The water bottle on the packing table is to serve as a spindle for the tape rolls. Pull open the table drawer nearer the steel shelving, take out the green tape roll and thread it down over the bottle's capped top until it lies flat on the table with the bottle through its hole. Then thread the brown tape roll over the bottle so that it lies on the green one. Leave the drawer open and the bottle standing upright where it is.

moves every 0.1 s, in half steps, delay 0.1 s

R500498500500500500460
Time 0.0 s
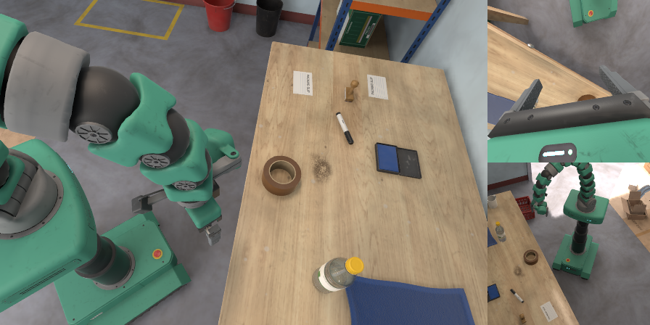C559 R487645299499600500442500582110e438542296

R503502518502500496460
R505508548506500490460
R508512578510498484460
R509516596515498482490
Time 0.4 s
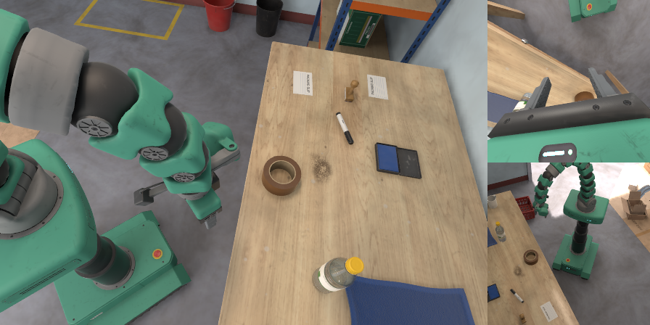C559 R488647308506600503442501581063e437543300

R511520606517498481500
R513518610519498479500
R511518610519498479500
R509518608519498479500
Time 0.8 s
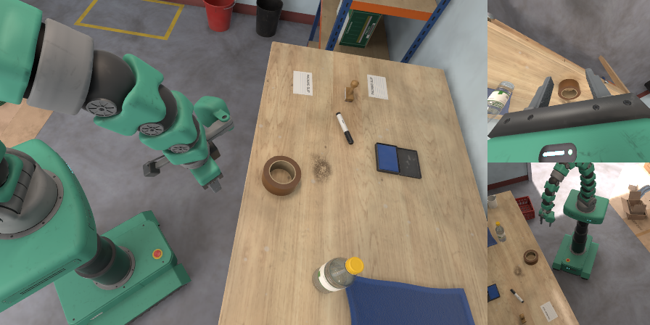C559 R491652331520597515441500581062e436545308

R511516606517498479500
R509516608519498479500
R511514610519496479500
R511514608519498479500
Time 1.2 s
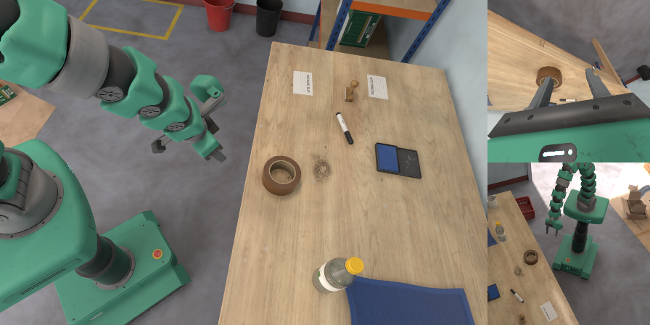C559 R493656354534590526439500579062e438549318

R509516608519498479500
R509516606519498479500
R511514606517498479500
R511514606517496479500
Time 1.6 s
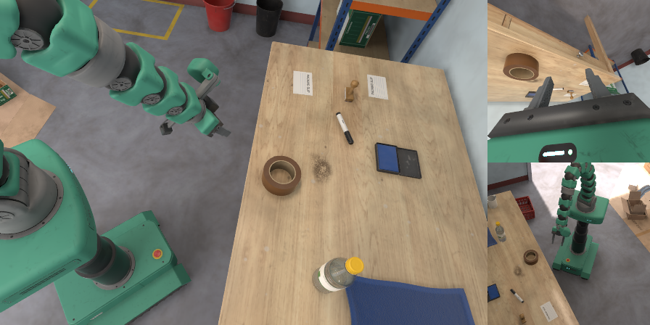C559 R496660378546581537438500579062e440556332

R511514608519496479500
R511514606519498479500
R511518606517498479500
R511520604517500479500
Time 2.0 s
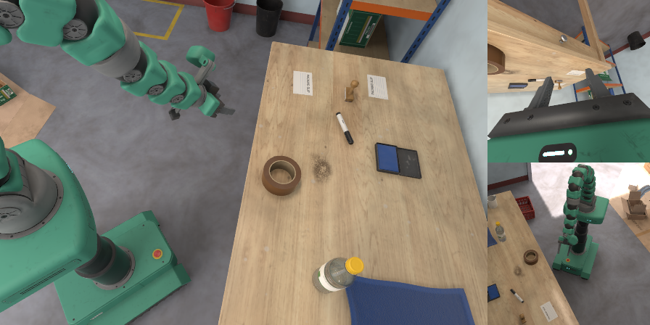C559 R498664401556568546437500577062e444565349

R513528596517506481500
R515548583513516482500
R520564561508524488500
R519574539504532492500
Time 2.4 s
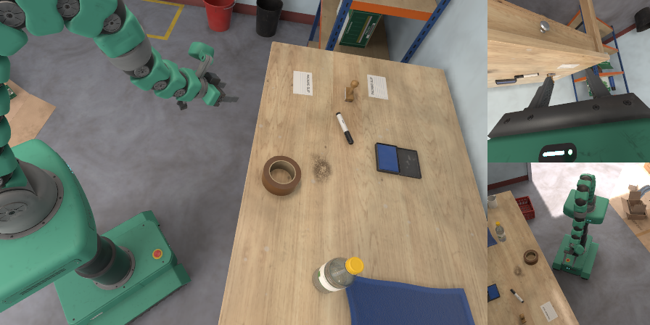C559 R502675419568557545445500583062e444579373

R519578519502536496500e491580598
R516578510500536500500e495578586
R518578503498538502500e498576578
R514578502498538500500
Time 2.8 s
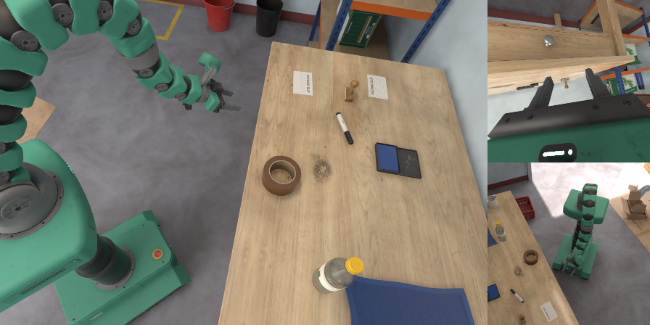C559 R506692422578557526469499595062e443596391

R514580502498536500500
R512580502498536502500
R512572502500534502500
R508566500500530502500
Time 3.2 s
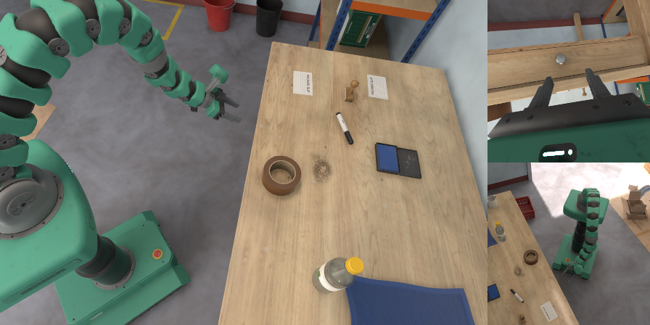C559 R510709423581558504495500600062e443613405

R504542500500520502500
R500516500
R498500498500502500500
hold
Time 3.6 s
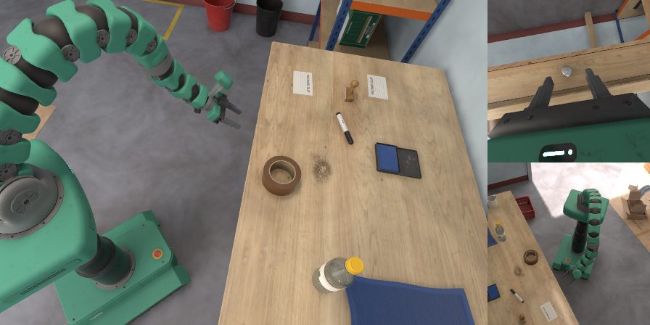C559 R511714424581559497504500600062e442619409

hold
hold
hold
hold
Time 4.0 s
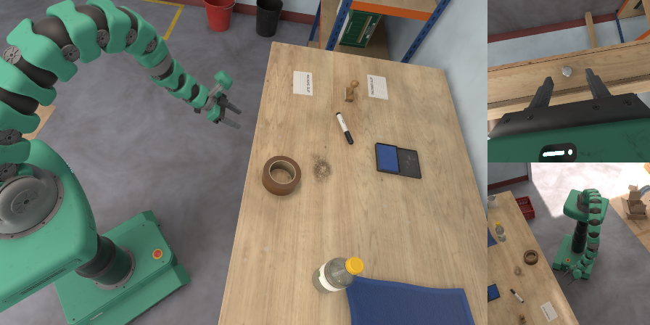C559 R511715424581559497504500600062e442619409

R498496500
hold
R498496500
hold
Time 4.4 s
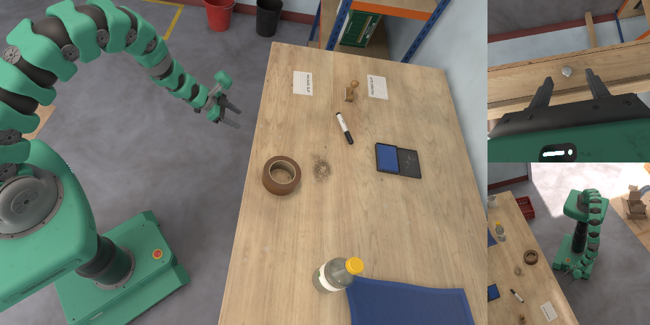C559 R510714424581559497504500600062e442619409

hold
R524510495
R550522492
R568532488
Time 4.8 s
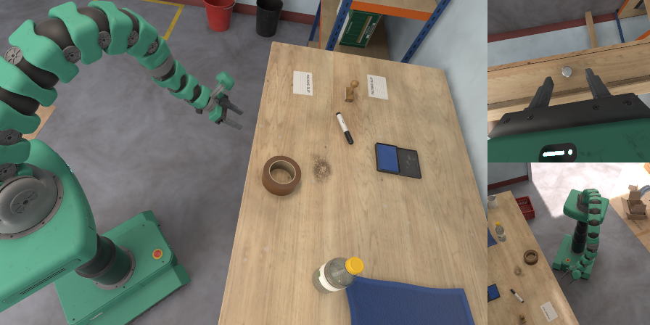C559 R516717423581559496504501600062e445622408

R574530488
R566524488
R554514490
R544506491
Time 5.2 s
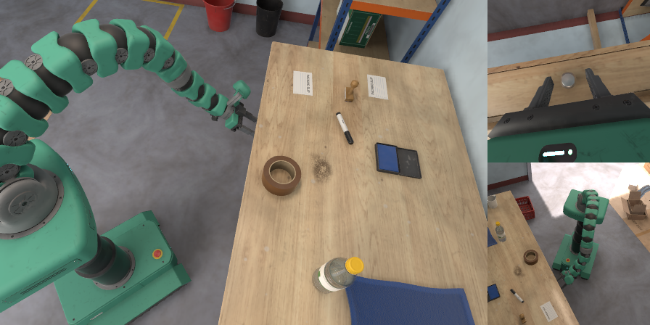C559 R529723421581559496504501600062e454630406

R538502493
R524498497
hold
R502498498500500500500
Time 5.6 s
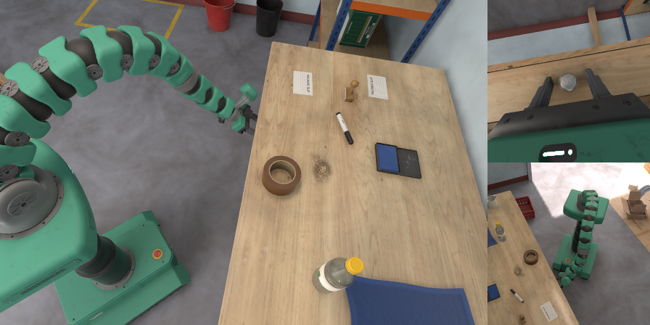C559 R534724420581559496504500600062e457631404

hold
hold
hold
hold
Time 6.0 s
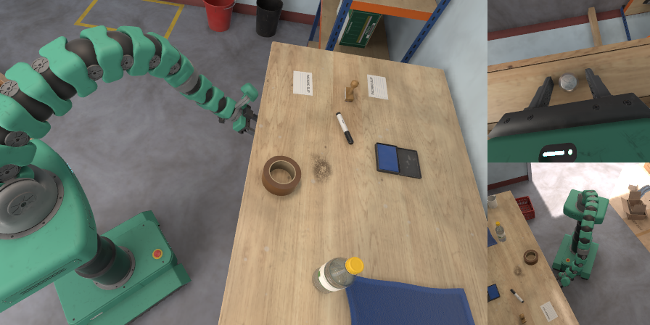C559 R534724420580559496504501600062e457632404

R500498500500500500460
R500498500500500500460
R498498500500500500460
R498496500500500500490
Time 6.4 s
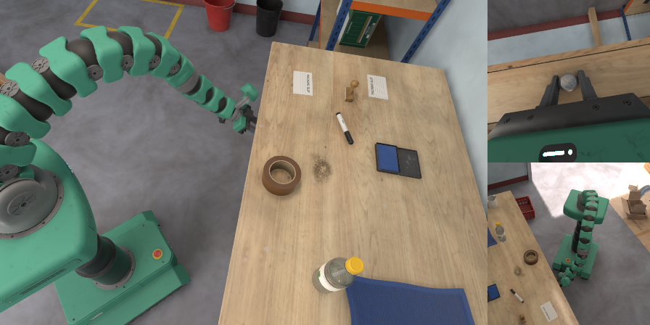C559 R534724420580559496505501600035e457632404

R498496500500500500490
R498496500500500500490
hold
hold
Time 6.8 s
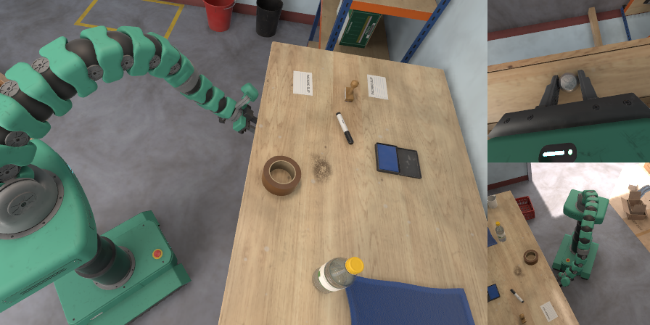C559 R534724420580559496505501600035e457632404

hold
hold
R476496503
R454496509500498500500
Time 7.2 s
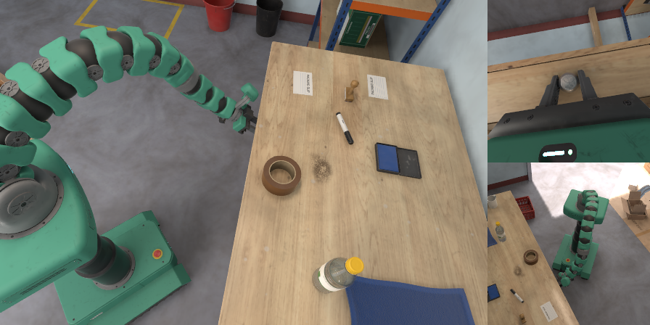C559 R534724420581559495505501600035e456631405

R424496514
R407496517
R399496519
R399496519502496502500
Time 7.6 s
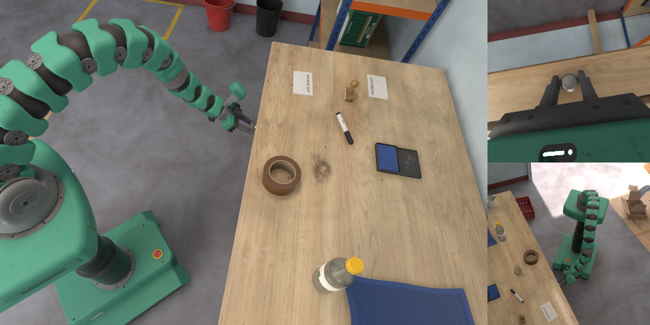C559 R519724422581558496505501600035e447629409

R399496519
R397496519500496502500
R399496519
R401496519
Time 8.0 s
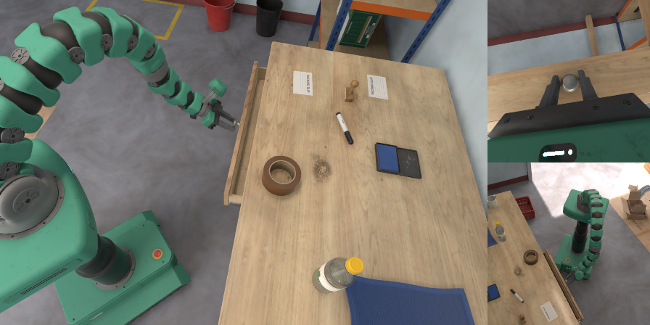C559 R501724425581558496504500600035e435627414

R399494519
R399492521500498500490
R403490525502496500474
R432498512
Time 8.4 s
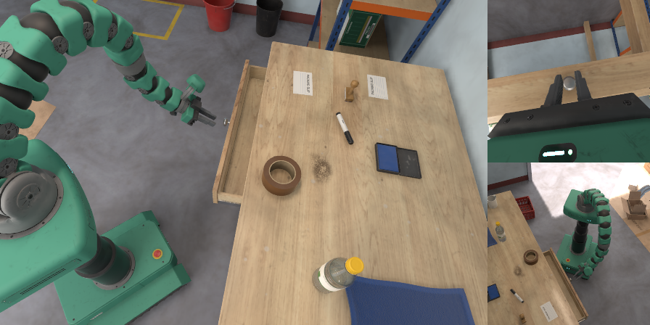C559 R481724429581558498503500600000e419625420

R468498503
hold
R500498498
hold
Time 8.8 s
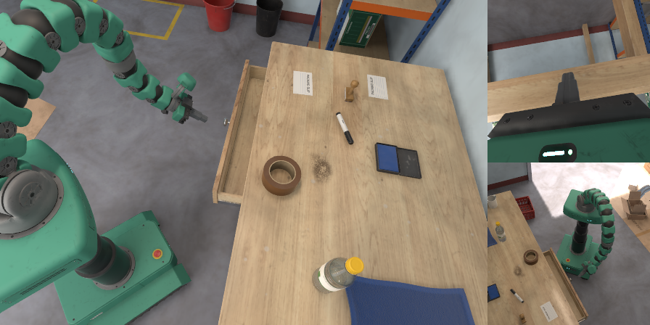C559 R477724429581559498502500600000e416625421

R500496500500500500540
R500496500500500500540
R500498498500500500540
R498498498500500500525
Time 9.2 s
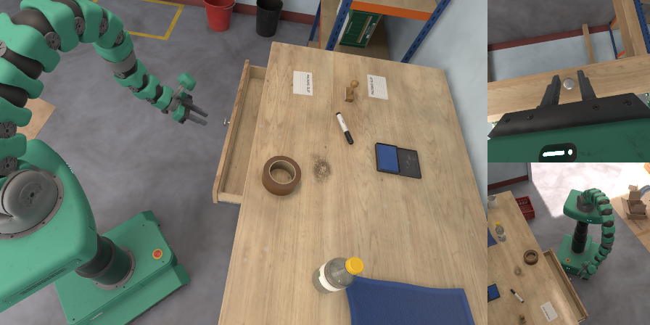C559 R477724429581559498502500600042e416625421

hold
hold
R500498500
hold
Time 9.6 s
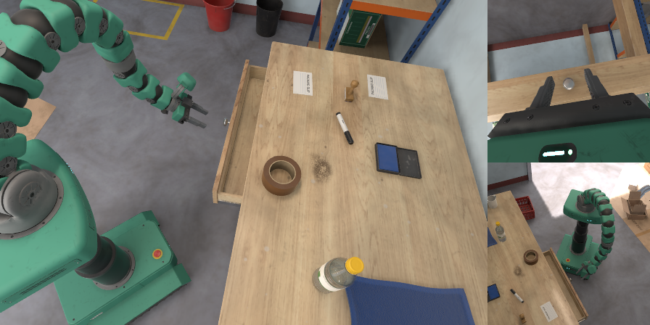C559 R477724429581559498502500600058e416625421

hold
R526498495500504498500
R554498490500508496500
R574500486500512496500
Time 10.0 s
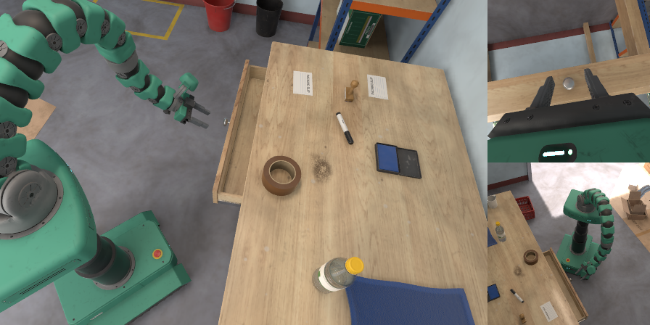C559 R483724428581558495506500600058e420626420

R576496488500512496500
R566496490500508496500
R546496491500504498500
R534496495
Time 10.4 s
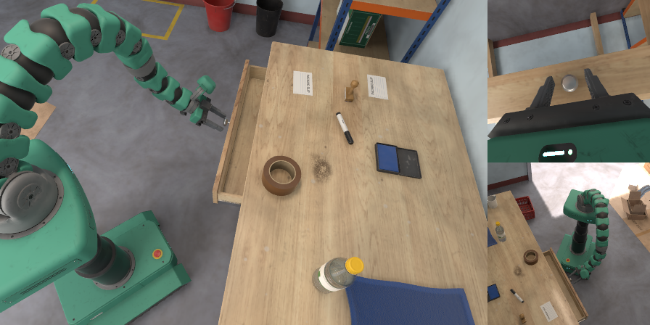C559 R497724426582556490512500599058e430629418

R528496497502500498500
R516498496
hold
R502498498500500500460
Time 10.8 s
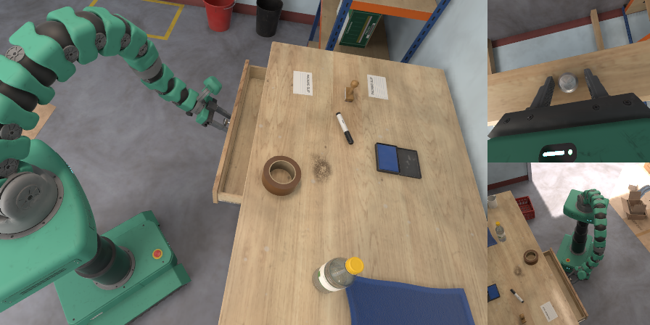C559 R501724425582556490513500599057e432629417

R502498498500500500460
R502498498500500500460
R502498500500500500460
R502498500500498500490
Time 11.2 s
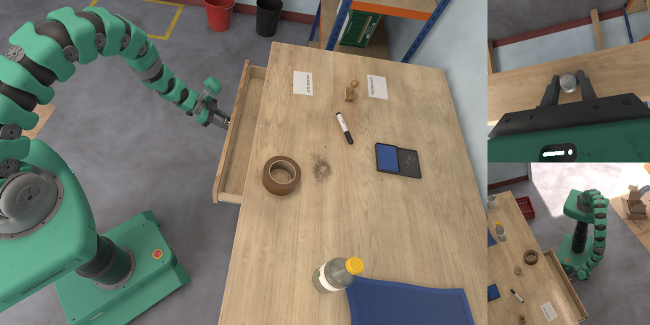C559 R501724425582556489513500599034e432629417

R502498500500498500490
R502498500500498500490
hold
hold
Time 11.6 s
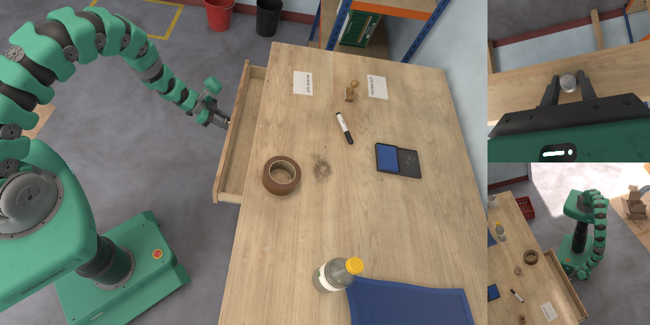C559 R501724425582556489513500599034e432629417

hold
hold
R494498502
R486498504
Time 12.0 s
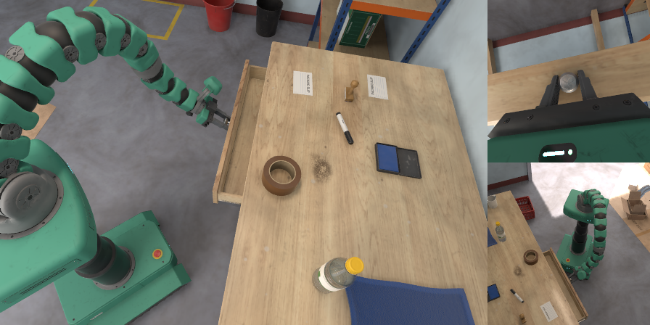C559 R501724425582556489513500599034e432629417

R474498505
R462498507
R450498510
R444496512500496502500
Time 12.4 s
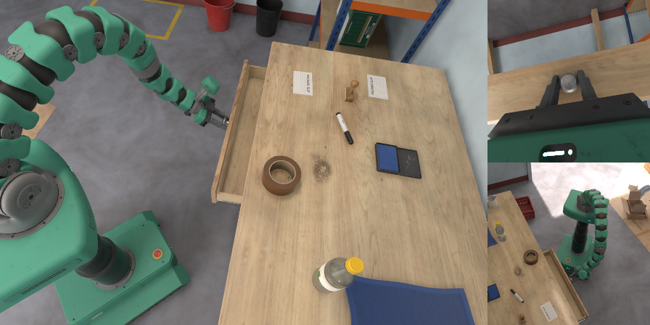C559 R497724426583555489513500599035e429629419

R438496512
R436496512
R430496514500496502500
R428496514
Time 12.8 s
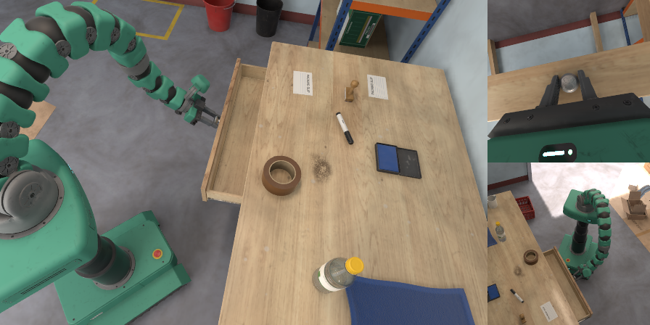C559 R487724428583555490513500599035e421629421

R428496514500496502500
R428496514
R430496514500494502500
R428496514
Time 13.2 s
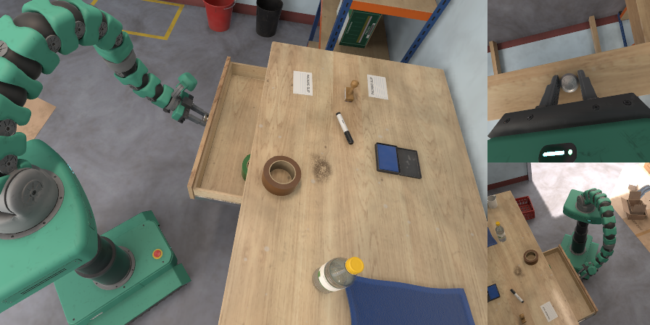C559 R475724430583556491511500599035e411628424

R430496514
R430496512
R428496514500496502500
R428494514
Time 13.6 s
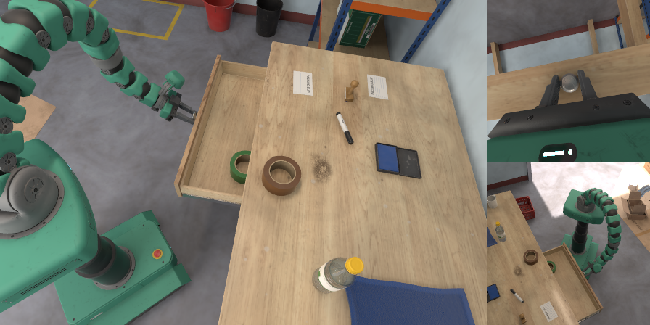C559 R463724432583556491510500599035e401628427

R428494514
R428494512502496502500
R428494512
R430494512500496502500
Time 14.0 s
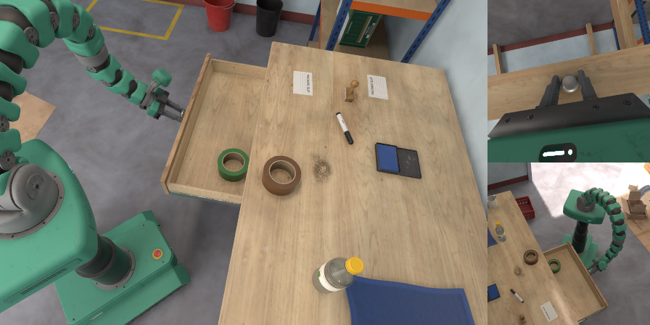C559 R451725434582556493509499600035e390627428

R430494512
R428492512
R428492512500496500500
R430490514500496500490
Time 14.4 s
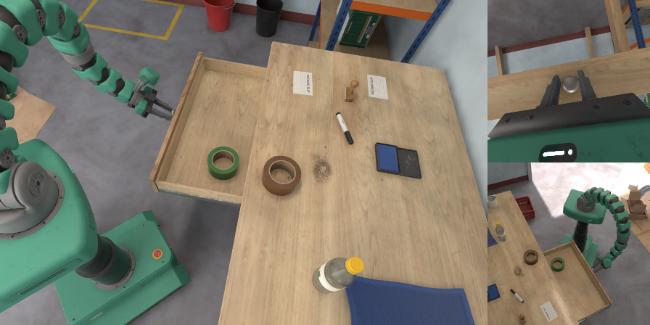C559 R439725435582557493508500600029e380627429

R429488516502496500490
R444494510500498500477
R470498505500500500500
R490498502
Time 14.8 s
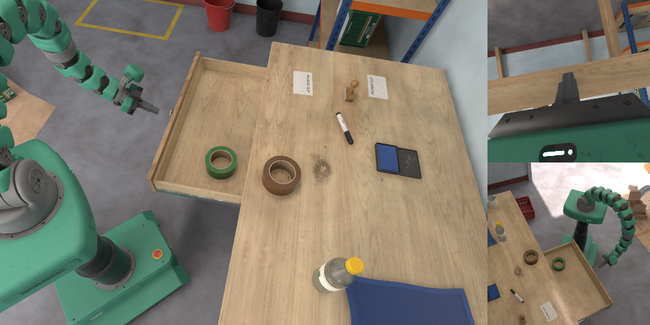C559 R427724438582557495506500600000e369627429

hold
hold
R500498500500500500540
R500498500500500500540
R500498500500500500540
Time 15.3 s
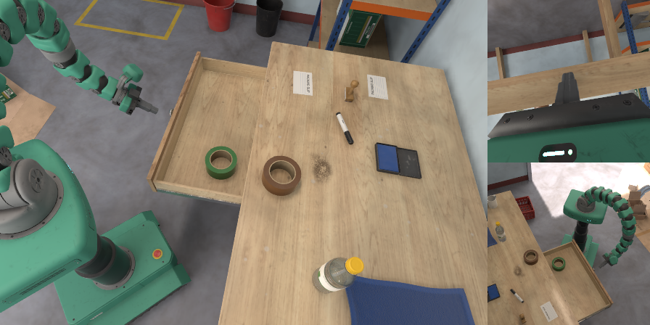C559 R427724438582557495506500600000e369627429

R500496500500500500540
R498496498500500500518
R498498498
R508498498
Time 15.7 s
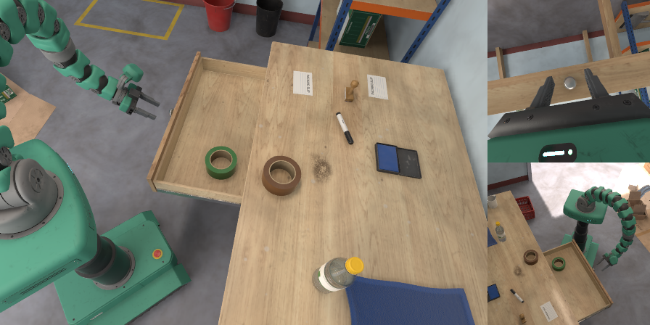C559 R427724437582557495506500600058e369627429

R528498495500504500500
R546498491500506498500
R556498492500506498500
R552498490500504498500
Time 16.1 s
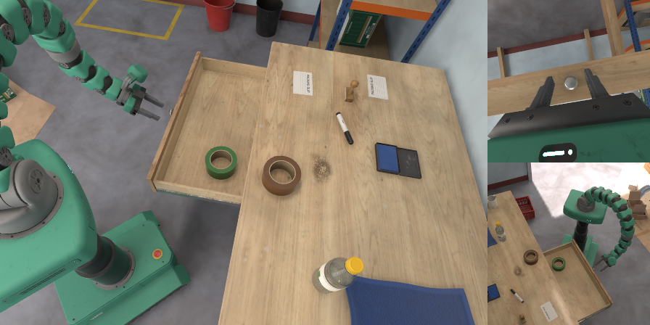C559 R434724436582556493509500600058e377627430

R542498491500502500500
R530498493500502500500
R526496495
R520498497
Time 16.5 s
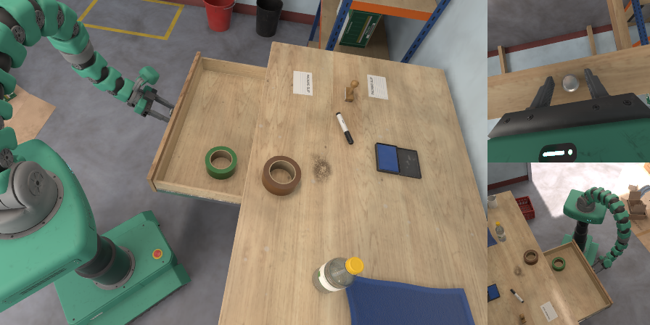C559 R443724435582556491511500599058e384627429

R512498496
hold
hold
R498496502500500500460
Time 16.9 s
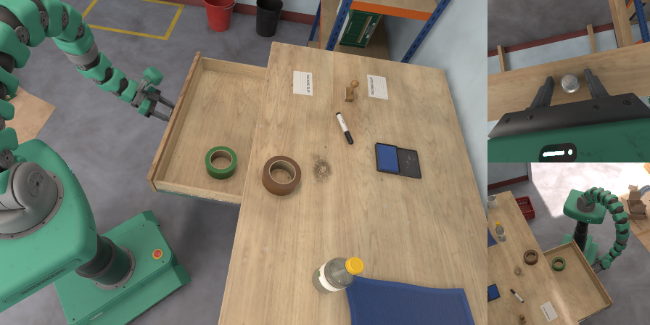C559 R445724434582556491511500599058e386627429

R498496500500500500460
R500498500500500500460
R500498500500500500460
R500498498500500500490
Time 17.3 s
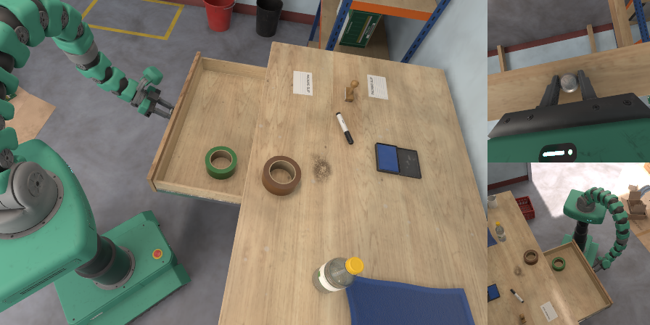C559 R445724435582556491511500599035e386627429

R500498498500500500490
R500498498500500500490
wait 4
R492498498
R486498500
R474498501
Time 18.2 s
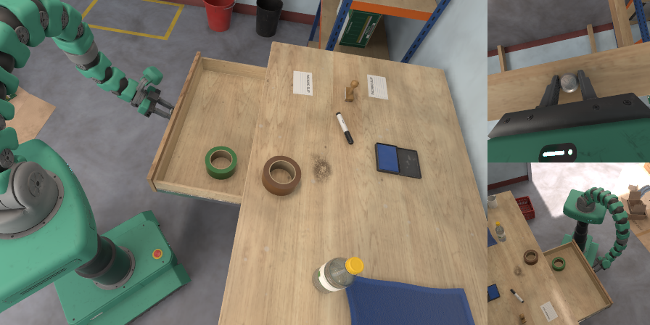C559 R445724435583556490512500599035e385628429

R462498505
R452498507
R446496506
R440496508
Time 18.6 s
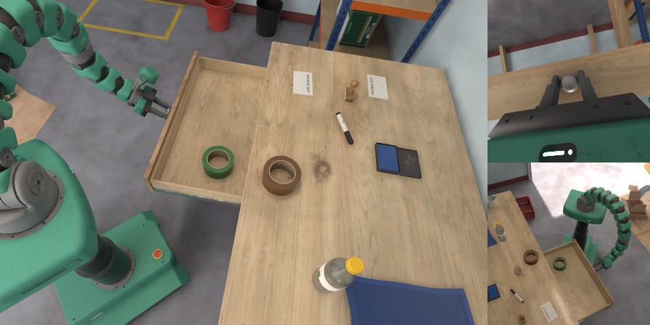C559 R439724436583555490512500599035e379628430

R436496508
R434496508
R436496508
R436496508
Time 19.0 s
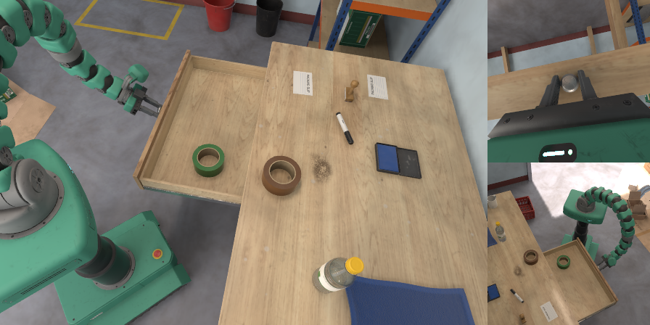C559 R429724437583556490512500599035e370628430

R436496508
R438496508
R442496506
R446496506
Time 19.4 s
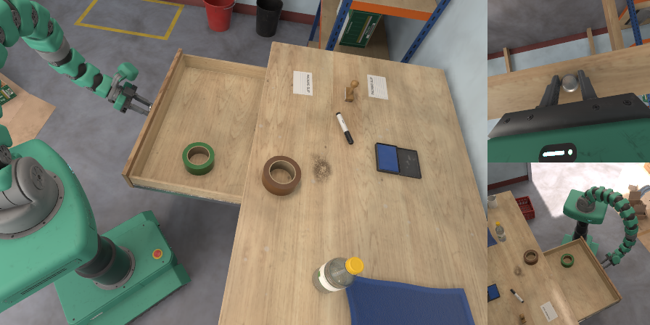C559 R420724439583556490512500599035e361628430

R452496505
R466496503
hold
R484496500
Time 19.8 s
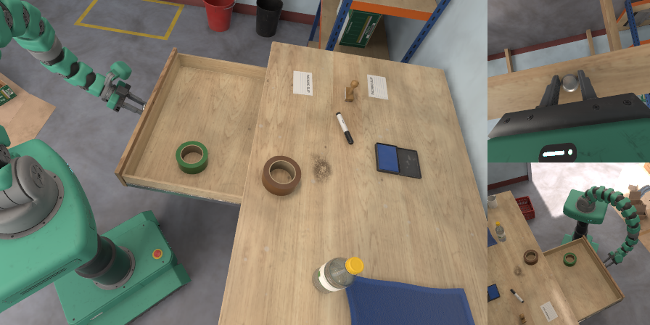C559 R415724440582556491512500599034e357628430

hold
R484496500498498500535
hold
hold
hold
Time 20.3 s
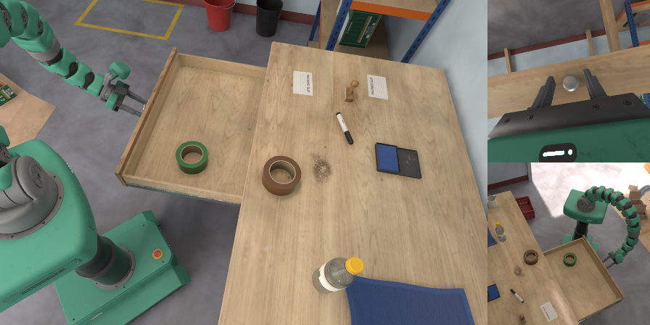C559 R413724440583556491511500599069e356628430

R500496500
R488474500
R478448501
R484420502
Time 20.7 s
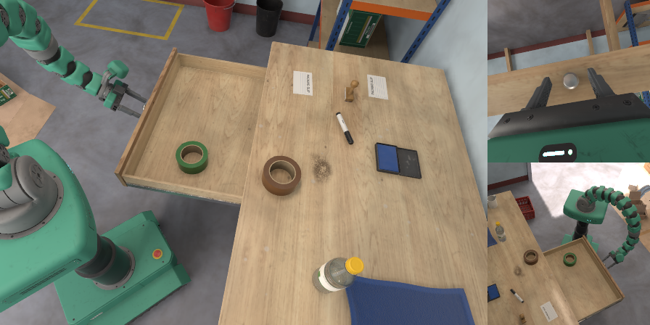C559 R411721440582556491511501599069e354623429

R502406498502502502540
R527416479502508508500
R543436457504512514500
R556470440505516520500
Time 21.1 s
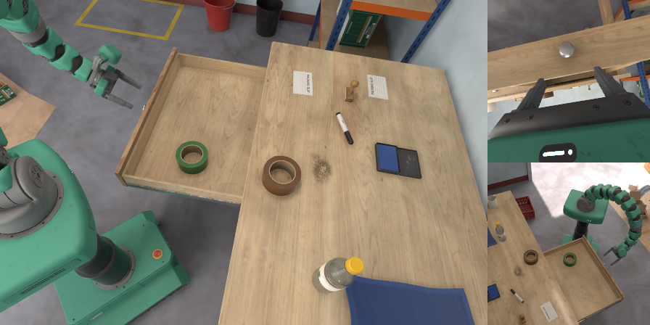C559 R414703437580560489514500599109e366604423

R562498428505520524500
R566510424505522524500
R566512424507522524500
R562512426507520524500e618478452
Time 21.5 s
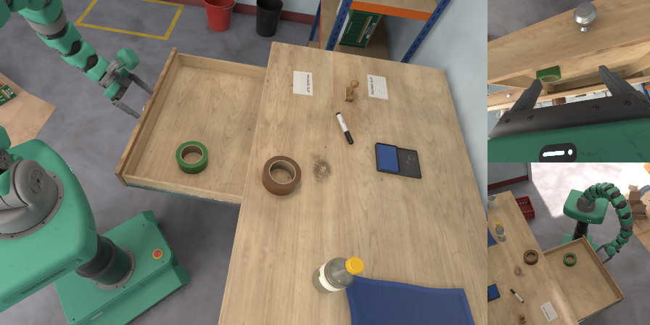C559 R427703422566573482527498596109e393596415

R564512426505518520500e610484449
R564516426504514516500e602494447
R564514426504510514500e592496445
R564514428502508510500
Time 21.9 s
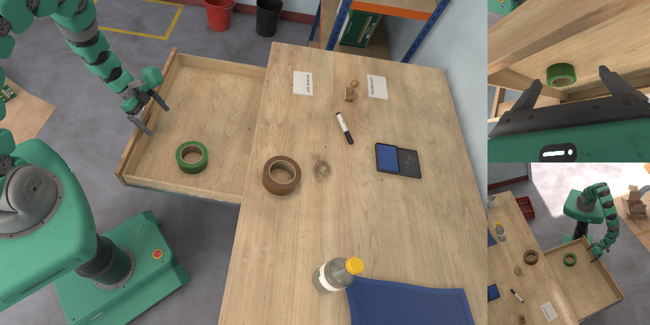C559 R442706406553582479539499592109e415593404

R562514430502506506500
R554512442500504504500
R539508457
R519504477500500500500
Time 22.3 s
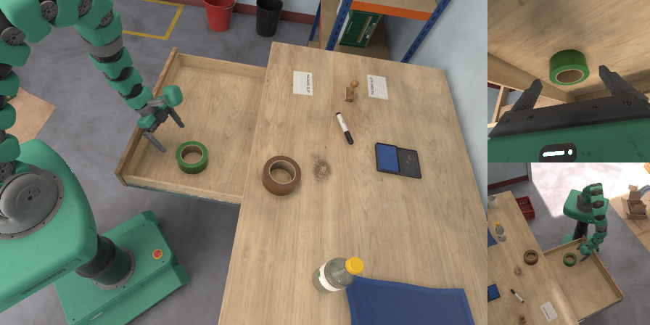C559 R454710392548585478542500591109e428594395

hold
hold
hold
R510526494500494500500
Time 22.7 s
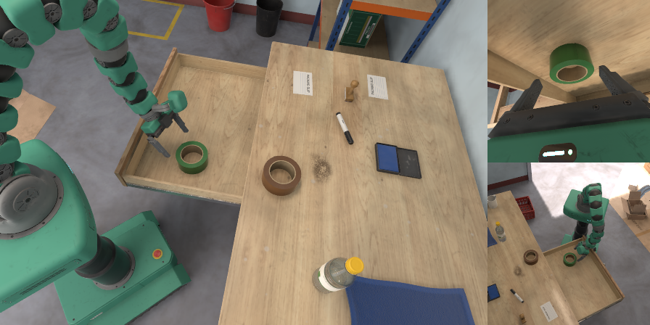C559 R456710391548585478542500591109e428594395

R518554489500490500500
R526560485500488500500
R531546483502490500500
R541524483
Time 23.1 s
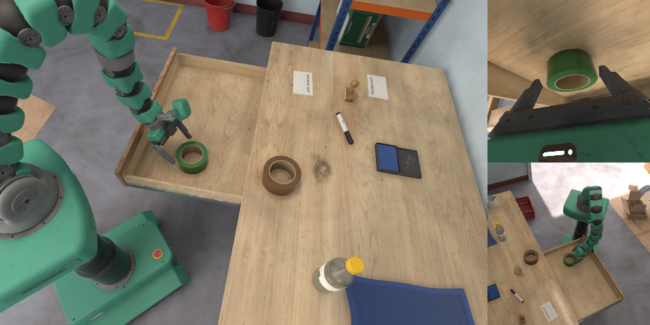C559 R460721388550585481535500594109e432605398

R545508481500498496500
R545498483494500486500
R540498485491500476500
R534498489489500468500
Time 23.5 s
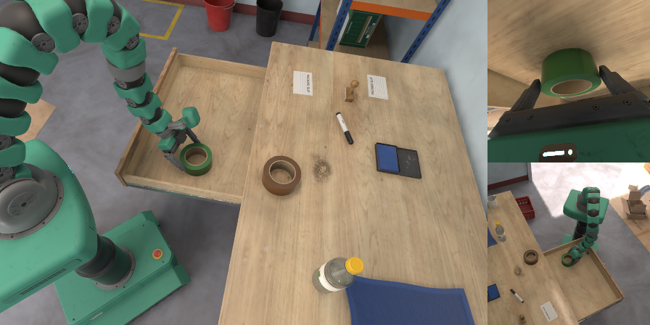C559 R470724385555581480534500594110e435610398

R530498489487498464500
R526498491487498466500
R522496493489500470500
R514496496493500480500
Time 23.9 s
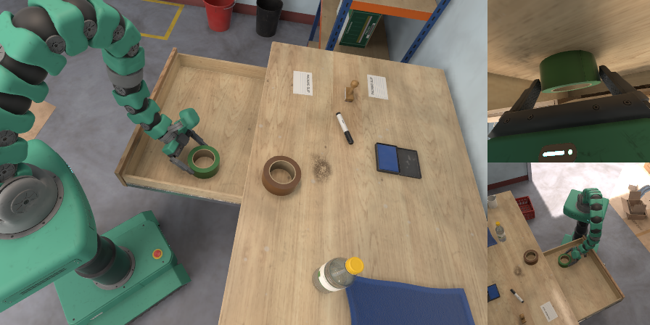C559 R476724382573564474533500594110e430623405

hold
R500494500
R500496502500500498490
hold
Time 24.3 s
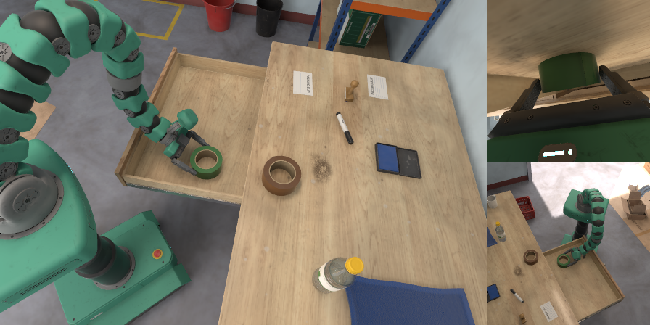C559 R477724382576559473533500594110e429625406

R498496500
hold
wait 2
R500488498
R500478498500502500500
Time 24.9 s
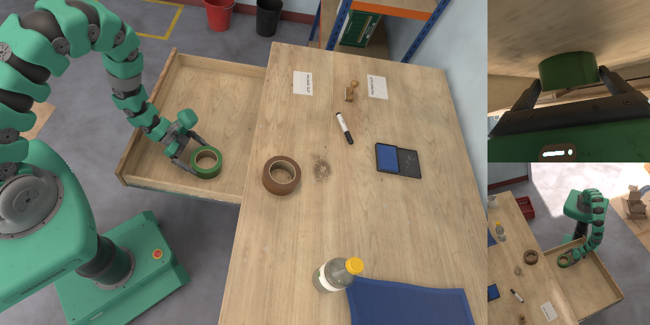C559 R477724382577558473533500594109e429624406

R498466500
R498456500500500500500
R500452498
R500458498
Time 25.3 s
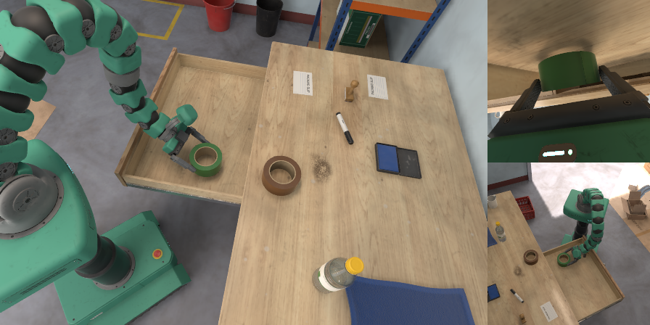C559 R477716382576559473533500594109e429615403

R498476500
hold
hold
hold
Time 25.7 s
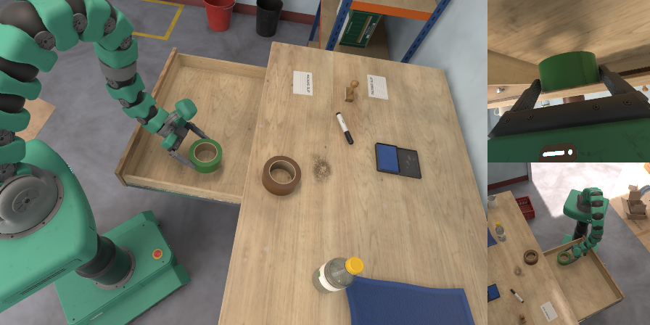C559 R477712382576559473534500594109e429613402

R498478498
R498454498
R500428498500502498500e488432484
R500412500
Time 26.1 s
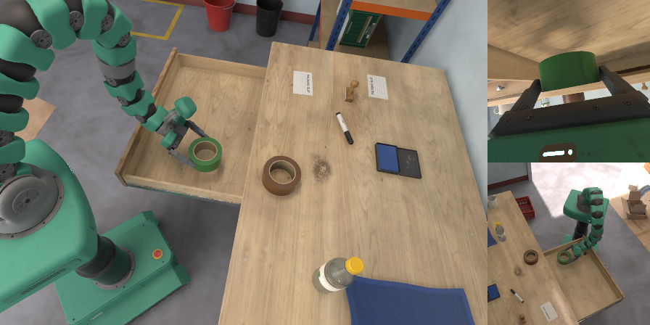C559 R477706382576559473534500594109e428604400

R502400496
R506394492500502500500
R517394481500504500500e496406432
R527402465498504498500e500416426
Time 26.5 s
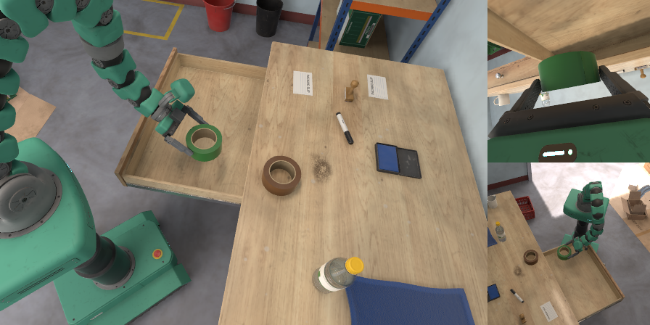C559 R478685381576559472535499594109e427583389

R540412449498504498500e510430424
R548424437498506498500e518440427
R556438430e520452429
R558444426500504498500e520458431
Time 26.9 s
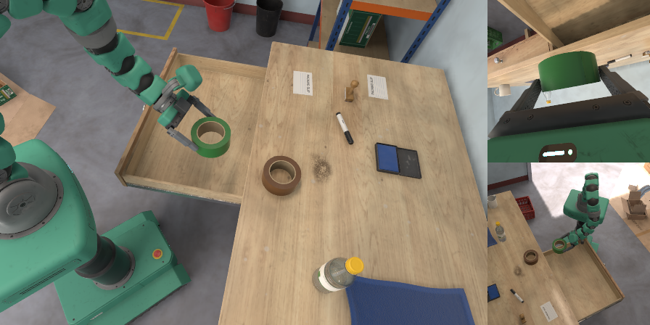C559 R487668369575559469538500593109e430569372

R560446424500504498500e518462433
R560446426500504500500e516464434
R558444426500506498500
R558444424
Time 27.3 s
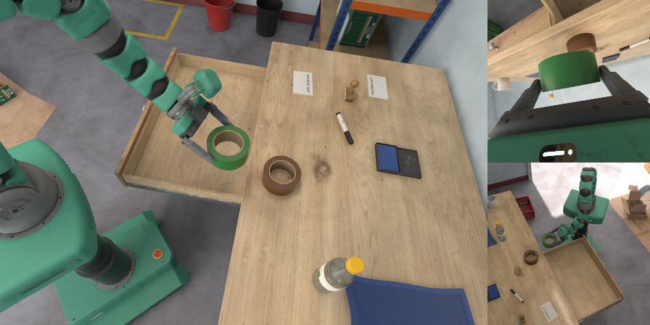C559 R501657353574559468540500592109e434561357

R558448426498504500500
R558448426498504500500
R558446426500504498500
R558444426500504498500
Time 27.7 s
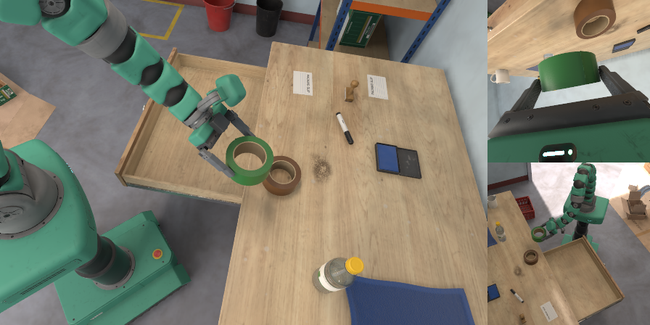C559 R514646337573559465543500590109e437555343

R560442426500504498500
R560446426500504498500
R560448428500504498500
R560450426500504498500
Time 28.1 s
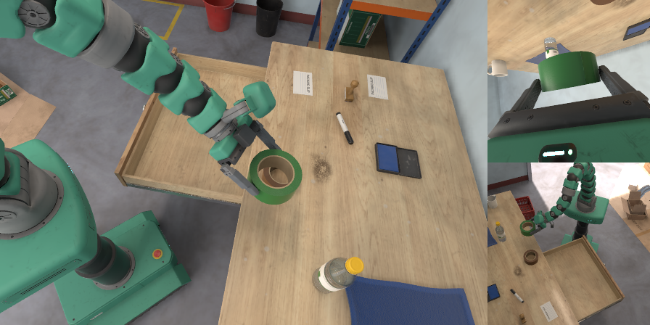C559 R528635321572559463546500589109e442550330

R562456424500504498500
R564464422500504496500
R566474420498504496500
R566480420498504498500
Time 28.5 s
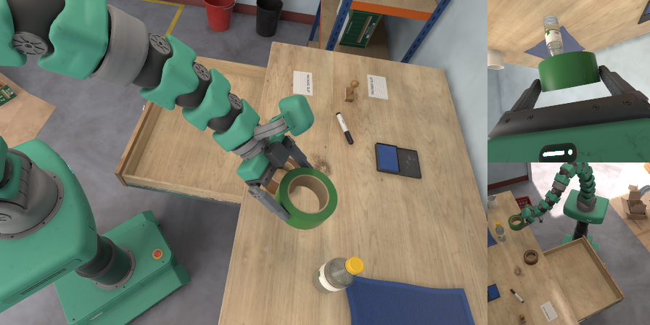C559 R542627304571559461548500587109e450551316

R564490424500504498500
R560492430500504498500e545522463
R550498442500504498500e539520475
R535498459
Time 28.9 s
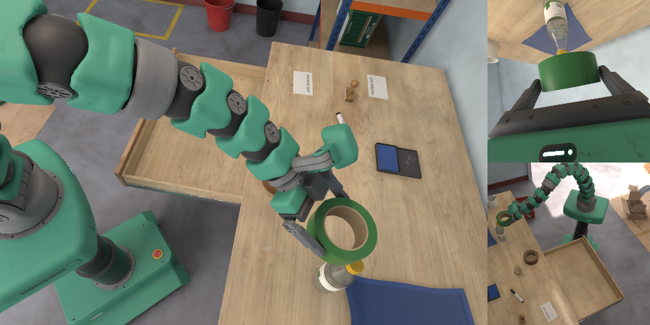C559 R555625287569559458551500586109e459555307

R517496481
hold
hold
R500496500
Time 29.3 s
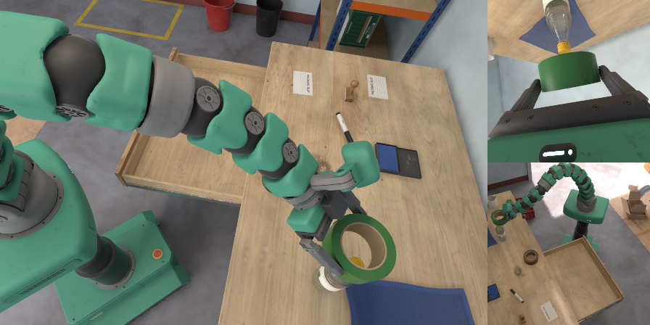C559 R559626283569559458552500586109e460556306

hold
R502500498
R510516490
R523536481
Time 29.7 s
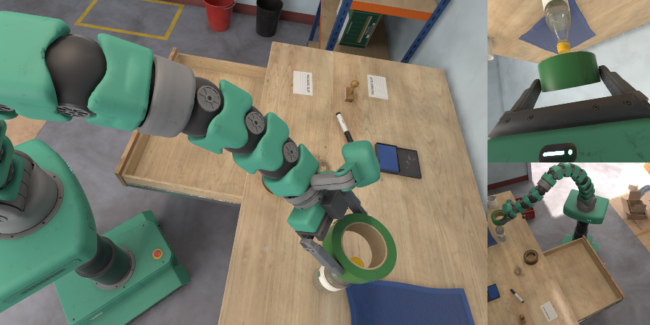C559 R559626282569559458552500586109e462557305

R523556479
R514568486
R506572494
R502578498
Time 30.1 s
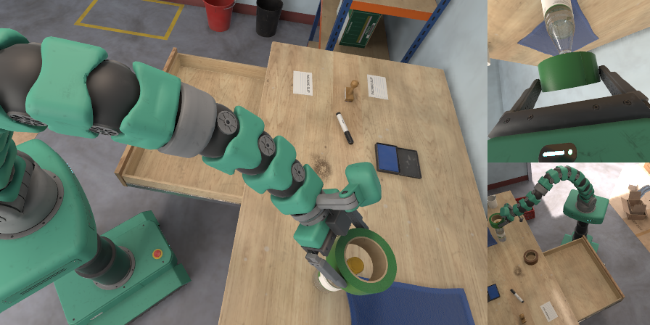C559 R564640279569559458552500585109e469566305

R498578500
R498576500498502498500
R498578500
R500580500500500500500
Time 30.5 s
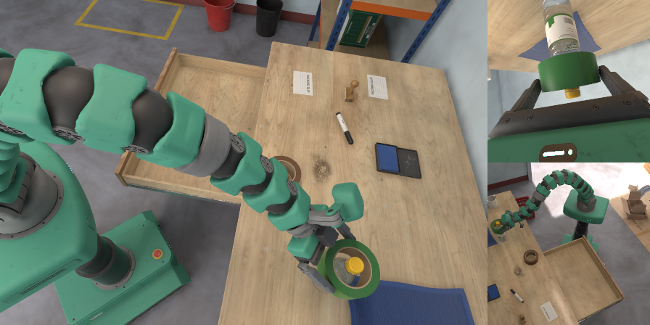C559 R564658279569558457552500585109e476578306

R498578500
R498576502
R498576504
R500568502
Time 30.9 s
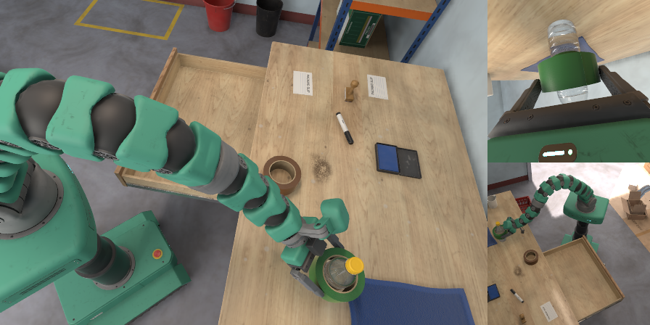C559 R564676279569559458552500585109e481591305

R498552500
R498540500
R498530500
R498524500
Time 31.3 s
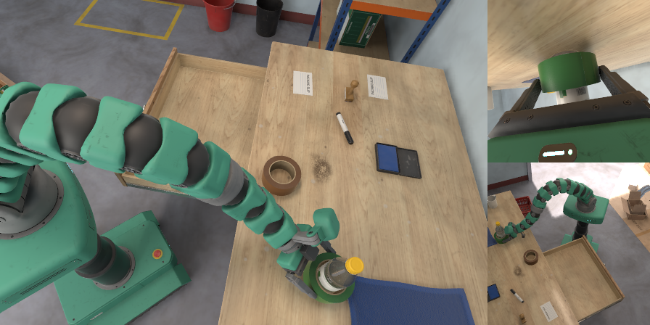C559 R564688279569559457552500585109e484599305

R498512500
hold
R498502500
hold
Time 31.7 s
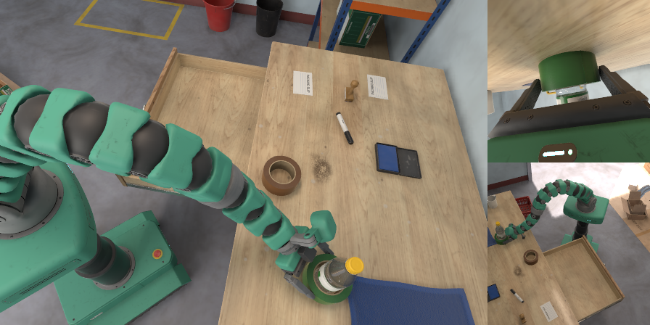C559 R564690279569558457552500585109e485601305

R498502500502500502510
hold
R494502500500500500500
R478496511
R455486527
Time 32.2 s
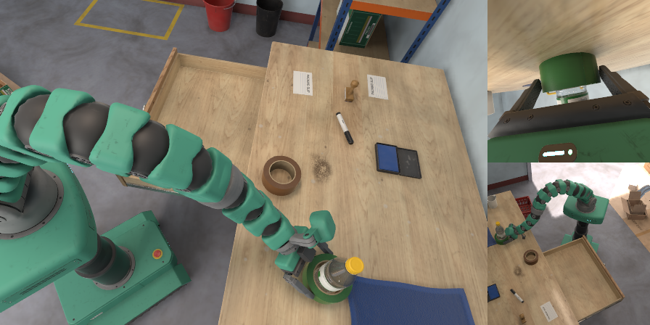C559 R562690280569558457552500585110e484600305

R439472538
R431462542
R426460552500498502500
R428460562
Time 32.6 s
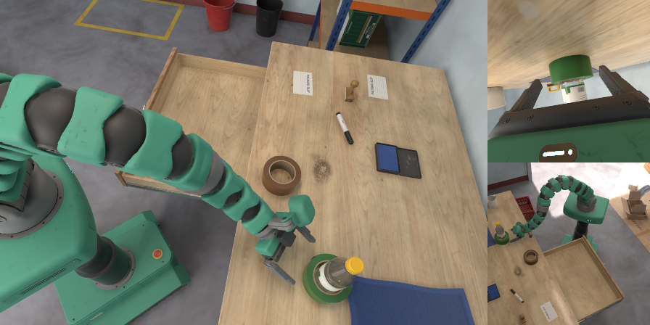C559 R547684289570558458552500586110e475591307

R440470576500496502500
R455480591500494502500
R469490599500494502500
R475498607500492502500
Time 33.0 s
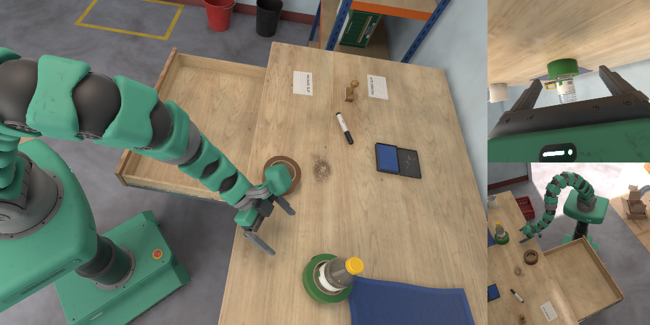C559 R537680308571558461548500588110e469586319

R477500607500490500500
R477498605500490500500
R479496603500490500500
R479496605500490500500
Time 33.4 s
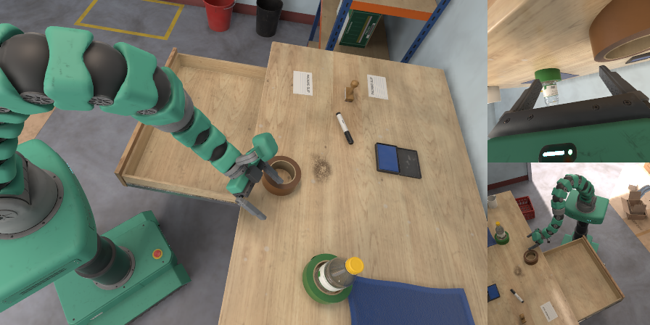C559 R532680331574559466542500591110e466585336

R479498605500490500500
R479500601500490500500
R481500585500492500500
R484498566500494500500
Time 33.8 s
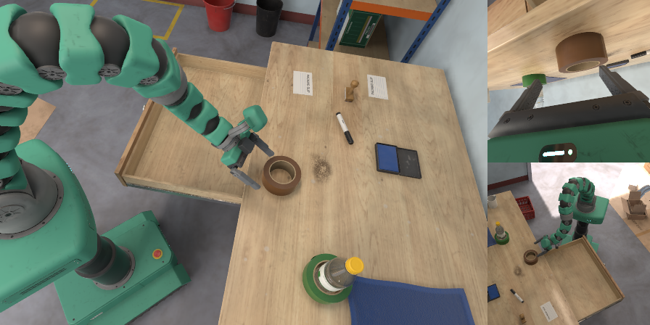C559 R528680353576558471536501593110e462586352

R491498534
R498498510502498500500
hold
hold
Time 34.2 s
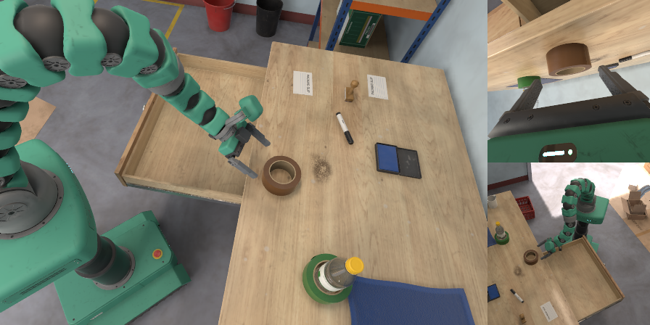C559 R527680357576559472534500594110e461586355

R518518489500486500500
R535540477500474500500
R543548475500478500500
R543538481500486500500
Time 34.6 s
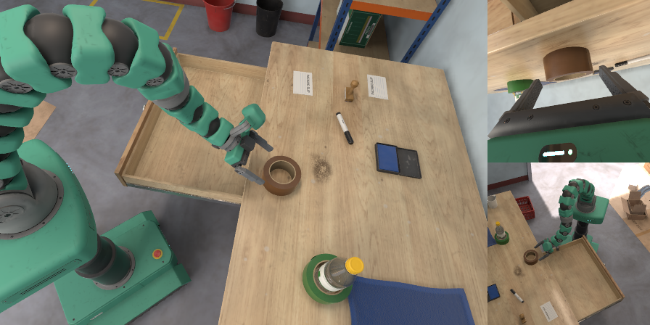C559 R533687354579558482522500597110e466591349

R540522487
R532506491
R520498497
R508496496
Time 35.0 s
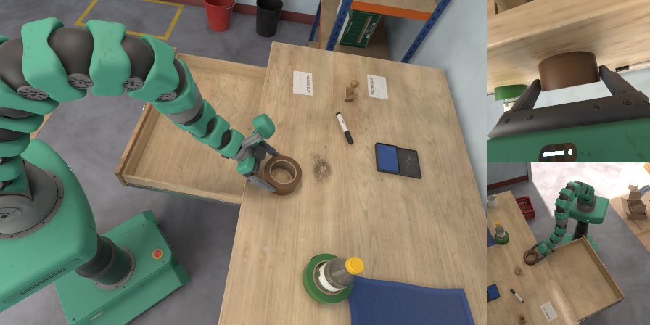C559 R540690352579559484519501598110e471595348

hold
R500496498500500500490
hold
hold
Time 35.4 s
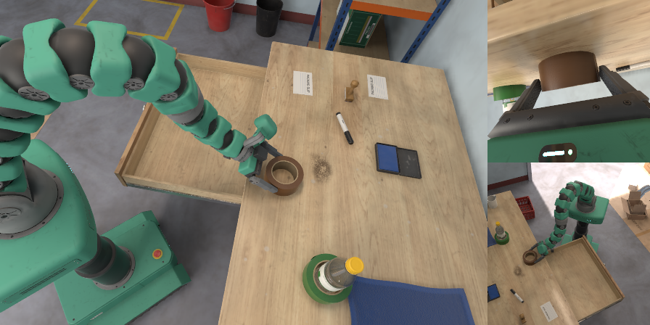C559 R540690352579559484519500598109e471594348

hold
R498496500
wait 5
R498494498
hold
hold
hold
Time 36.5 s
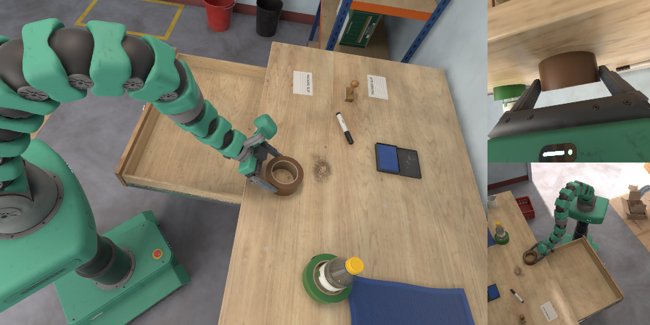C559 R540690352579559484519501598109e471594347

R498488500
R498478500
R498464498
R500454498
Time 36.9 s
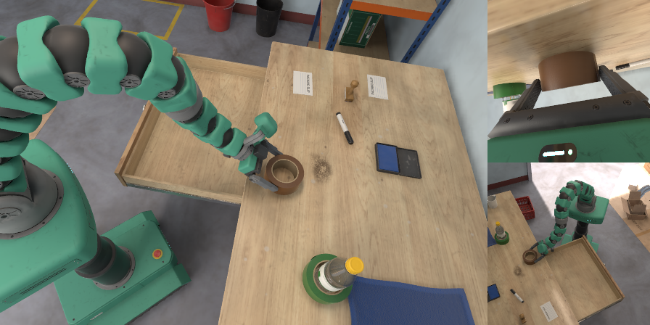C559 R540686352579559484519501598109e469591347

R500452500
R500458500
R498472500
hold
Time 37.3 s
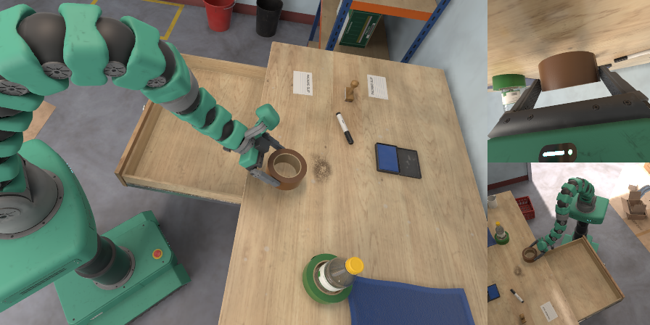C559 R540678352579559484519500598109e466584346

hold
R500498498
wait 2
R500496500500500498500
hold
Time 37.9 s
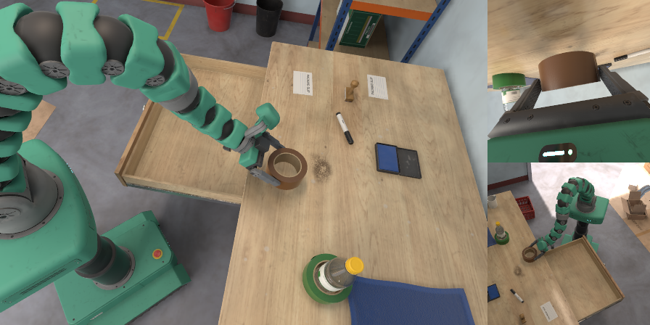C559 R540679352579559484519500598109e466585346

hold
hold
R500482486500502500500
R505462472500504500500
R509440454500506500500
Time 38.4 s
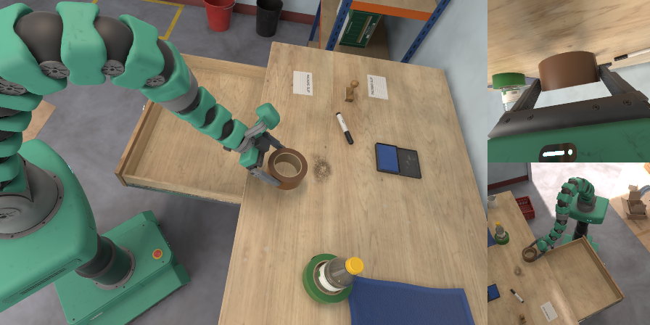C559 R541677350579559484520500598109e466582344

R514424442500508498500
R516414434500510498500
R516410430500512500500
R516408428500512500500
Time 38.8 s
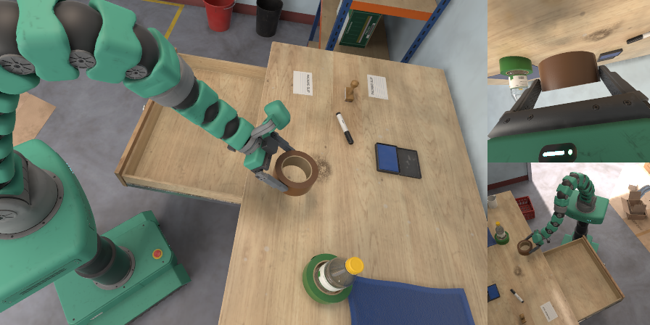C559 R544661338578559479526500597109e461569337

R514408430500510498500
R514410430498510498500
R518410431498510500500
R518414427500512500500
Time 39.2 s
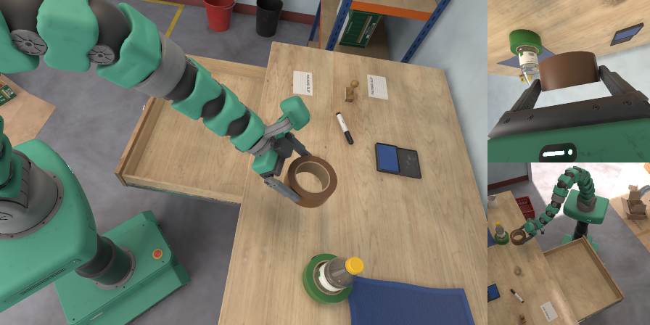C559 R548642323576559473533500594109e456557328

R519424417500512498500
R523440409498512498500
R525452403498514500500
R525472399500516500500
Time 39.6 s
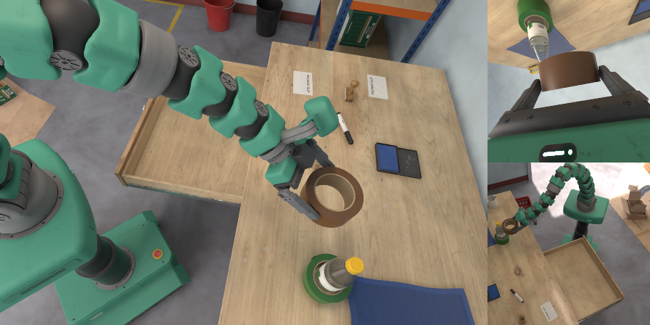C559 R553627304573559466542500591109e456553314

R523484401498516498500
R519494419498512498500
R514496444498508498500
R507494470
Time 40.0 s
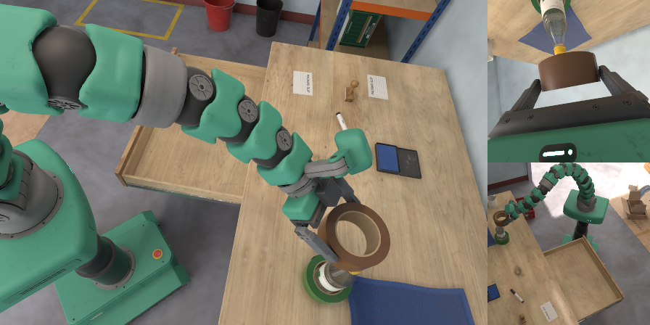C559 R557625285569559459551500586109e459556305

R502496490
hold
hold
hold
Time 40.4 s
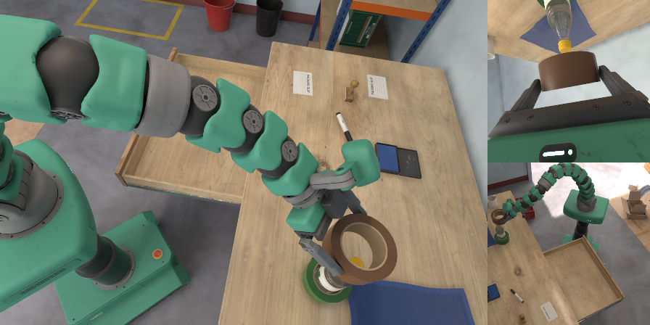C559 R558625282569559458552500585109e460556304

hold
hold
R500494502
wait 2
R498496500
hold
R506506494
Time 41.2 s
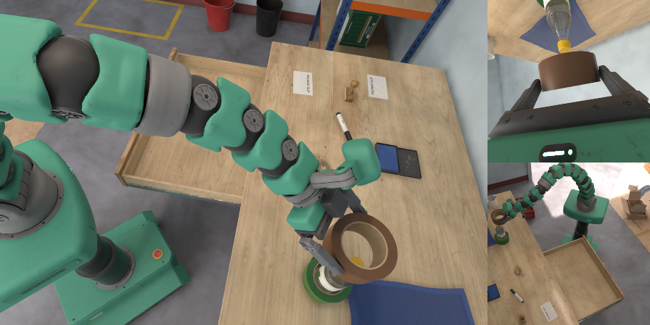C559 R558624283569559458552500585109e460556304

R518526487
R525546483
R522560485
R514568488
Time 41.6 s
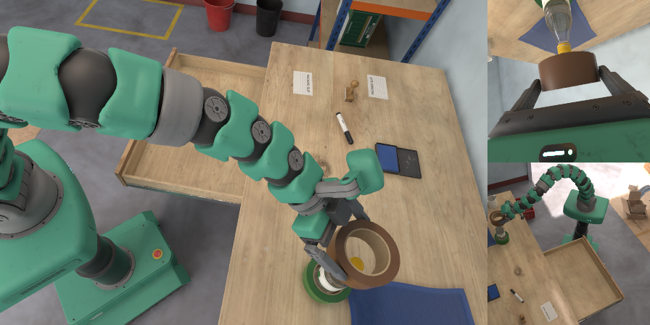C559 R562632280569559458552500585109e466562304

R504574494
R498578498
R500576500
R500574500
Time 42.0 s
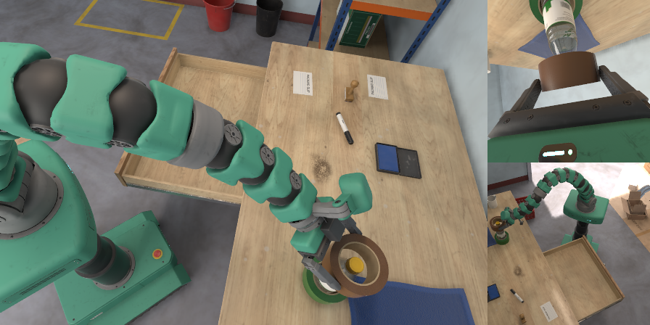C559 R564649279569559458552500585109e472572304

R498574500
R498574500
R500570502500500498500
R498556502
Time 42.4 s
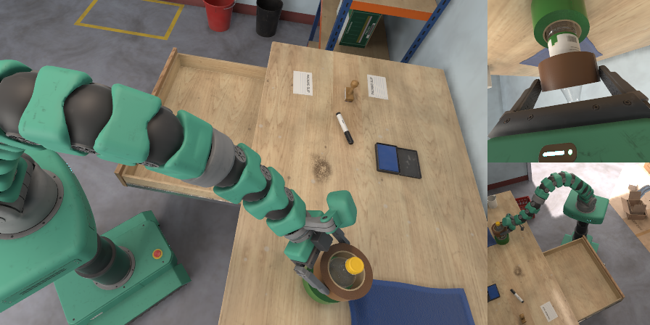C559 R564666279569559458552500585109e478583304

R498544500
R498532500
R498528500
R498518500
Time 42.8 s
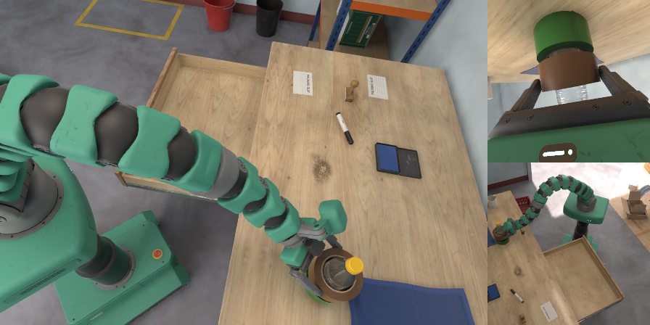C559 R564676279569559458552500585109e480590303

R498506500
hold
hold
R498500500500500502510
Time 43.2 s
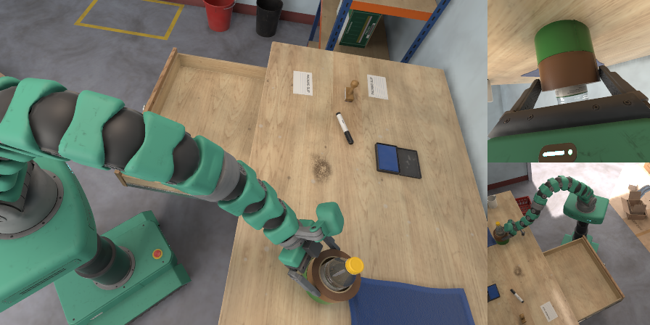C559 R564678279569558458552500585108e480591303

hold
R496496502
R478490513
R455482527
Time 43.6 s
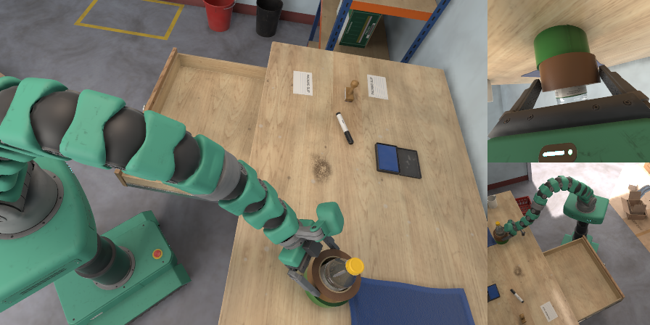C559 R563678279569559458552500585110e479590304

R439470538
R429462544e455454517
R423452546e447446520
R421450546
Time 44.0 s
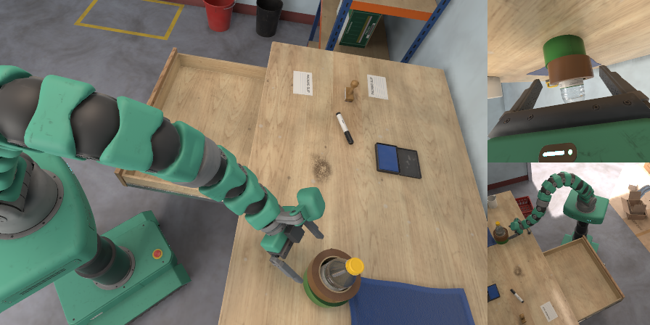C559 R549671288569558458552500585110e469581306

R433454538
R449468530
R474480515
hold
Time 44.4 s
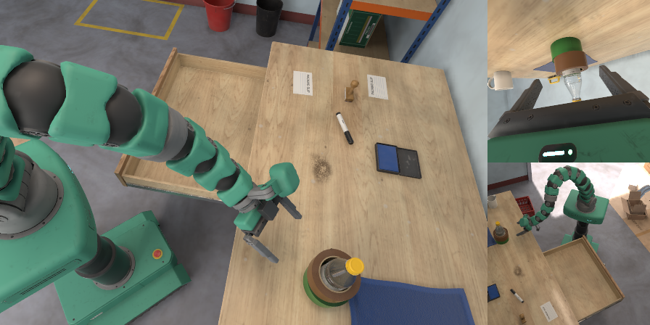C559 R536663296569558458552500585110e461573309

hold
hold
hold
hold
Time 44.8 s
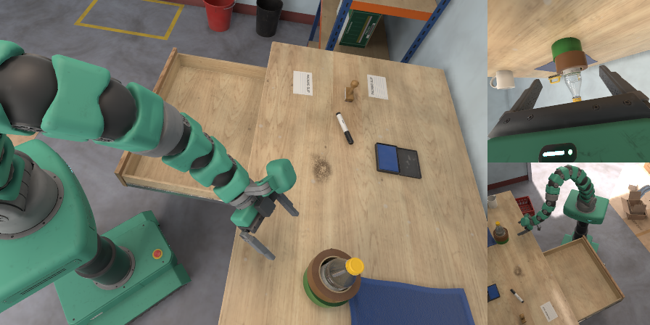C559 R536663296569559458552500585110e461573309

hold
hold
hold
hold
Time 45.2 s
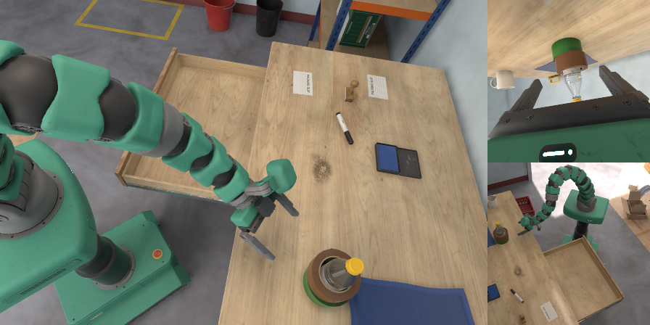C559 R536663296569559458552500585110e461573309

hold
hold
hold
hold
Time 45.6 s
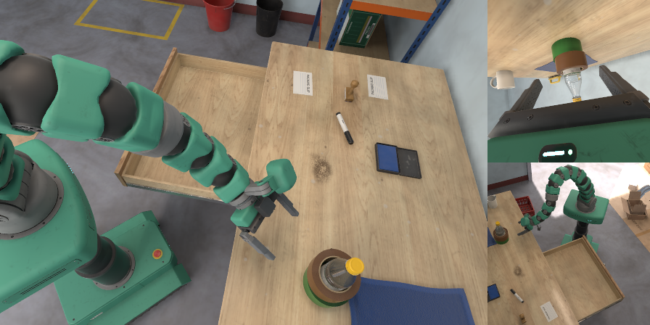C559 R536663296569559458552500585110e461573309

done
